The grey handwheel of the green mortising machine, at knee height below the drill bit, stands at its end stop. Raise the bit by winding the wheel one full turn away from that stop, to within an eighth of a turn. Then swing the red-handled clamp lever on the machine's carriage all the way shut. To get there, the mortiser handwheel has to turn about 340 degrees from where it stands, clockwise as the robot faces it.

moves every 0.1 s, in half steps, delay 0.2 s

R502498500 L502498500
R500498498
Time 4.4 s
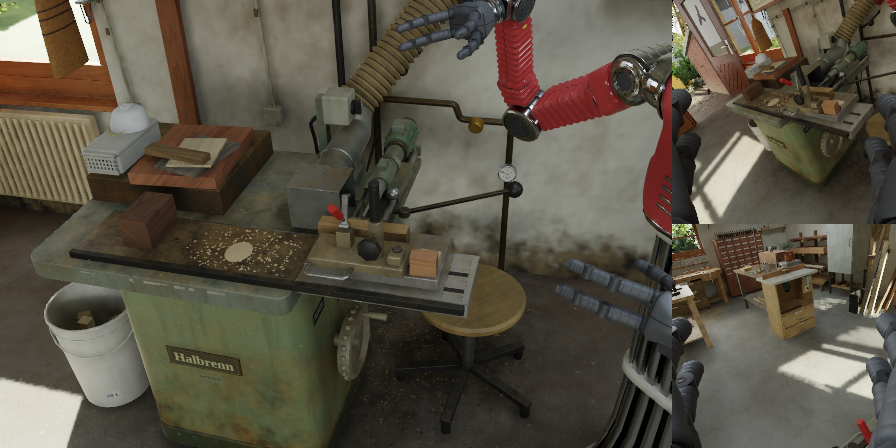C534 R538610560425507434435512575126t518426647i518574647m482574647r482426647e602681624 L584652432448507585580540545126t518574647i518426647m482426647r482574647e679697393

R500502492502496500500
R499508477506492501500e503494507
R498516461510488502500e505486513
R499524447512482502500e509480516
R500532434514478501500e506478518
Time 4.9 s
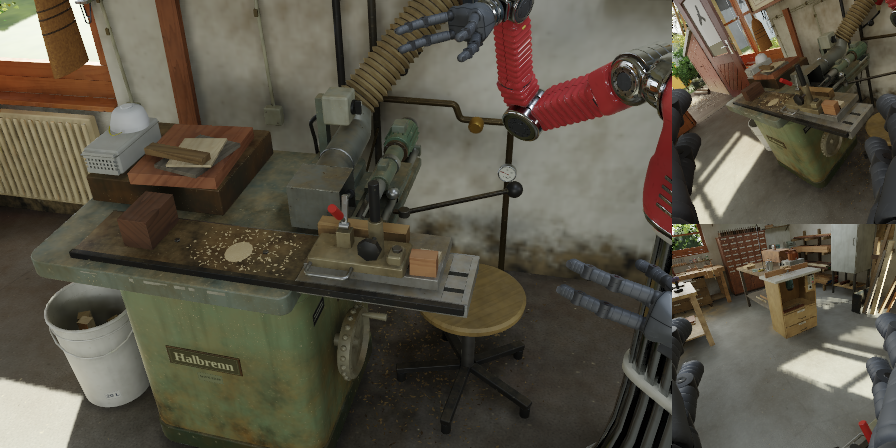C534 R538611559426508433434511574126t518426647i518574647m482574647r482426647e603681625 L584652431448507585580540545126t518574647i518426647m482426647r482574647e679697393

R500544422514474501500e506472520
R504560413515470499500e507468524
R511574410513468497500e507464524 L500498500
R517588410511466494500e505460526
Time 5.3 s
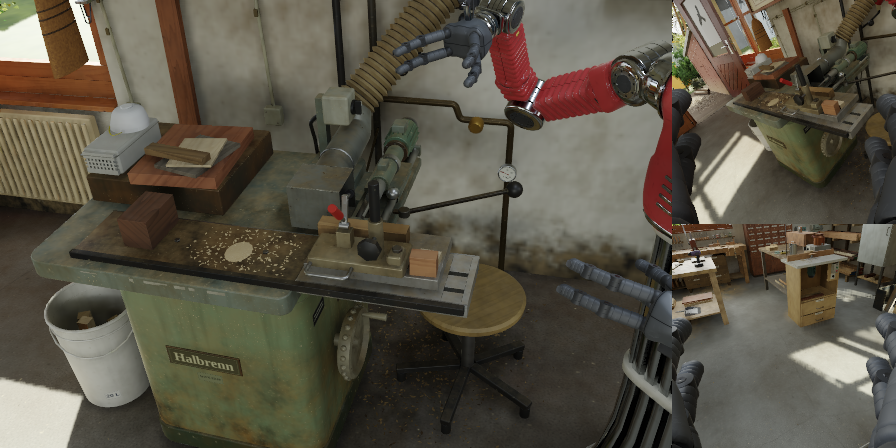C534 R537617546436514425424504565126t518426647i518574647m482574647r482426647e604675629 L584652432448507585580540545126t518574647i518426647m482426647r482574647e679697393

R525602409510466492500e501454523
R532616417508468490500e500452520
R540624427507470487500e498452520
R545632442503476484500e493452513
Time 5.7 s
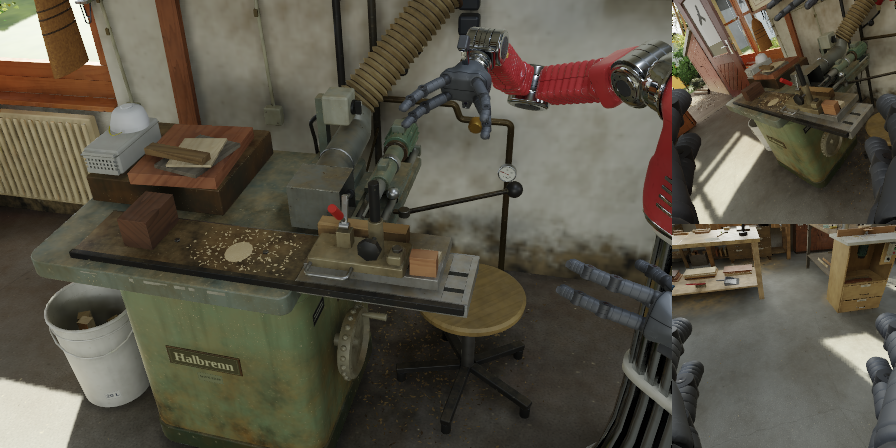C534 R541638524458524412410501543126t518426647i518574647m482574647r482426647e605667634 L584652432448507585580540545126t518574647i518426647m482426647r482574647e679697393

R550640455504480480500e489448512
R557642471505486478500e486450507
R560638488506494481500e485452505
R565638504508498481500e482456500
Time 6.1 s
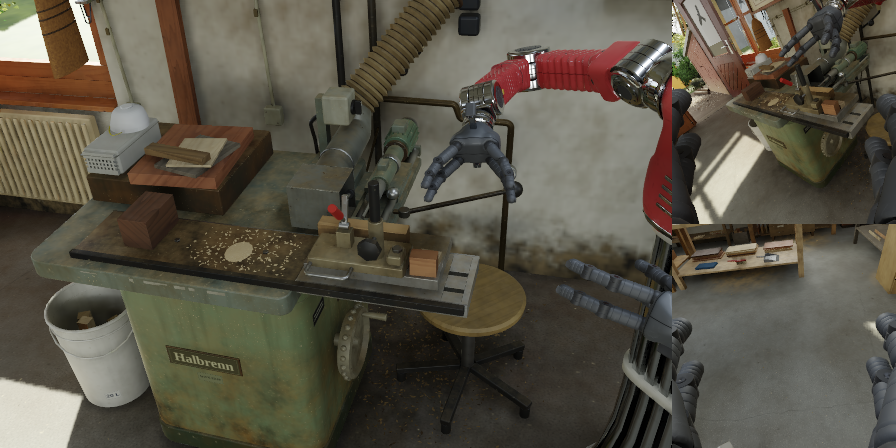C534 R549662512476530408404509528126t518426647i518574647m482574647r482426647e603656637 L584652431448507585580540545126t518574647i518426647m482426647r482574647e679697393

R568638518510502482500e478458497
R567630533514504483500e477460495
R565616542517506485500
R565606551519506488500
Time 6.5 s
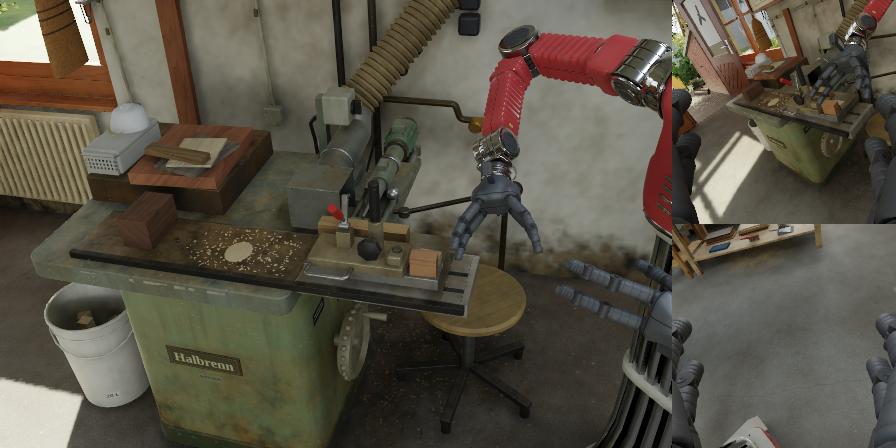C534 R564696511485537409406523525126t518426647i518574647m482574647r482426647e600647638 L584652431448507585580540545126t518574647i518426647m482426647r482574647e679697393

R562594554519506490500
R556578555520506492500
R550564554520506494500
R541550548517504495500
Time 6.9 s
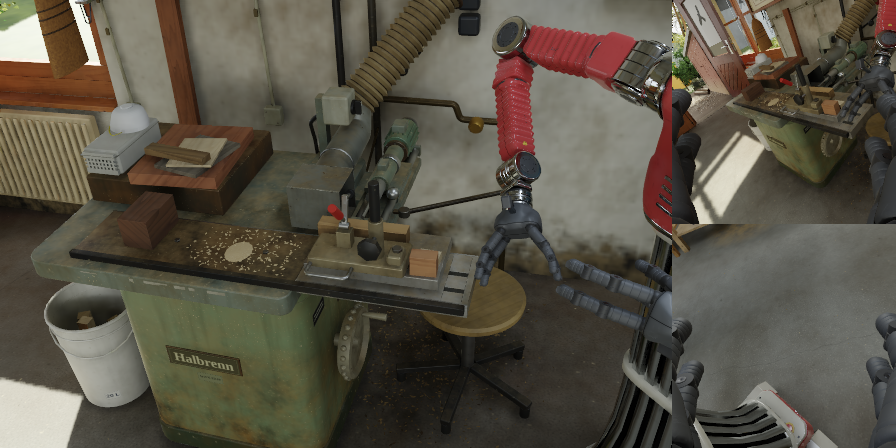C534 R578720521485550414410528532126t518426647i518574647m482574647r482426647e596642637 L584652431448507585580540545126t518574647i518426647m482426647r482574647e679697393

R531536537513502497500
R521522527509500498500
R511510515
hold
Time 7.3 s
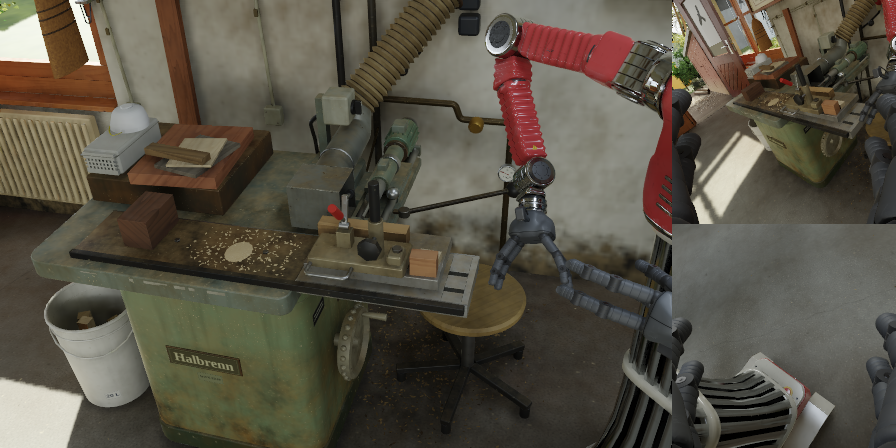C534 R587732531484560422412527538126t518426647i518574647m482574647r482426647e592638635 L584652431448507585580540545126t518574647i518426647m482426647r482574647e679697393

hold
hold
hold
R502496500
R502494500
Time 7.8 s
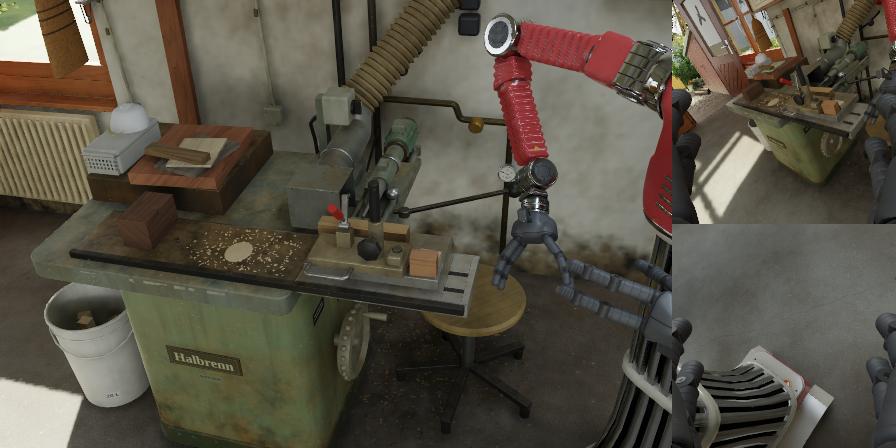C534 R588734533485561423412527539126t518426647i518574647m482574647r482426647e592638634 L584652432448507585580540545126t518574647i518426647m482426647r482574647e679697393

hold
hold
hold
hold
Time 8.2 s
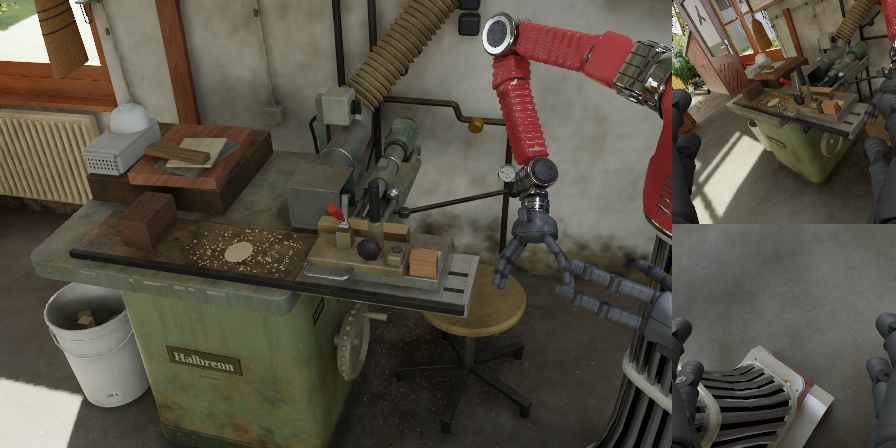C534 R588733533485561423412527539126t518426647i518574647m482574647r482426647e590637634 L584652431448507585580540545126t518574647i518426647m482426647r482574647e679697393

R500502500e502506502 L500502500
R500510500e503514503 L500510500e500512498
R502520500e503524503 L500520500e503520497
R502528500e500532500 L502528500e503530495
R502536500e498538500 L502536500e501540496
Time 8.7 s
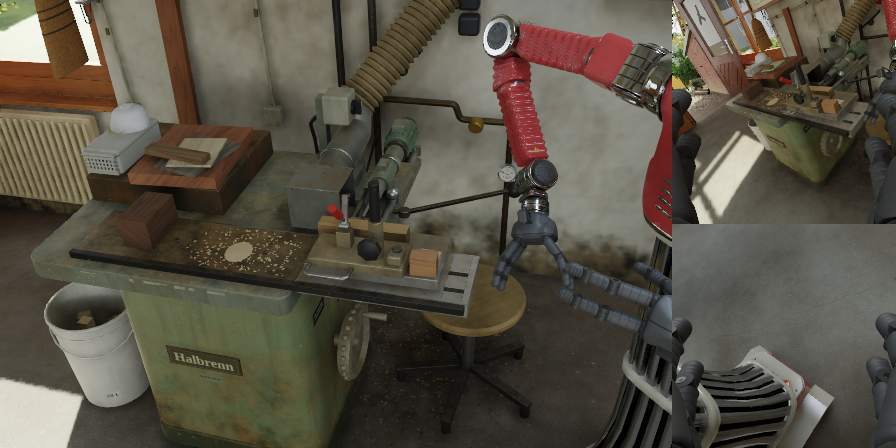C534 R588735533485561423412527539126t518426647i518574647m482574647r482426647e591638634 L583654431448507585580540545126t518574647i518426647m482426647r482574647e679698393

R500542500e503548503 L500544500e503544497
R500550500e515560507 L500550500e504546499
R502550500e509558506 L502552502e504548499
R502544500e495544497 L502544502e500546498
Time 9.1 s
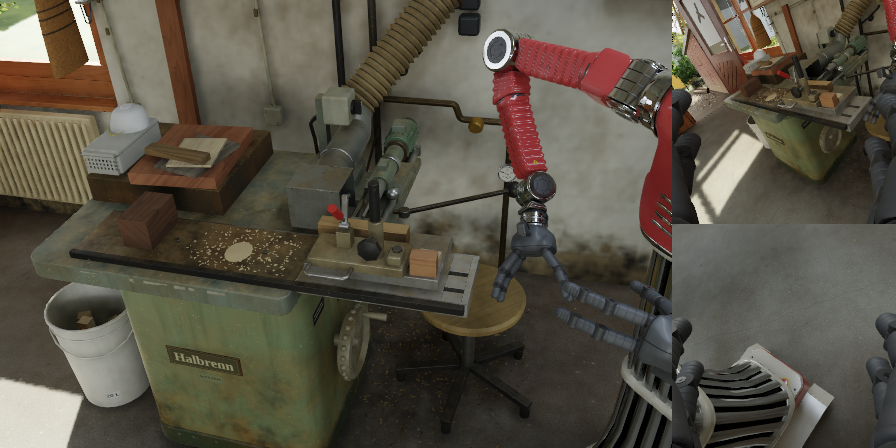C534 R588743533485561423412527539126t518426647i518574647m482574647r482426647e591646634 L583661431448507585580540545126t518574647i518426647m482426647r482574647e679705392

R500540500e487538493 L500540500e499544496
R502540500502500498500e491538496 L498538498e499542496
R502540500e495542497 L500542500e501544496
R500538500e491538496 L502538500e501544496
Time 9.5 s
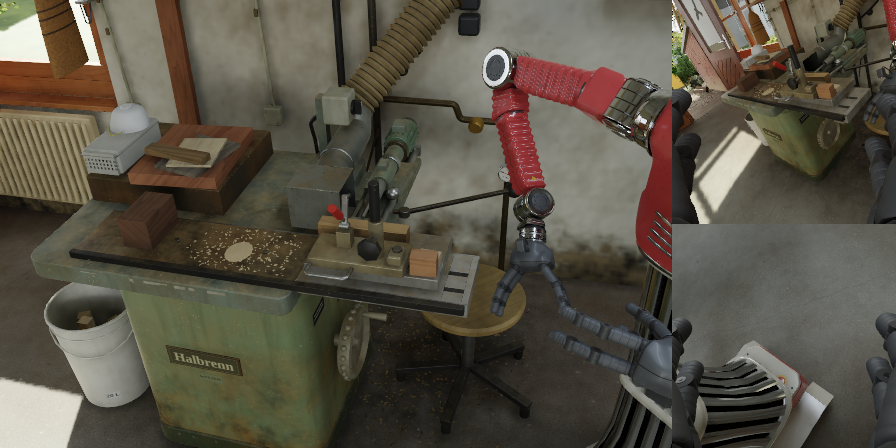C534 R588754533485562423412527539126t518426647i518574647m482574647r482426647e591657634 L583673431448507585580540545126t518574647i518426647m482426647r482574647e680715391

R500542502e491540494 L502540500500500498500e501544496
R500540502e491538494 L500538500e499542496
R502538500e489538494 L500540500e499544496
R500538500e489540494 L502540500e501544496
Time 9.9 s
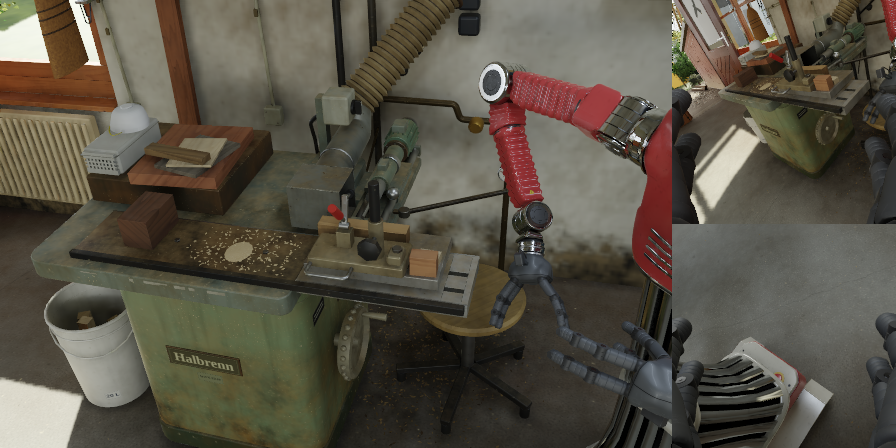C534 R588763533485562423412527539126t518426647i518574647m482574647r482426647e590665633 L583682431448507585580539545126t518574647i518426647m482426647r482574647e680724390

R502540500e491540496 L502540500e501544496
R502538500e489538494 L502536500e499542494
R502540500e489540494 L500540500e499544494
R500542500e491542494 L500542500e501546496
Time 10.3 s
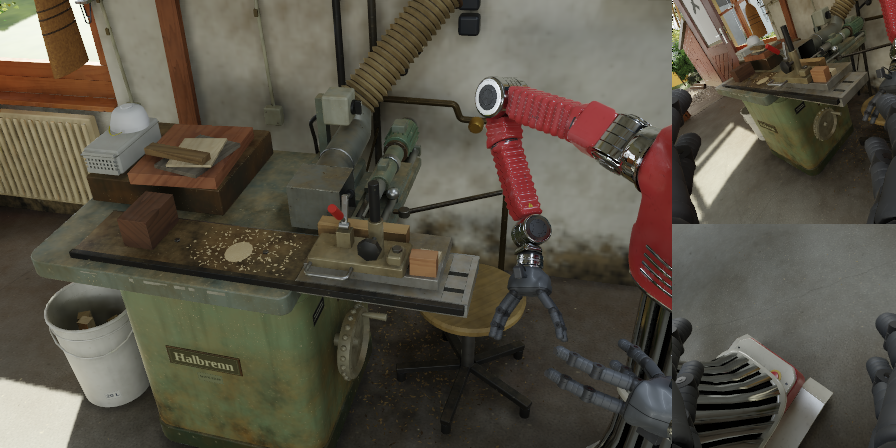C534 R588771533485562423412527539126t518426647i518574647m482574647r482426647e587673632 L583690431448507585580539545126t518574647i518426647m482426647r482574647e680734390

R500538500e489538494 L500538500e499544496
R502536500e487536493 L502536500e499542494
R500540500e491540496 L502540500e501544494
R500540500e489542494 L502540502e501546494
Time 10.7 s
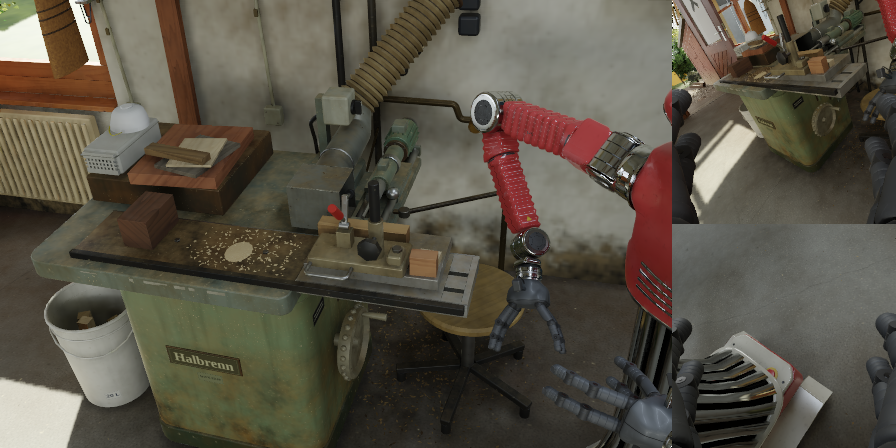C534 R589781533485562423412527539126t518426647i518574647m482574647r482426647e585681631 L583700431448507585580539545126t518574647i518426647m482426647r482574647e679743388

R500538500e487540493 L500538502e499544494
R502540500e489540494 L502540500e499544494
R500540502e487540493 L502540500e499544494
R500538500e487540493 L502536500e500542492
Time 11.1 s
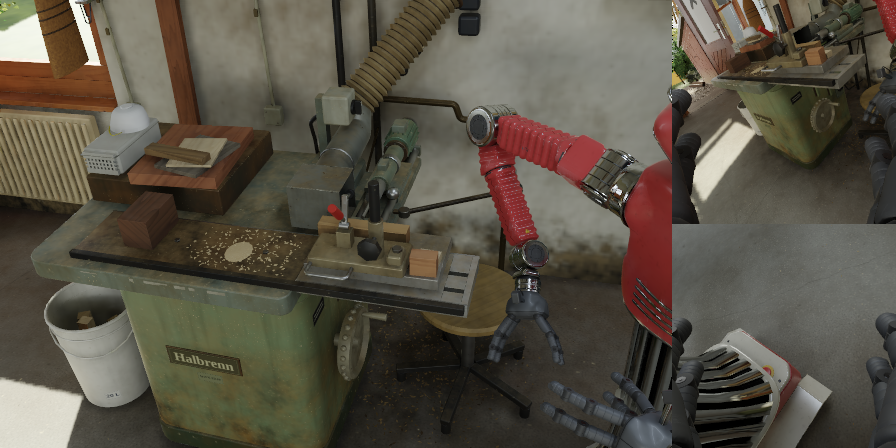C534 R589790533485562423412527539126t518426647i518574647m482574647r482426647e582690629 L583709431448507585580539545126t518574647i518426647m482426647r482574647e679752387

R500536500e485538493 L502534500e498542491
R500528500e478530487 L502526500500500502500e496540489
R500518500e482520490 L502516502e496528489
R500508500498500502500e493512496 Le500514492
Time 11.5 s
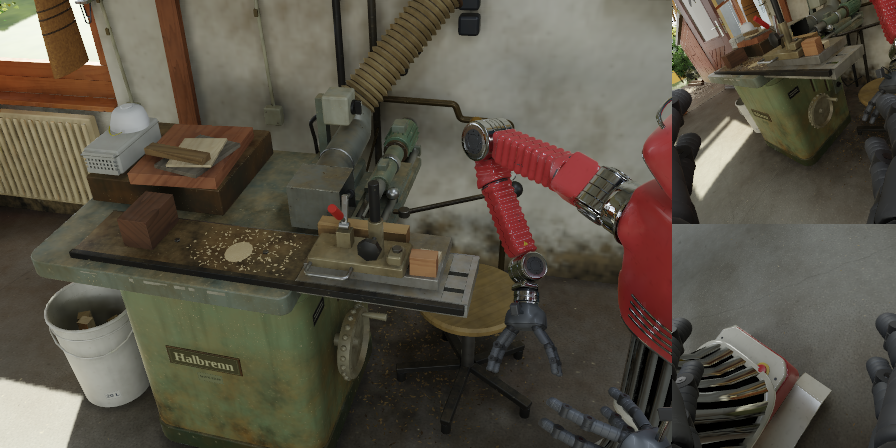C534 R588798533485562423412527539126t518426647i518574647m482574647r482426647e579698628 L583717431448507585580539545126t518574647i518426647m482426647r482574647e679761385

Re503506503
hold
R502500500
hold
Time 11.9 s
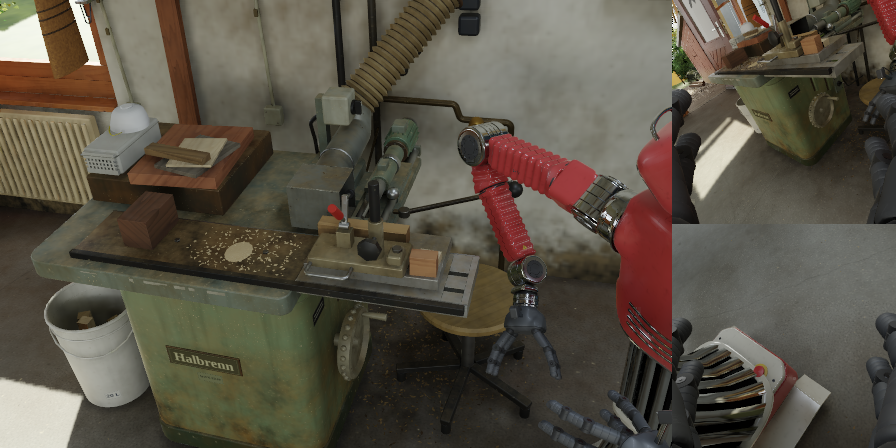C534 R588800533485561422412527539126t518426647i518574647m482574647r482426647e577700626 L583718432448507585580540545126t518574647i518426647m482426647r482574647e679764383

hold
R485508511504508501500t500503500i500497500m500497500r500503500
R466520525506518501500t500506500i500494500m500494500r500506500
R448530542508528502500t500509500i500491500m500491500r500509500
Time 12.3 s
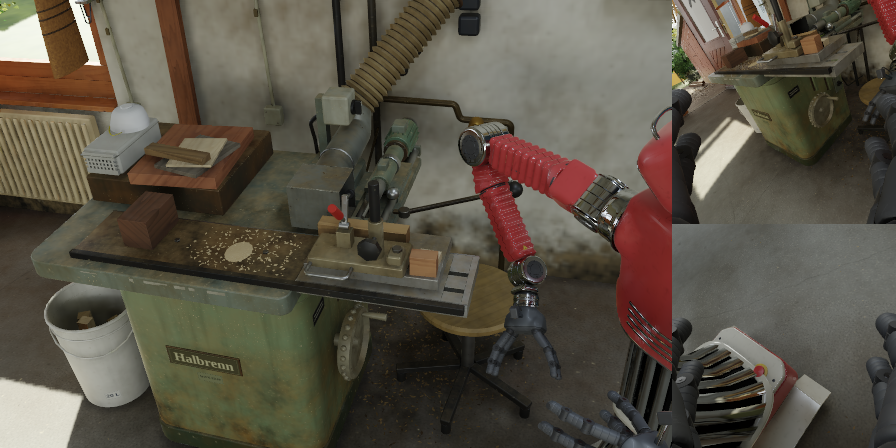C534 R588800533484561423412527539126t518426647i518574647m482574647r482426647e577700627 L583718432448507585580540545126t518574647i518426647m482426647r482574647e679764384

R435538556507536504500t500511500i500490500m500490500r500510500
R431540563509538504500t500509500i500489500m500489500r500511500
R430540569509538504500t500507500i500489500m500489500r500511500 L502498500
R433538574509538504500t500505500i500489500m500489500r500511500
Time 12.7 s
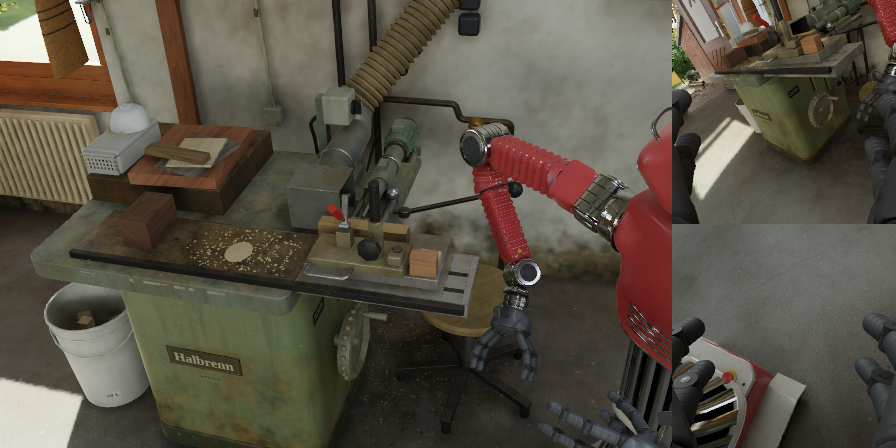C534 R578806541470565430420524556113t518436647i518564647m482564647r482436647e578702627 L583719432448507585580540545126t518574647i518426647m482426647r482574647e679764384

R434536578509538504500t500505500i500489500m500489500r500511500
R440532581509538504500t500506500i500489500m500489500r500511500
R441530588509540504500t500507500i500489500m500489500r500511500
R446526589507540504500t500508500i500490500m500490500r500510500
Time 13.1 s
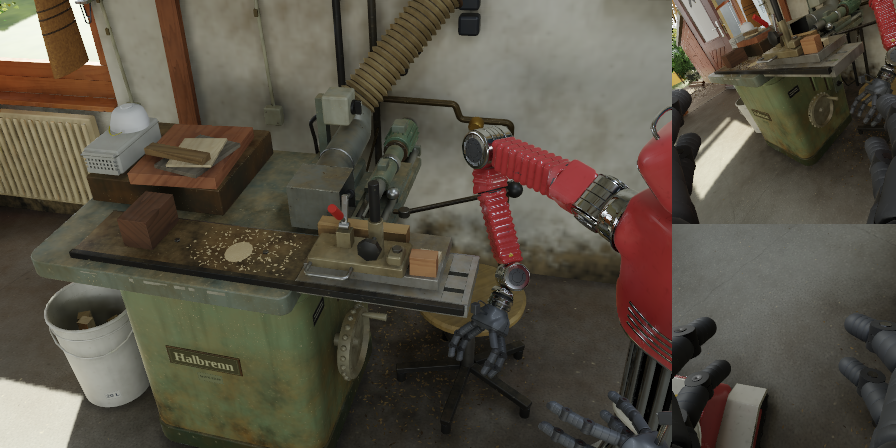C534 R561816559449568447441517579089t518445647i518550647m482550647r482450647e580704628 L584719432448507585580540545126t518574647i518426647m482426647r482574647e679764384

R450524590507538504500t500509500i500496500m500496500r500504500
R454520590507538504500t500509500i500496500m500496500r500504500
R458518593507540504500t500509500
R462514592508540502500t500501500i500491499m500491499r500509499
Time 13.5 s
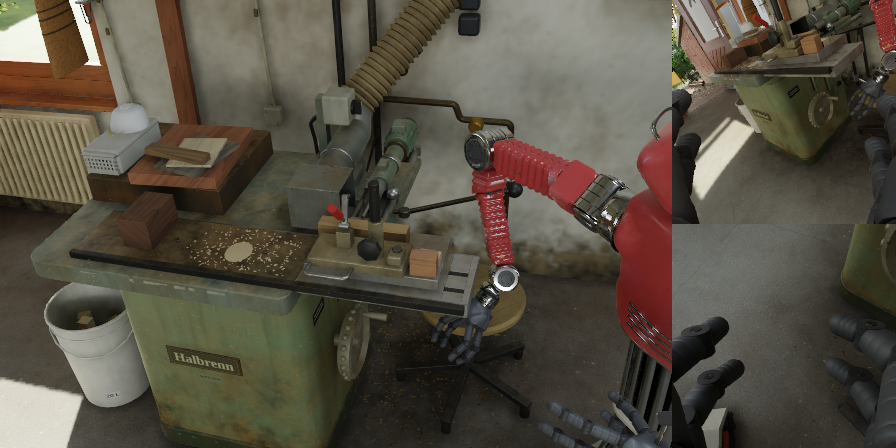C534 R549822578435569468465511593070t518455647i518540647m482540647r482460647e581705629 L584719432448507585580540545126t518574647i518426647m482426647r482574647e679764384

R464514593508538502500t500512498i500477495m500477495r500523495
R466510593507540504500t500502500i500500499m500500499r500500499
R468510591507540504500i500506501m500506501r500494501
R465508589508538502500
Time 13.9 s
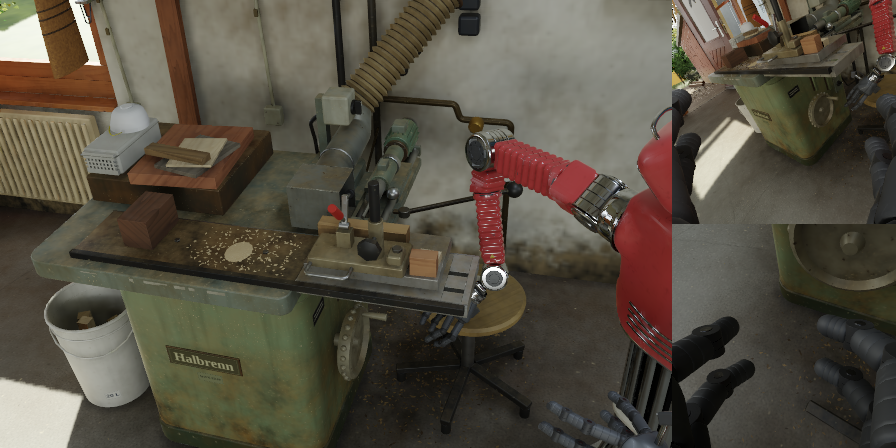C534 R540825599428569491493506600047t518464646i518527645m482527645r482473645e582706629 L584719431448507585580540545126t518574647i518426647m482426647r482574647e679764384

R461510586506536501500i500506501m500506501r500494501
R459510579504534501500
R460512563504526501500
R460512543504516501500
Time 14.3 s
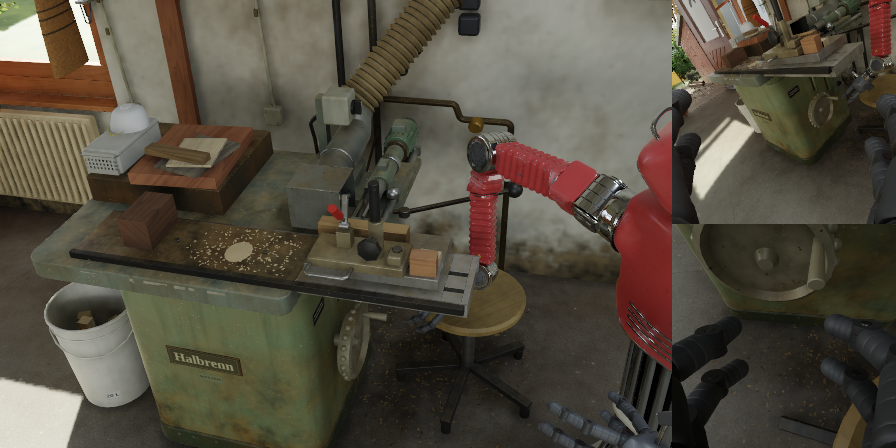C534 R532828618428568513520502598059t518462647i518537647m482537647r482463647e583708630 L584719432448507585580540545126t518574647i518426647m482426647r482574647e679764384

R466510524502508500500
R481504512
hold
hold
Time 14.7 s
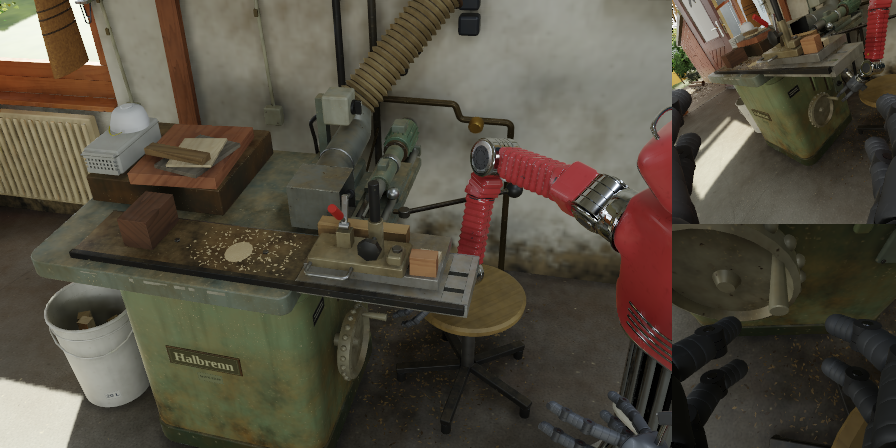C534 R525831626429567522530500595059t518462647i518537647m482537647r482463647e585713630 L584719432448507585580540545126t518574647i518426647m482426647r482574647e679764384

hold
R487506501t500504500i500496500m500496500r500504500
R471516504t500505500i500495500m500495500r500505500
R453526508t500505500i500495500m500495500r500505500
R443528510t500506500i500495500m500495500r500505500
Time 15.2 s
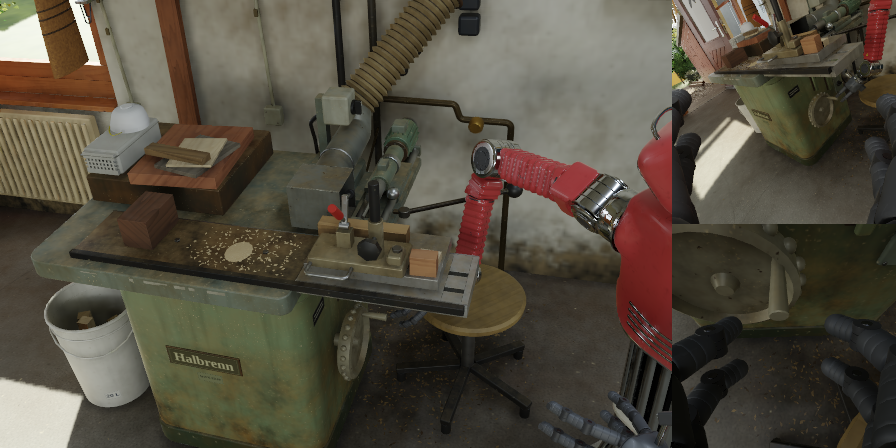C534 R524831627429567522530500595058t518463647i518537647m482537647r482463647e586714631 L584719431448507585580540545126t518574647i518426647m482426647r482574647e679764384

R440520512t500506500i500495500m500495500r500505500
R446510515t500506500i500495500m500495500r500505500
R461502512t500506500i500495500m500495500r500505500
R480500506t500506500i500495500m500495500r500505500
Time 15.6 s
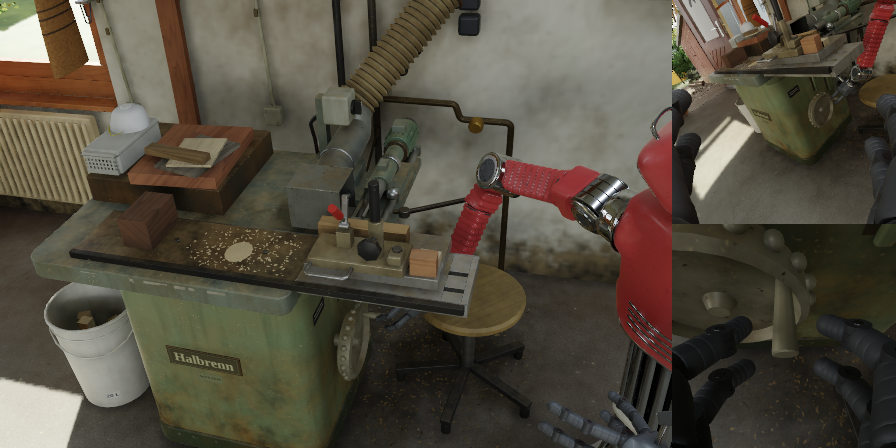C534 R512837629429567522530500595045t518470647i518531647m482531647r482469647e589724630 L584719432448507585580540545126t518574647i518426647m482426647r482574647e679764384

R493498503t500506500i500494500m500494500r500505500
Rt500506500i500495500m500495500r500505500
Rt500506500i500495500m500495500r500505500
Rt500506500i500494500m500494500r500505500
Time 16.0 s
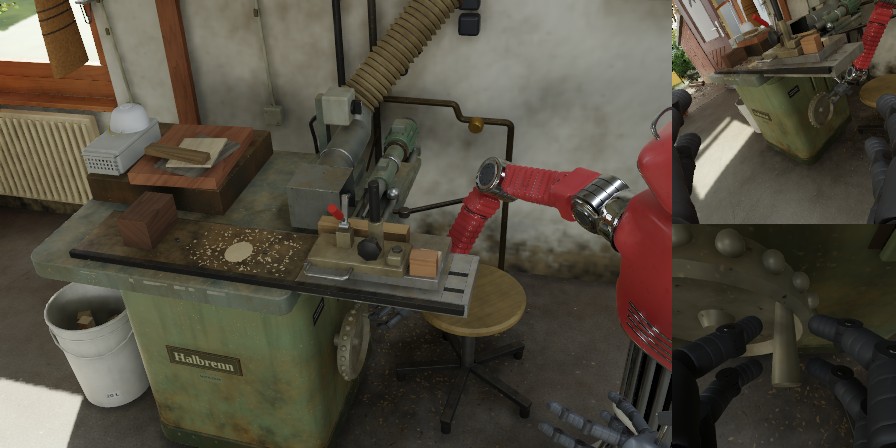C534 R507838630429567522530500595032t518478647i518525647m482525647r482475647e589728629 L584719432448507585580540545126t518574647i518426647m482426647r482574647e679764384

Rt500506500i500495500m500495500r500505500
Rt500506500i500494500m500494500r500505500
Rt500505500i500494500m500494500r500505500
Ri500494500m500494500r500506500
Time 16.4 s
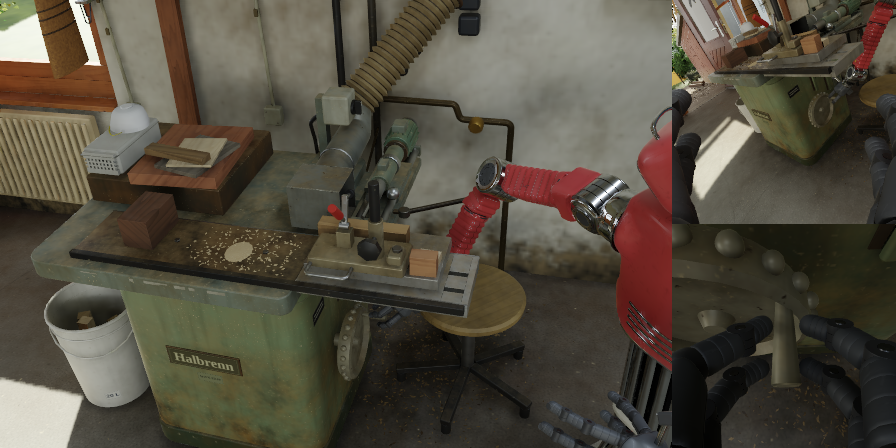C534 R507838631429567522530500595017t518486647i518518647m482518647r482481647e589728629 L584719432448507585580540545126t518574647i518426647m482426647r482574647e679764384

Ri500494500m500494500r500506500
Rr500506500
Ri500498500r500502500
Ri500499500m500496499r500503500
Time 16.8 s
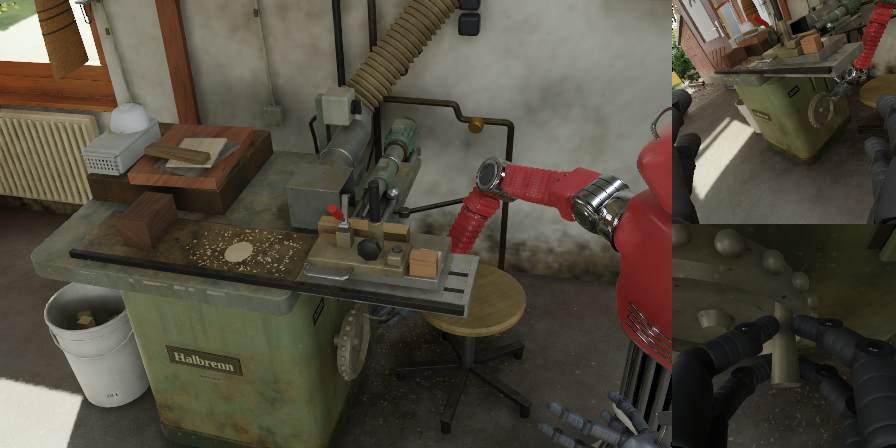C534 R507838631429567522530500595006t518490647i518512647m482513647r482487647e589727629 L584719432448507585580540545126t518574647i518426647m482426647r482574647e679764384

R502502502r500503499
R503510507
R504524511m500497499r500503499
R505538515m500499500r500501500
R505558513m500501500
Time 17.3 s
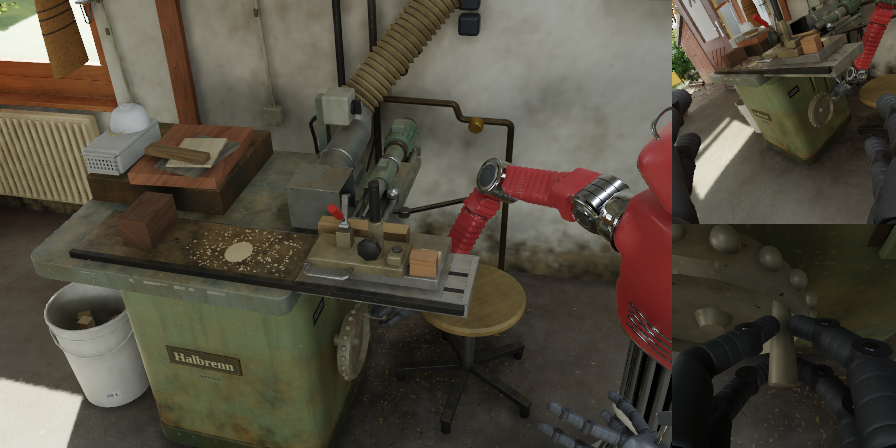C534 R507839631429567522530500595005t519490647i518510647m482510647r482490647e590729628 L584719432448507585580540545126t518574647i518426647m482426647r482574647e679764384

R503570507m500501500
R501574494r500499500
R496572481t499500499i500498499
R491566465i500497499
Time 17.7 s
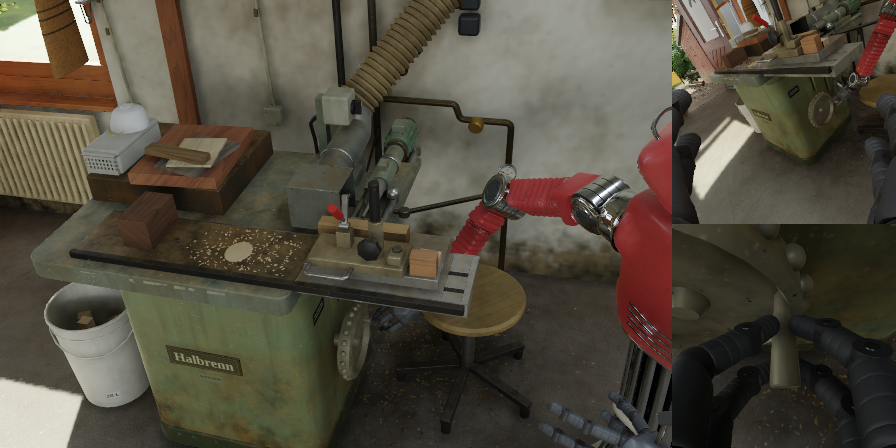C534 R507850634429567522530500595006t519490647i518512647m482510647r482491647e593741624 L584719431448507585580540545126t518574647i518426647m482426647r482574647e679764384

R487560454i500495498
R483550443i500492497
R481538435t501500500i500489496
R479526426i500487496
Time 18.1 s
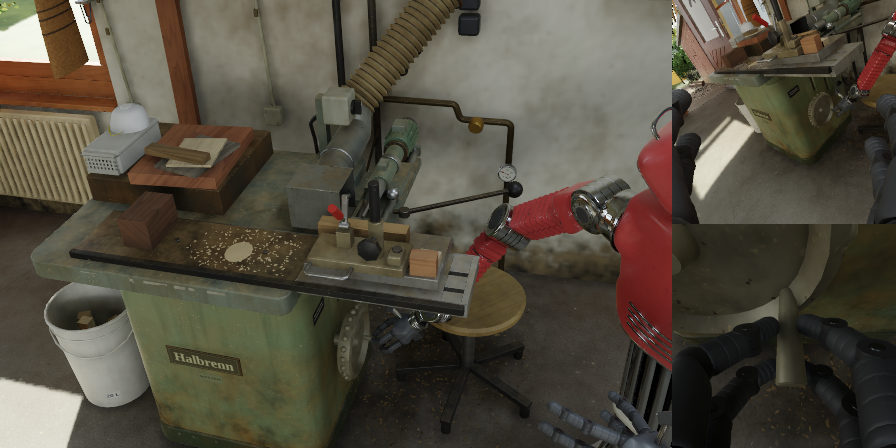C534 R506864628429567523530500595012t518490646i518517649m482510647r482490647e594757613 L584719432448507585580540545126t518574647i518426647m482426647r482574647e679764384

R477512426i500487496
R475498423i500488496m500497499
R477484426i500489496
R478470428
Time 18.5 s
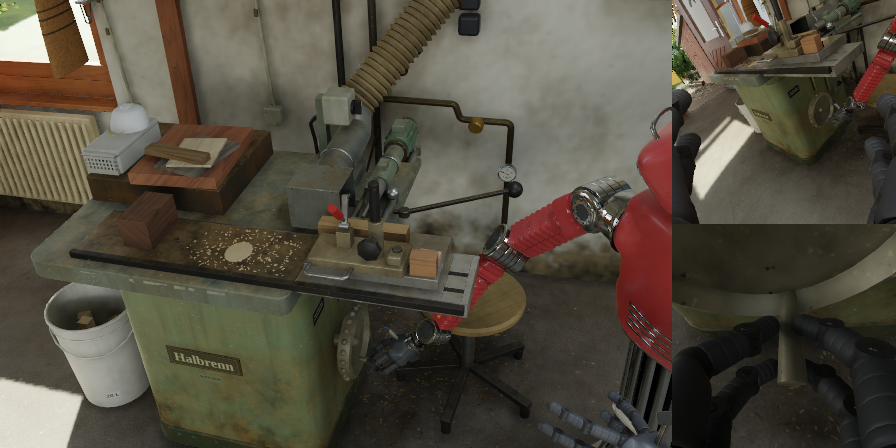C534 R502871614429567523530500595007t519490646i518513647m482512648r482490647e591764603 L583719432448507585580540545126t518574647i518426647m482426647r482574647e679764384

R479458434m500496499r500501500
R481448443m500497498e489478522
R486438452i500494497m500496498e492472529
R488428461e482456535
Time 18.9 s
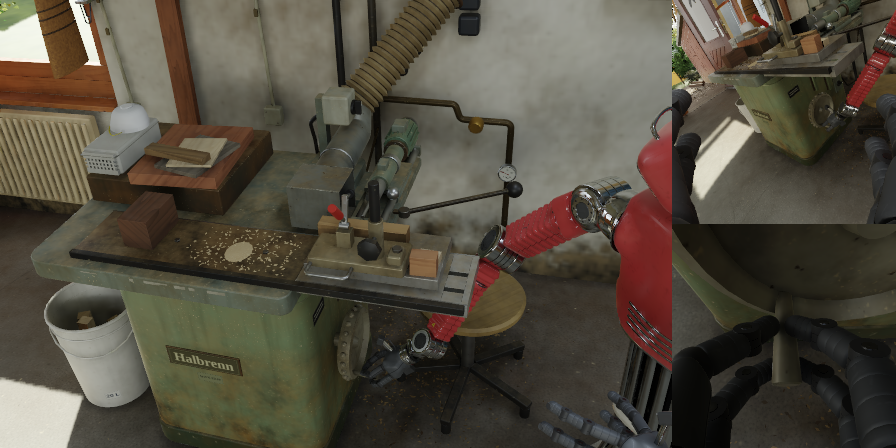C534 R497867600429567523531500595002t519490646i518508646m482511647r482489647e587762603 L584719432448507585580540545126t518574647i518426647m482426647r482574647e679764384

R492422472i500494497m500498499e476442538
R497420487
R500418500
R503420513
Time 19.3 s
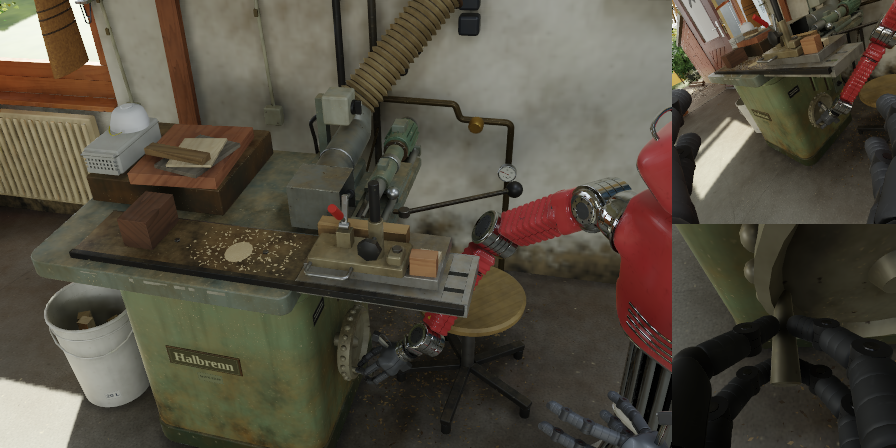C534 R495854592429567523531500595004t519490646i518510646m482509646r482490647e584754610 L584718432448507585580540545126t518574647i518426647m482426647r482574647e679765383

R507422526i500495498
R513428537
R514434550i500500501m500495498
R518448559i500504502r500502499
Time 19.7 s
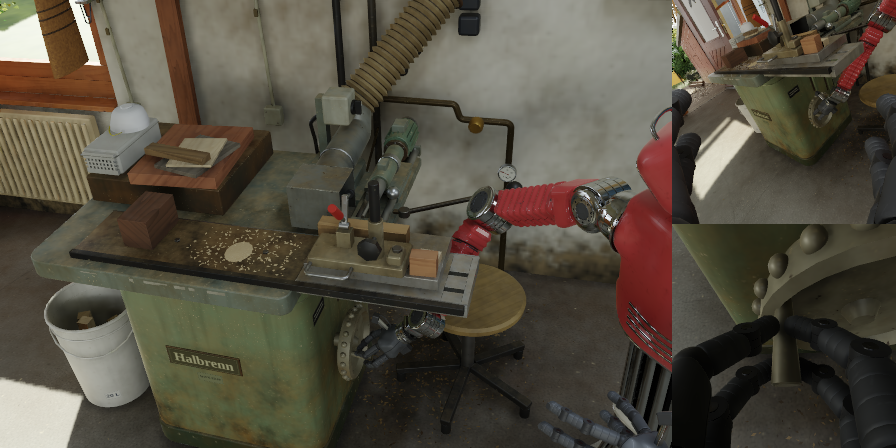C534 R495840593429567523530500595002t519490646i518508646m482512647r482489647e582741618 L583719432448507585580540545126t518574647i518426647m482426647r482574647e679765384

R520458568i500505502
R522472572m500494498r500505498
R523486576r500507497
R523502574m500495498r500509497
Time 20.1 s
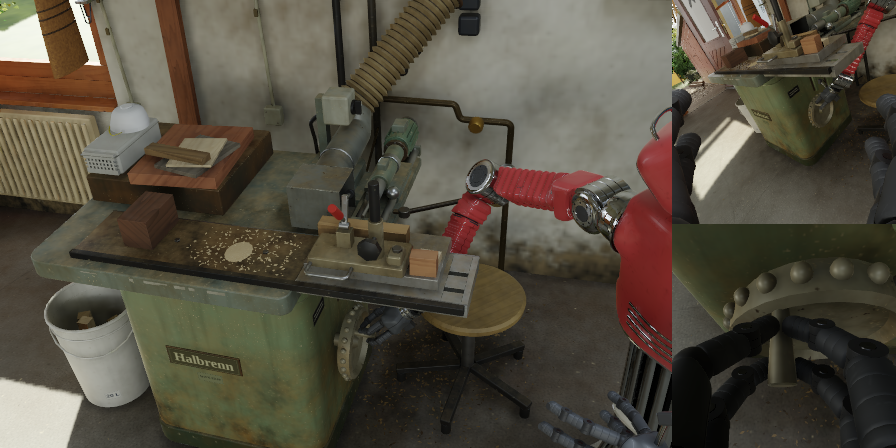C534 R499828605429567522530500595002t519490646i518507646m482511647r482485648e582726626 L583719432448507585580540545126t518574647i518426647m482426647r482574647e679765384

R523516572r500510496
R520522559r500511496
R515524544m500501500r500511495
R509518524t499500501m500502501r500511496
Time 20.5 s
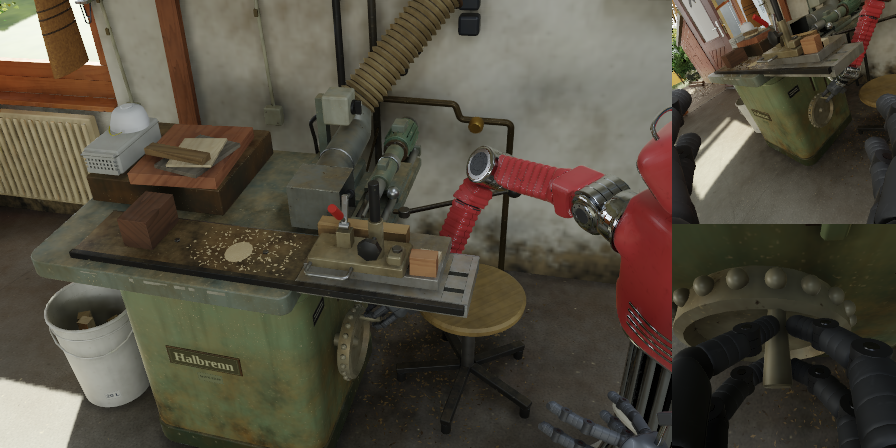C534 R503828620429567522530500595004t519490646i518509646m482507645r482485648e583719628 L583719432448507585580540545126t518574647i518426647m482426647r482574647e679765384

Rr500510496
Rt499500500i500498499m500499500r500506497
Rt500503498i500493497m500494497r500508496
Rt500504498i500492497m500492497r500509496
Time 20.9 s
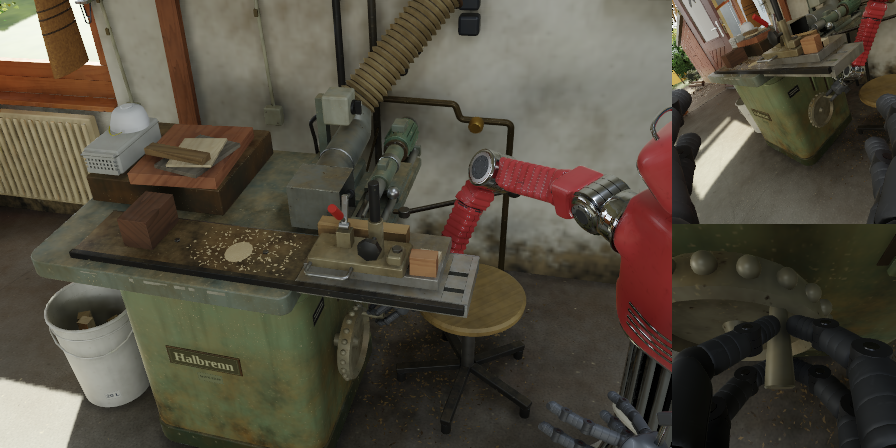C534 R505832626429567522530500595003t519490646i518510646m482508646r482489646e584721628 L584719432448507585580540545126t518574647i518426647m482426647r482574647e679765383

Rt500500499i500498499m500498499r500505498
Rt500489501i500513502m500512501r500492500
Rt500479501i500525502m500524501r500481500
Rt500478501i500526502m500525501r500479500
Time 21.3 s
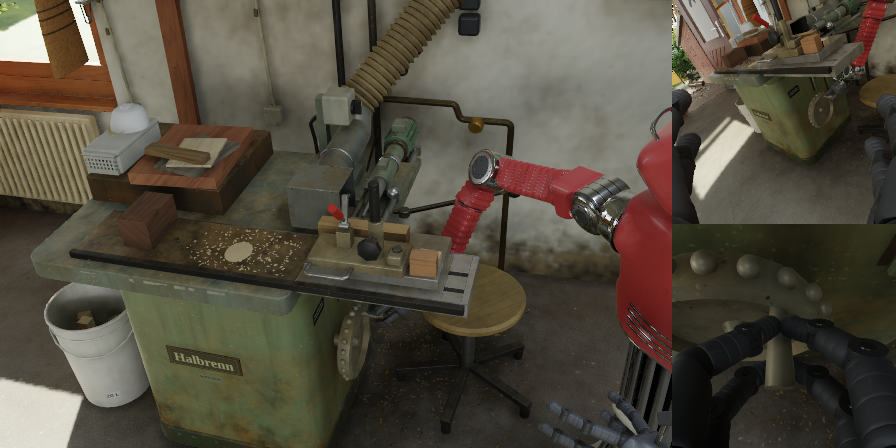C534 R505832626429567522530500595000t519491646i518505645m482506645r482489646e584721628 L583719432448507585580540545126t518574647i518426647m482426647r482574647e679765383

Rt500485500r500482500
Rm500509500r500491500
Rt500498500r500497500
hold
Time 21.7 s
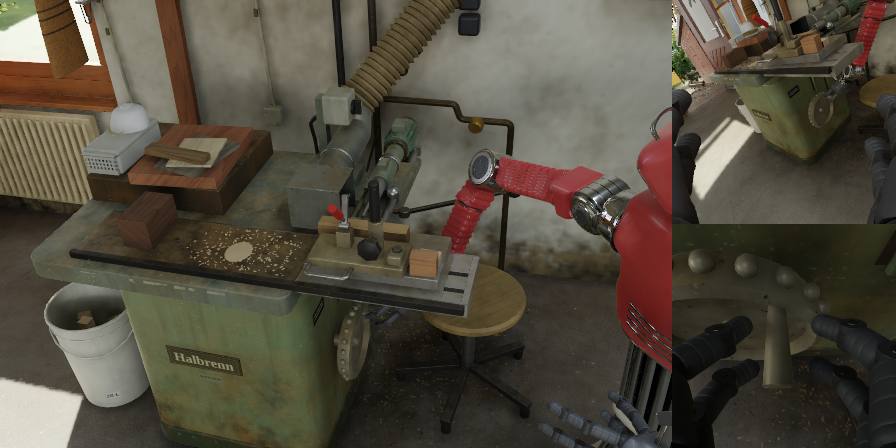C534 R505832626429567522530500595045t519469647i518530647m482529647r482470646e584721628 L584719432448507585580540545126t518574647i518426647m482426647r482574647e679765383

R504498499
R509498498
R520498494
R531498490
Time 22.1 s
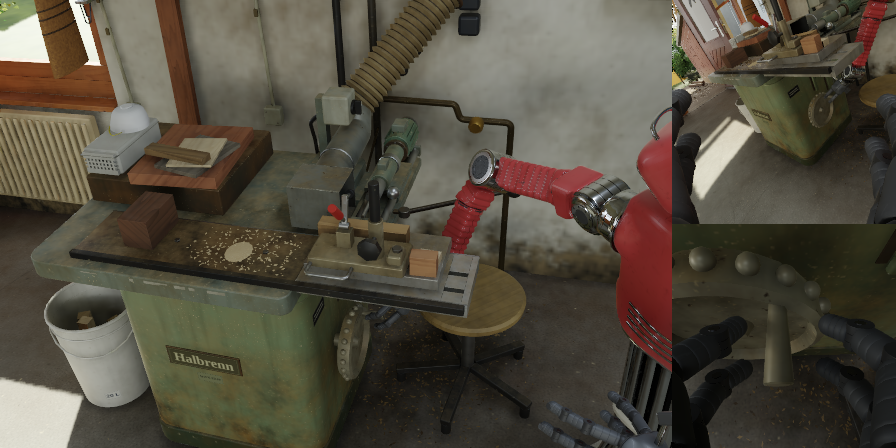C534 R506832626429567522530500595050t519467647i518533647m482533646r482467646e584721628 L584719432448507585580540545126t518574647i518426647m482426647r482574647e679765383

R544496487
R554496485
R561488480498498498500
R564476477497494493500
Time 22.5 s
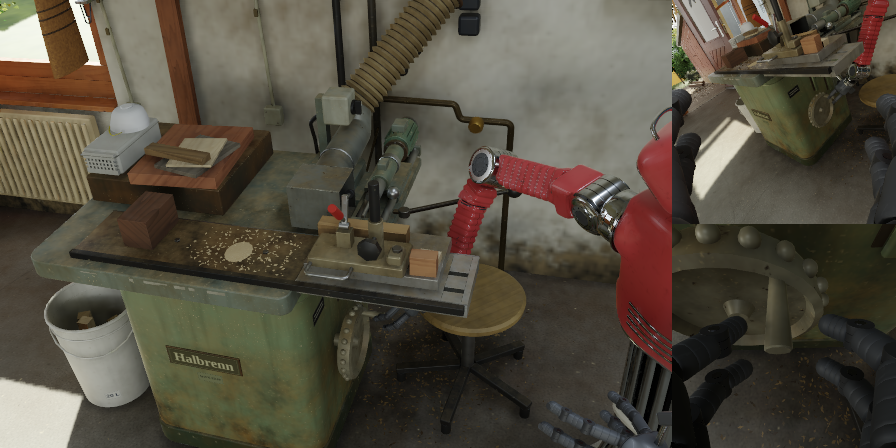C534 R513832624429567522530500595050t519467647i518533647m482533646r482467646e585719629 L584719432448507585580540545126t518574647i518426647m482426647r482574647e679765383

R556448479494486489500
R545422479490476488500
R545408479488470489500
R558416479489468494500
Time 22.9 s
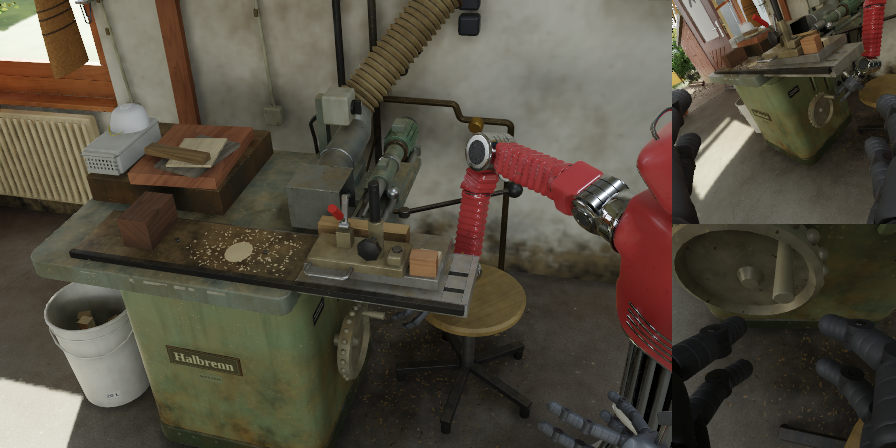C534 R525825619432572515523502597050t519467647i518533647m482533646r482467646e582708629 L583719432448507585580540545126t518574647i518426647m482426647r482574647e679765383

R571430484488466499500
R583440485487464503500
R579458486486470507500
R565476491488478508500
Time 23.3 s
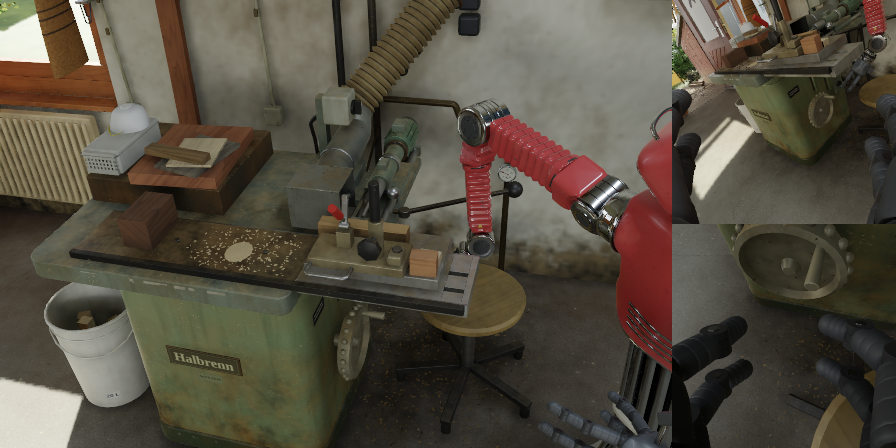C534 R539809614433574493500509600050t519467647i518533647m482533646r482467646e576685624 L584719432448507585580540545126t518574647i518426647m482426647r482574647e679765384

R544490497493486505500
R520496500
R504498501
R500498500500500502500
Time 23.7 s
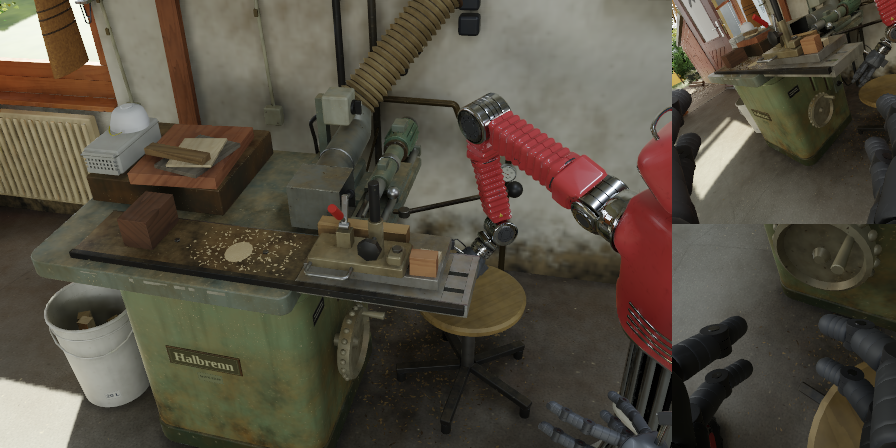C534 R550805612432571479485515598050t519467647i518533647m482533646r482467646e576682623 L584719432448507585580540545126t518574647i518426647m482426647r482574647e679765384

hold
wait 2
R500494500 L502494500
R498486500e507488504 L502486500e502488498
R498476500e511478506 L502474500500500502500e504474501
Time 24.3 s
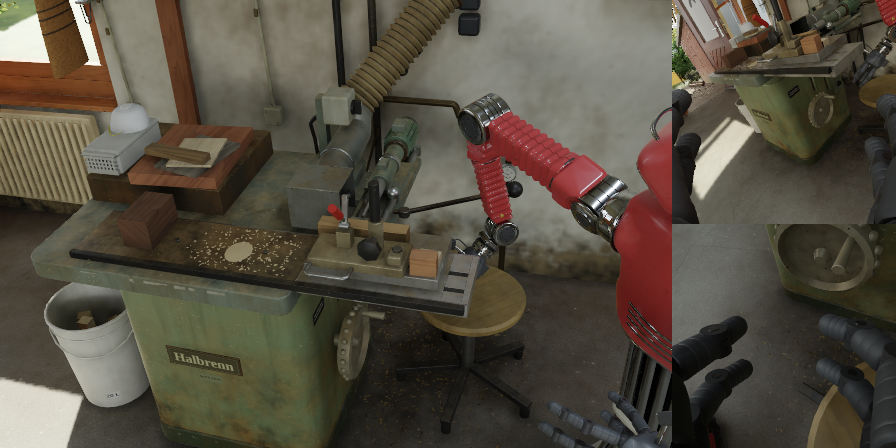C534 R550805612432570479485515598050t519467647i518533647m482533646r482467646e576682624 L584719432448507585580540545126t518574647i518426647m482426647r482574647e679765383

R500466500e514468509 L502464502e505462503
R502460502e516462510 L502458502e505456503
R500450500e517452508 L502450500e502450500
R502444500e513448505 L502444500e498450500
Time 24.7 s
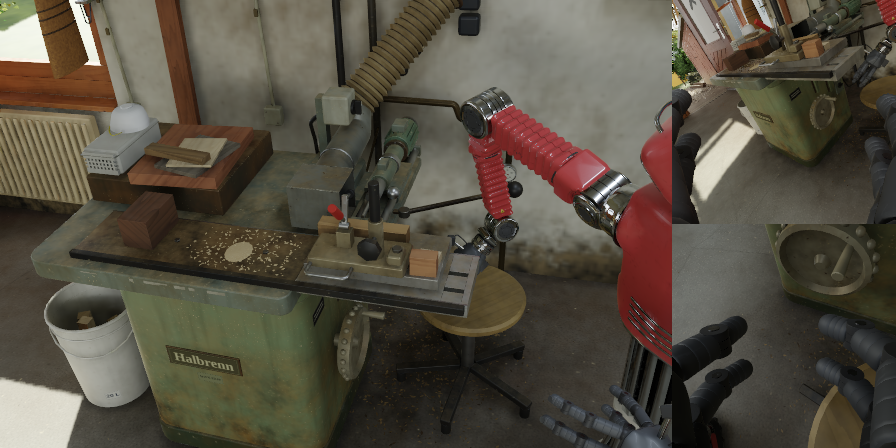C534 R550800612432570479485515598050t519467647i518533647m482533646r482467646e578678624 L584714432448507585579540545126t518574647i518426647m482426647r482574647e679760383

R500444500e513448505 L502444500e498450500
R502454500500500500500e513456507 L502452500e502454502
R500456500e514460509 L502454500e503454505
R502456500e514458509 L502454500e503454505
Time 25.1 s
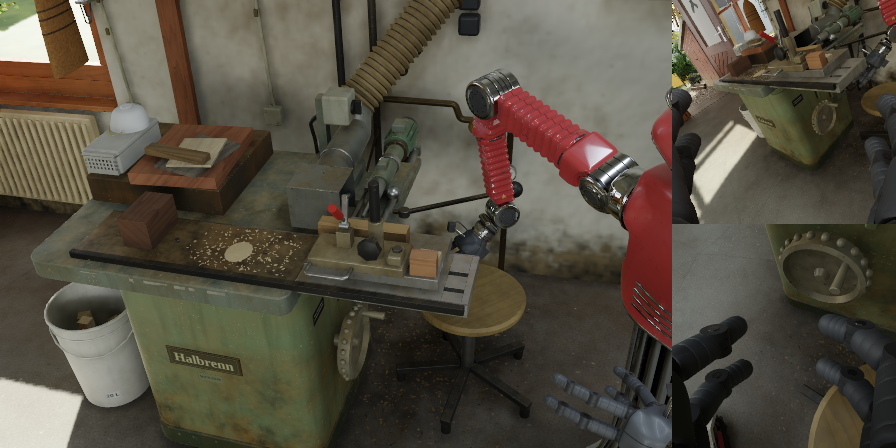C534 R550791612432570479485515598050t519467647i518533647m482533646r482467646e581666626 L584704432448507585579540545126t518574647i518426647m482426647r482574647e679749383

R502458502e514462509 L502460502e503458505
R500460500e512464509 L500460502e503458505
R500458500e511462506 L500458500e503456505
R500456500e511460506 L502456500e503456505
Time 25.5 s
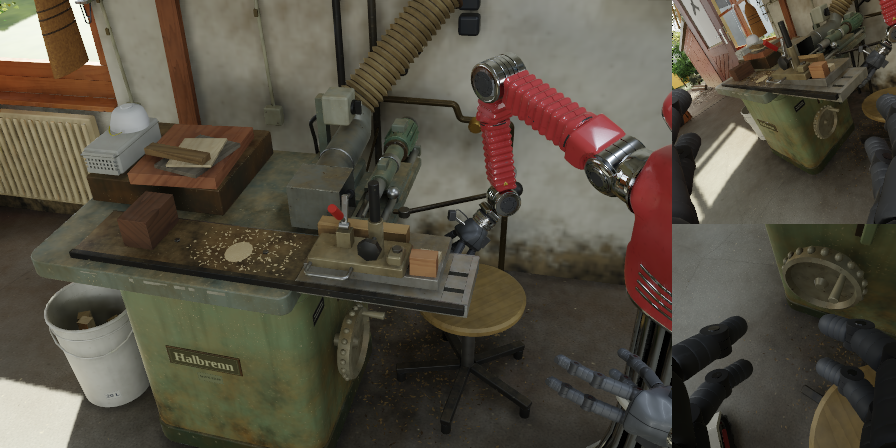C534 R550780612432570479485515598050t519467647i518533647m482533646r482467646e584657627 L584694432448507585580540545126t518574647i518426647m482426647r482574647e680739384

R502458500e513462507 L502460500e503458505
R500456500e511460506 L500456500e501456504
R502456502e511460506 L500456500e501456504
R502456502e511460506 L502456500e501456504
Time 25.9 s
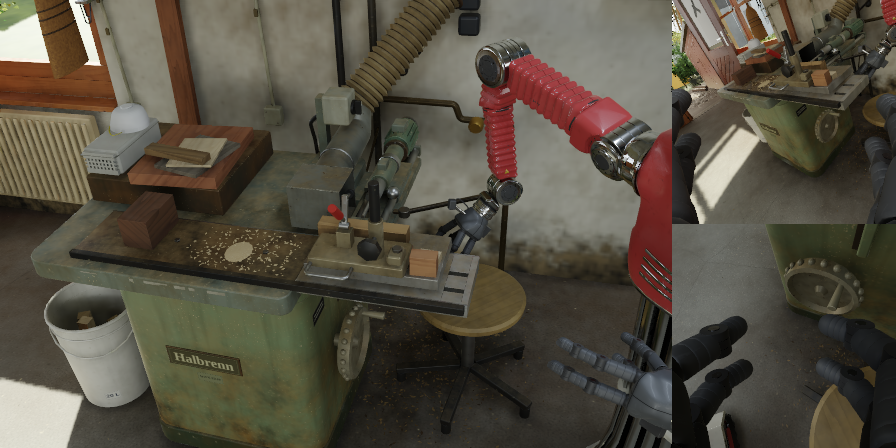C534 R550772612432570479485515598050t519467647i518533647m482533646r482467646e586649629 L584686432448507585580540545126t518574647i518426647m482426647r482574647e680730385

R502458500e511462506 L500458500e503458505
R500458500e509460506 L500458500e501456504
R500456500e509460506 L500458500e501456504
R500454500e509458506 L502454500e501456504
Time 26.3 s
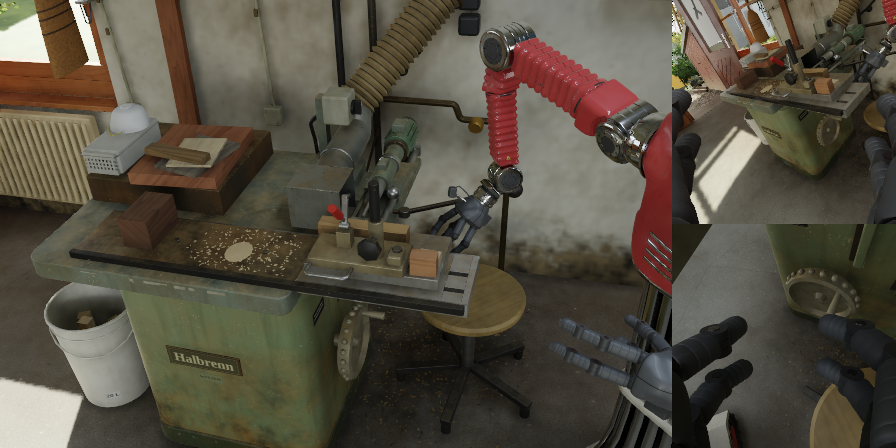C534 R550763612432570479485515598050t519467647i518533647m482533646r482467646e589640630 L584677432448507585580540545126t518574647i518426647m482426647r482574647e680721386

R502454500e509458506 L502454500e501456504
R502456500e509458506 L500456500e501456504
R502458500e507460506 L500458500e501458504
R500456500e507460506 L500458500e501456504
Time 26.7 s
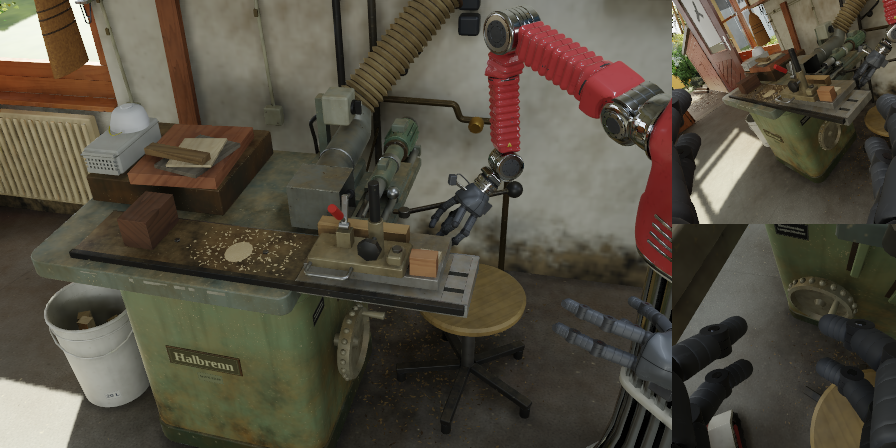C534 R550754612432570479485515598050t519467647i518533647m482533646r482467646e591631631 L584668432448507585579540545126t518574647i518426647m482426647r482574647e681711387

R500460500e507462506 L500462500e503458505
R500464500e507466508 L500464500e505458505
R502476500e505478507 L502474500e505470505
R502484500e503486503 L502484500e501484504
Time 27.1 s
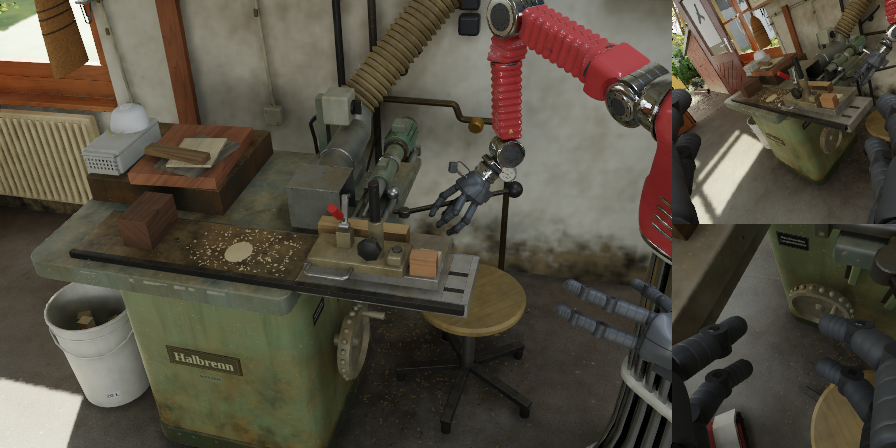C534 R550745612432570479485515598050t519467647i518533647m482533646r482467646e592622632 L584659432448507585580540545126t518574647i518426647m482426647r482574647e681702388

hold
L500496500
hold
hold
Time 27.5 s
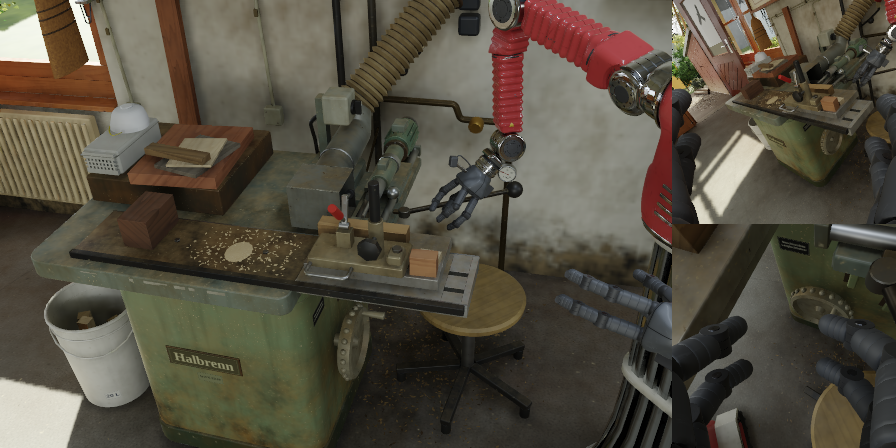C534 R550742612432570479485515598050t519467647i518533647m482533646r482467646e593619633 L584656432448507585580540545126t518574647i518426647m482426647r482574647e682698389

hold
R482484500498492500500
R460468498496484499500
R438448495496474501500
R428440491496468501500
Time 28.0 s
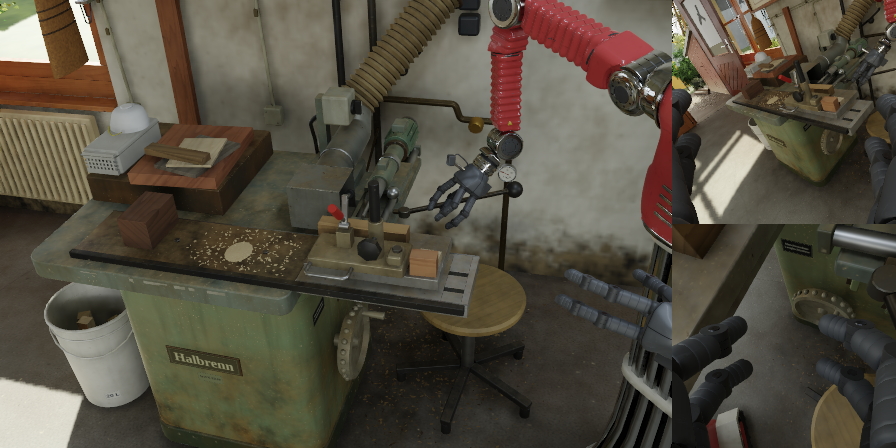C534 R548740612433570475481516597050t519467647i518533647m482533646r482467646e593618633 L584656432448507585580540545126t518574647i518426647m482426647r482574647e681698389

R419432485496464501500
R420430481496464501500
R421428477497464503500
R424428474499466504500
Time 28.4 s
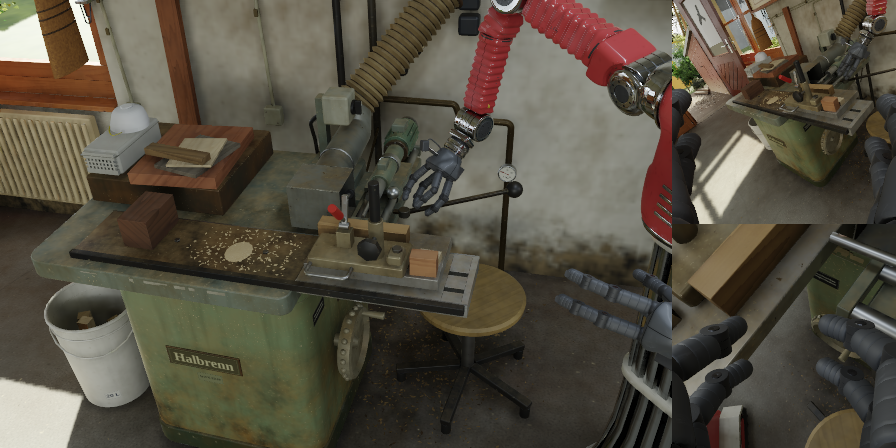C534 R535730610438568461463518591050t519467647i518533647m482533646r482467646e593610630 L584656432448507585579540545126t518574647i518426647m482426647r482574647e681698389

R425428470501466504500e460472457
R429430469503466505500
R430428465503466505500
R431428461505466505500
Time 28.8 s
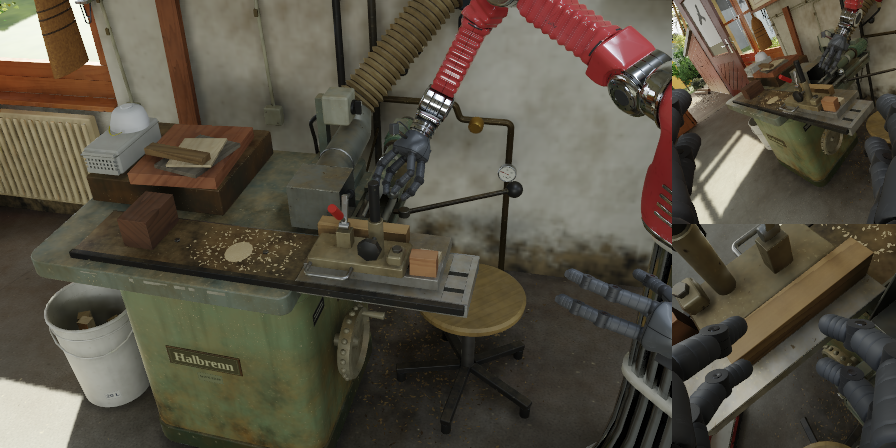C534 R517714603450567445438517577050t519467647i518533647m482533646r482467646e587604623 L584656432448507585579540545126t518574647i518426647m482426647r482574647e681698389

R433428457507466506500
R434428453507466506500
R437430448507466506500
R441432442509466508500
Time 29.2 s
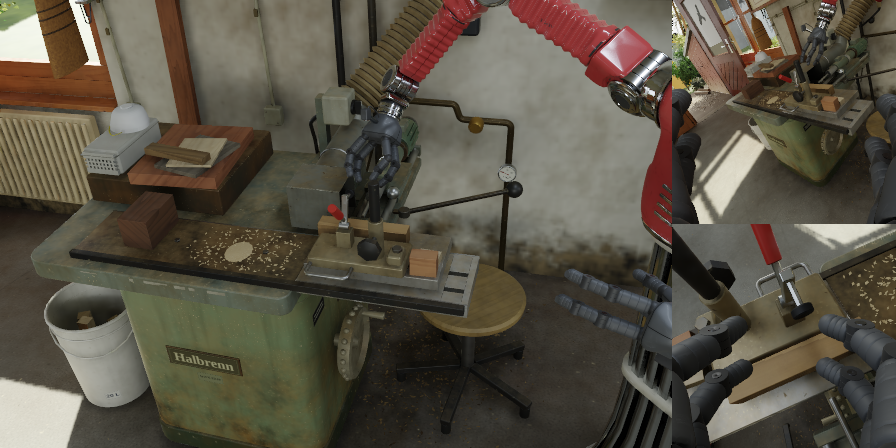C534 R502699594463568437421512560050t519467647i518533647m482533646r482467646e578600613 L584656432448507585579540545126t518574647i518426647m482426647r482574647e682698389

R447436433512468509500
R456450427513470507500
R470476428511476506500
R483504435507484504500
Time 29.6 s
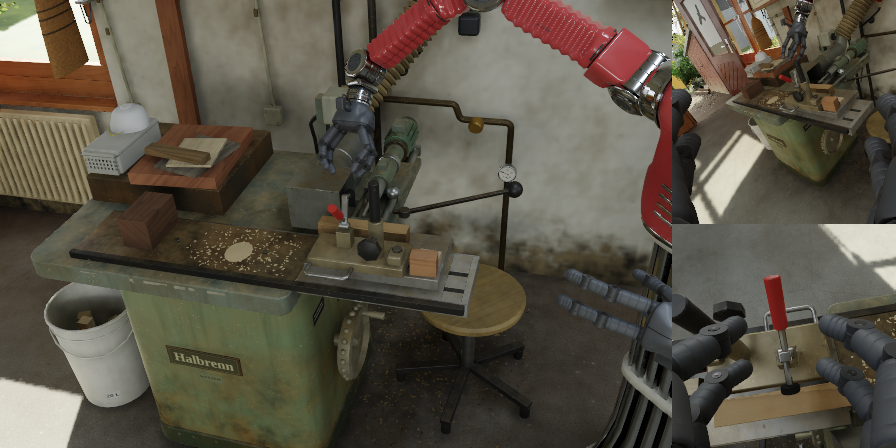C534 R490686581475572435408504539050t519467647i518533647m482533646r482467646e571598601 L583656432448507585579540545126t518574647i518426647m482426647r482574647e682698389

R495520454
R498520469502498500500
R501512486
R501502496
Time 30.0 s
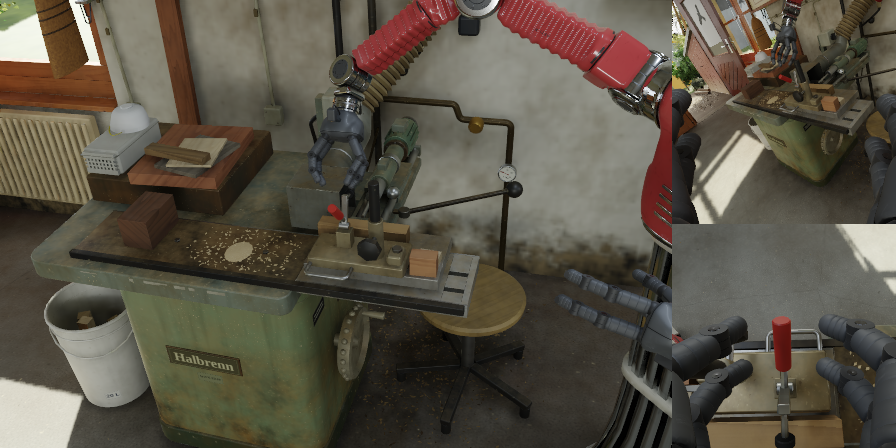C534 R487687570481575436405501530050t519467647i518533647m482533646r482467646e566598591 L583656431448507585580540545126t518574647i518426647m482426647r482574647e681698389

hold
hold
hold
R497514487t500502500i500498500m500498500r500501500
R494530472t500505500i500495500m500495500r500505500
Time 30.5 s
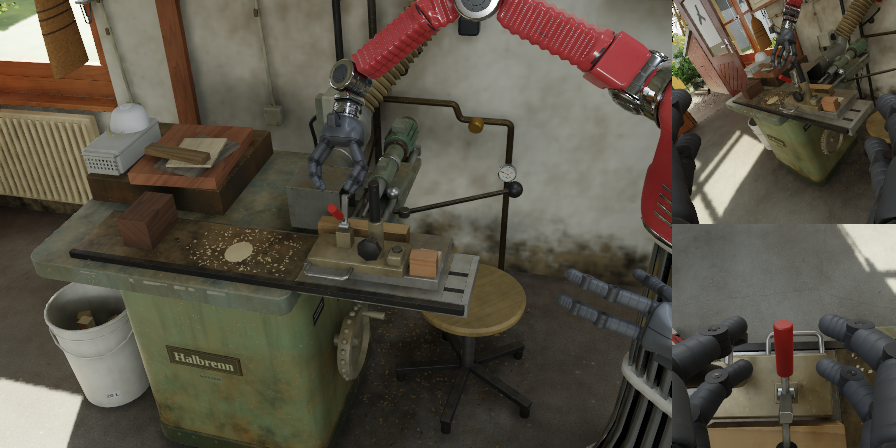C534 R487689568481575437405500530050t519467647i518533647m482533646r482467646e565598591 L584656431448507585580540545126t518574647i518426647m482426647r482574647e681698389

R489540463t500505500
R489540463t500505500i500495500m500495500r500505500
R492534470t500505500i500494500m500495500r500505500
R495524476t500505500i500494500m500495500r500505500
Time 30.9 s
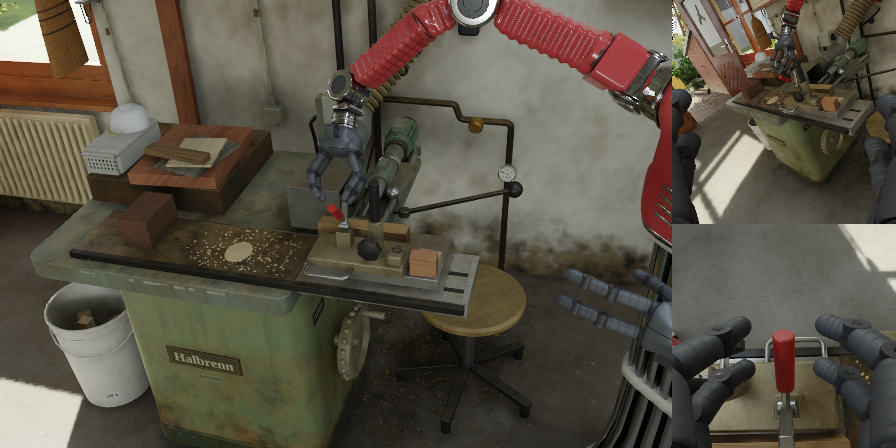C534 R486695563481575436405501530043t519470647i518530647m482530647r482470646e562602588 L583656431448507585580540545126t518574647i518426647m482426647r482574647e681698389

R497514485t500505500i500494500m500495500r500505500
R499506494t500505500i500494500m500495500r500505500
Rt500505500i500494500m500495500r500505500
Rt500505500i500494500m500495500r500505500
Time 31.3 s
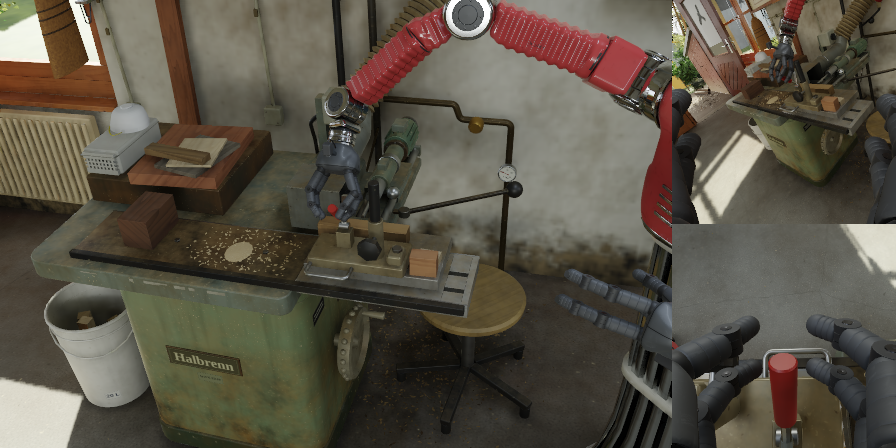C534 R484701557481575437405500530031t519476647i518523647m482524646r482475646e560606586 L583656431448507585580540545126t518574647i518426647m482426647r482574647e681698389

Rt500505500i500494500m500495500r500505500
Rt500505500i500494500m500495500r500505500
Rt500505500i500494500m500495500r500505500
Rt500505500i500494500m500495500r500505500
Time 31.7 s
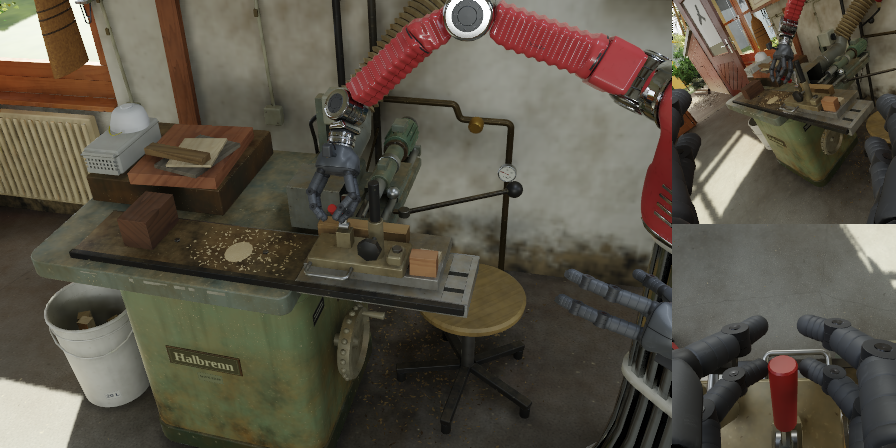C534 R484701557481575437405500530018t519482647i518517647m482519646r482481646e559606586 L584656431448507585580540545126t518574647i518426647m482426647r482574647e681698389

R503494505t500505500m500495500r500505500
R504488511m500495500r500505500
R508480520498500502500t500501500i500498499m500499500r500501500
R510472531496502501500t500505498i500491496m500493497r500507497
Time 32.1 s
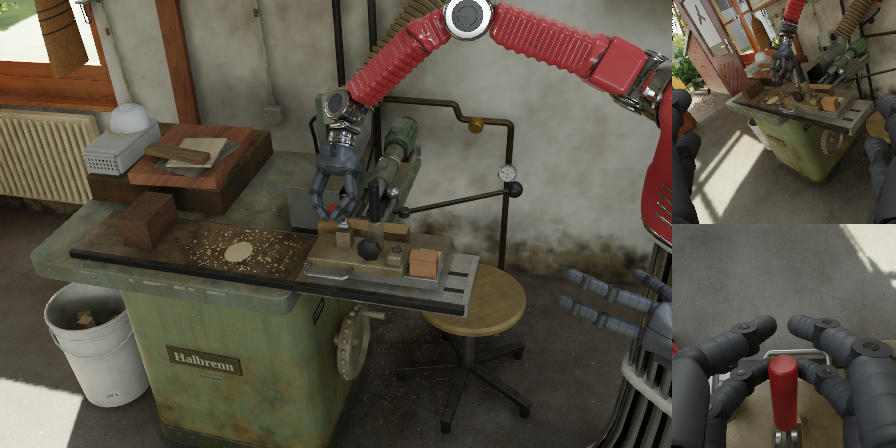C534 R484701557480575437405500530006t519488647i518510647m482513647r482486646e560606586 L583656431448507585580540545126t518574647i518426647m482426647r482574647e681698389

R514470542496504501500t500501500i500500499m500498500r500503500
R517472546498506502500i500502501m500497500r500504500
R518478551498508502500r500504500
R517484553498510502500i500502501
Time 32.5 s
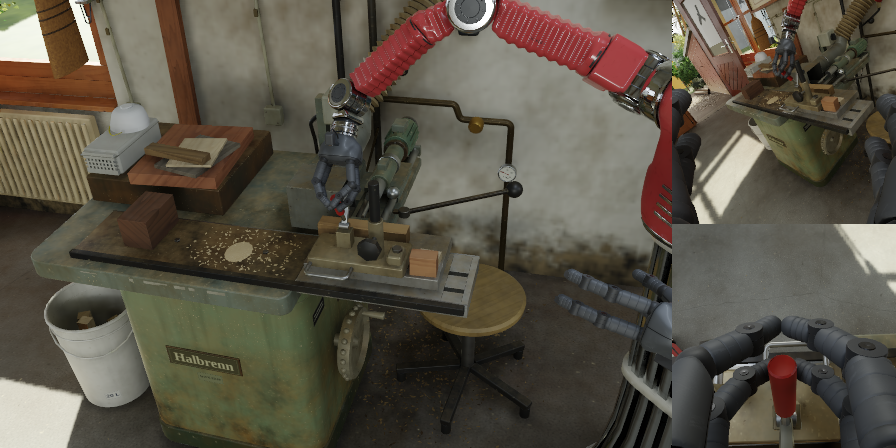C534 R486697563479573435405500531000t519492646i518506645m482510646r482488646e562603590 L583656431448507585580540545126t518574647i518426647m482426647r482574647e681698389

R515492552498510502500m500497499r500504499
R516498548498510502500
R516504542498512502500m500497499r500504499
R513504535498510500500
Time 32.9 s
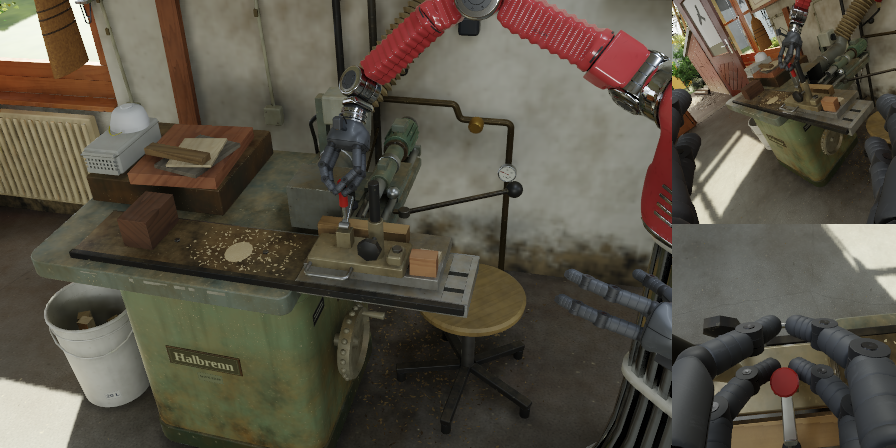C534 R489694574474572435407500537002t519491647i518509647m482510647r482490647e567600597 L584656432448507585580540545126t518574647i518426647m482426647r482574647e681698389

R510506531498510500500m500497499r500503499
R509508526498510500500
R508508520498508502500r500501499
R507504516500506502500m500499500r500499500
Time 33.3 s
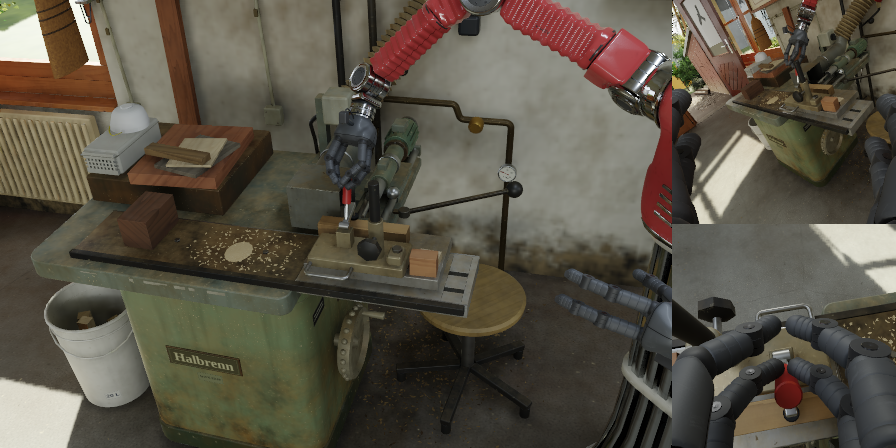C534 R491695582468570436410500545002t519491647i518509647m482509647r482492647e570600603 L583656431448507585580540545126t518574647i518426647m482426647r482574647e681698389

Rm500501500r500498500
hold
hold
Rm500501500r500499500
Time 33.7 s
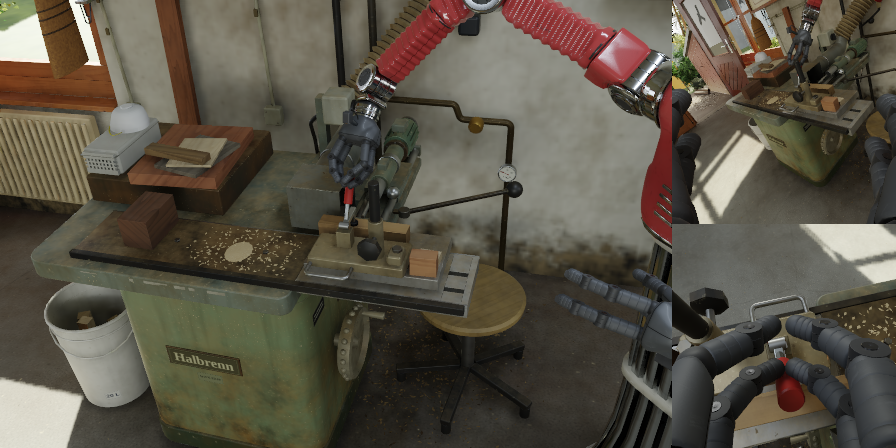C534 R492696585465570438413500549002t519491647i518509647m482508647r482492646e572600605 L584656432448507585580540545126t518574647i518426647m482426647r482574647e681698389

hold
hold
R502478502t500496500i500503500m500504500r500496500
R503456507t500493500i500507500m500508500r500493500
R510434512t500490500i500510500m500511500r500490500
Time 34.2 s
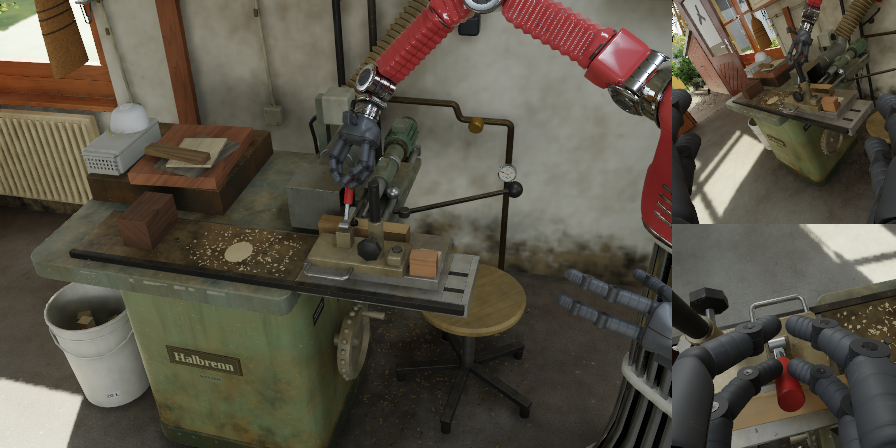C534 R492696585465570438413500549002t519491647i518509647m482510647r482491646e572600605 L583656431448507585580540545126t518574647i518426647m482426647r482574647e681698389

R516422522t500489500i500512500m500511500r500489500
R520420533t500489500i500512500m500511500r500488500
R522424541t500489500i500512500m500511500r500488500
R527430547t500489500i500512500m500511500r500488500
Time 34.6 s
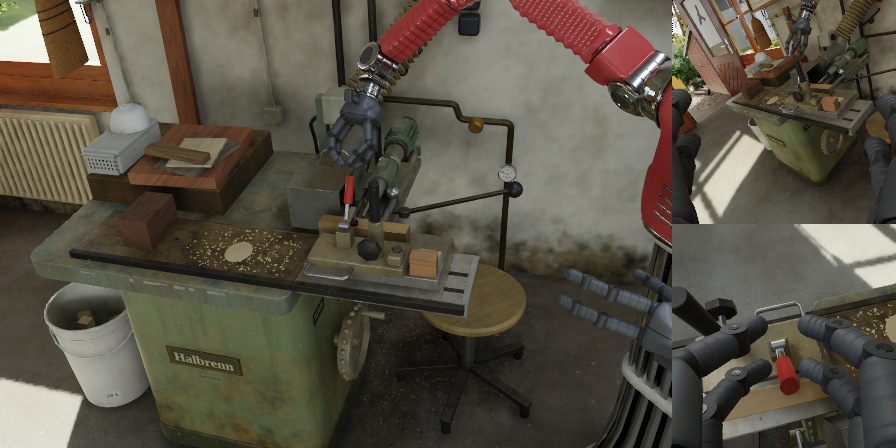C534 R493685588465570438413500549021t519481647i518518647m482519647r482482646e576593604 L583656431448507585580540545126t518574647i518426647m482426647r482574647e681698389

R528434549t500489500i500512500m500512500r500488500
R526446542t500491500i500509500m500509500r500490500
R520462533i500506500r500494500
R510480519
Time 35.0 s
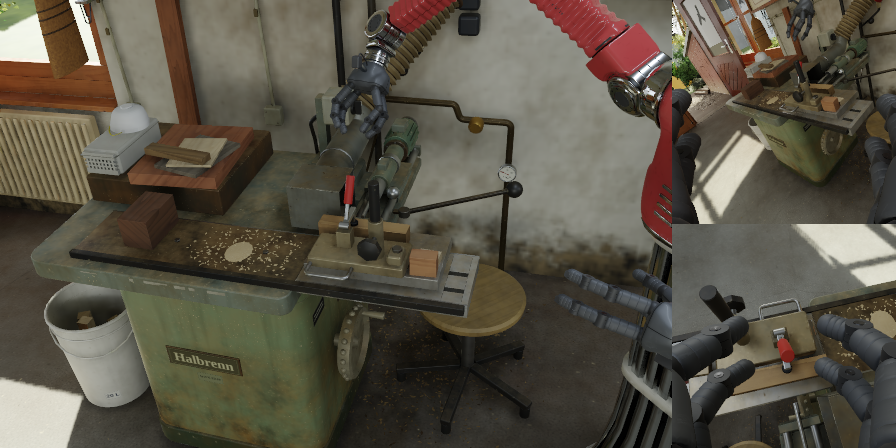C534 R499668598465570438413499549051t519466647i518533647m482533647r482467646e583585605 L584656431448507585580540545126t518574647i518426647m482426647r482574647e681698389

hold
hold
hold
hold
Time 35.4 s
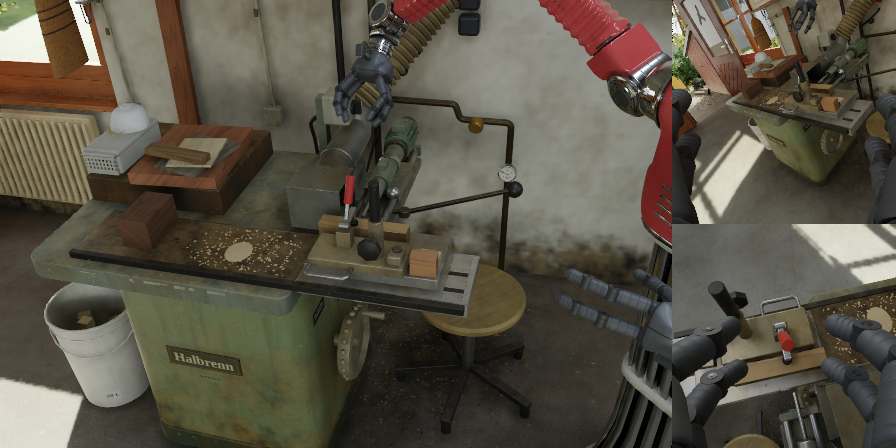C534 R501665602465570438413500549059t519462647i518537647m482537647r482463646e585583606 L584656432448507585580540545126t518574647i518426647m482426647r482574647e681698389

hold
hold
hold
hold
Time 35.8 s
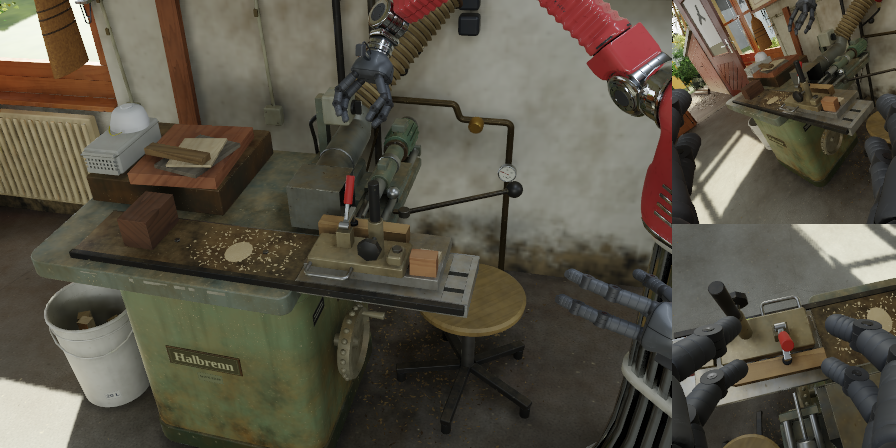C534 R501665601465570438413500549059t519462647i518537647m482537647r482463646e585583606 L584656432448507585580540545126t518574647i518426647m482426647r482574647e681698389

hold
hold
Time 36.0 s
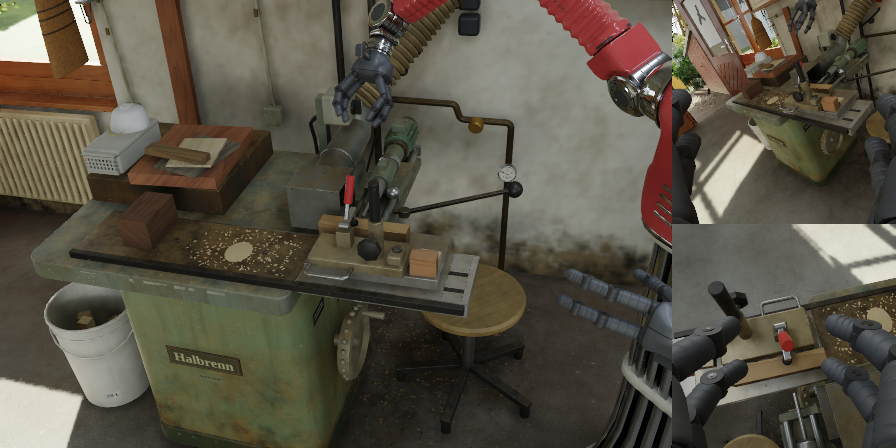C534 R501665601465570438413500549059t519462647i518537647m482537647r482463646e585583606 L584656432448507585580540545126t518574647i518426647m482426647r482574647e681698389

hold
hold
hold
hold
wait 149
done
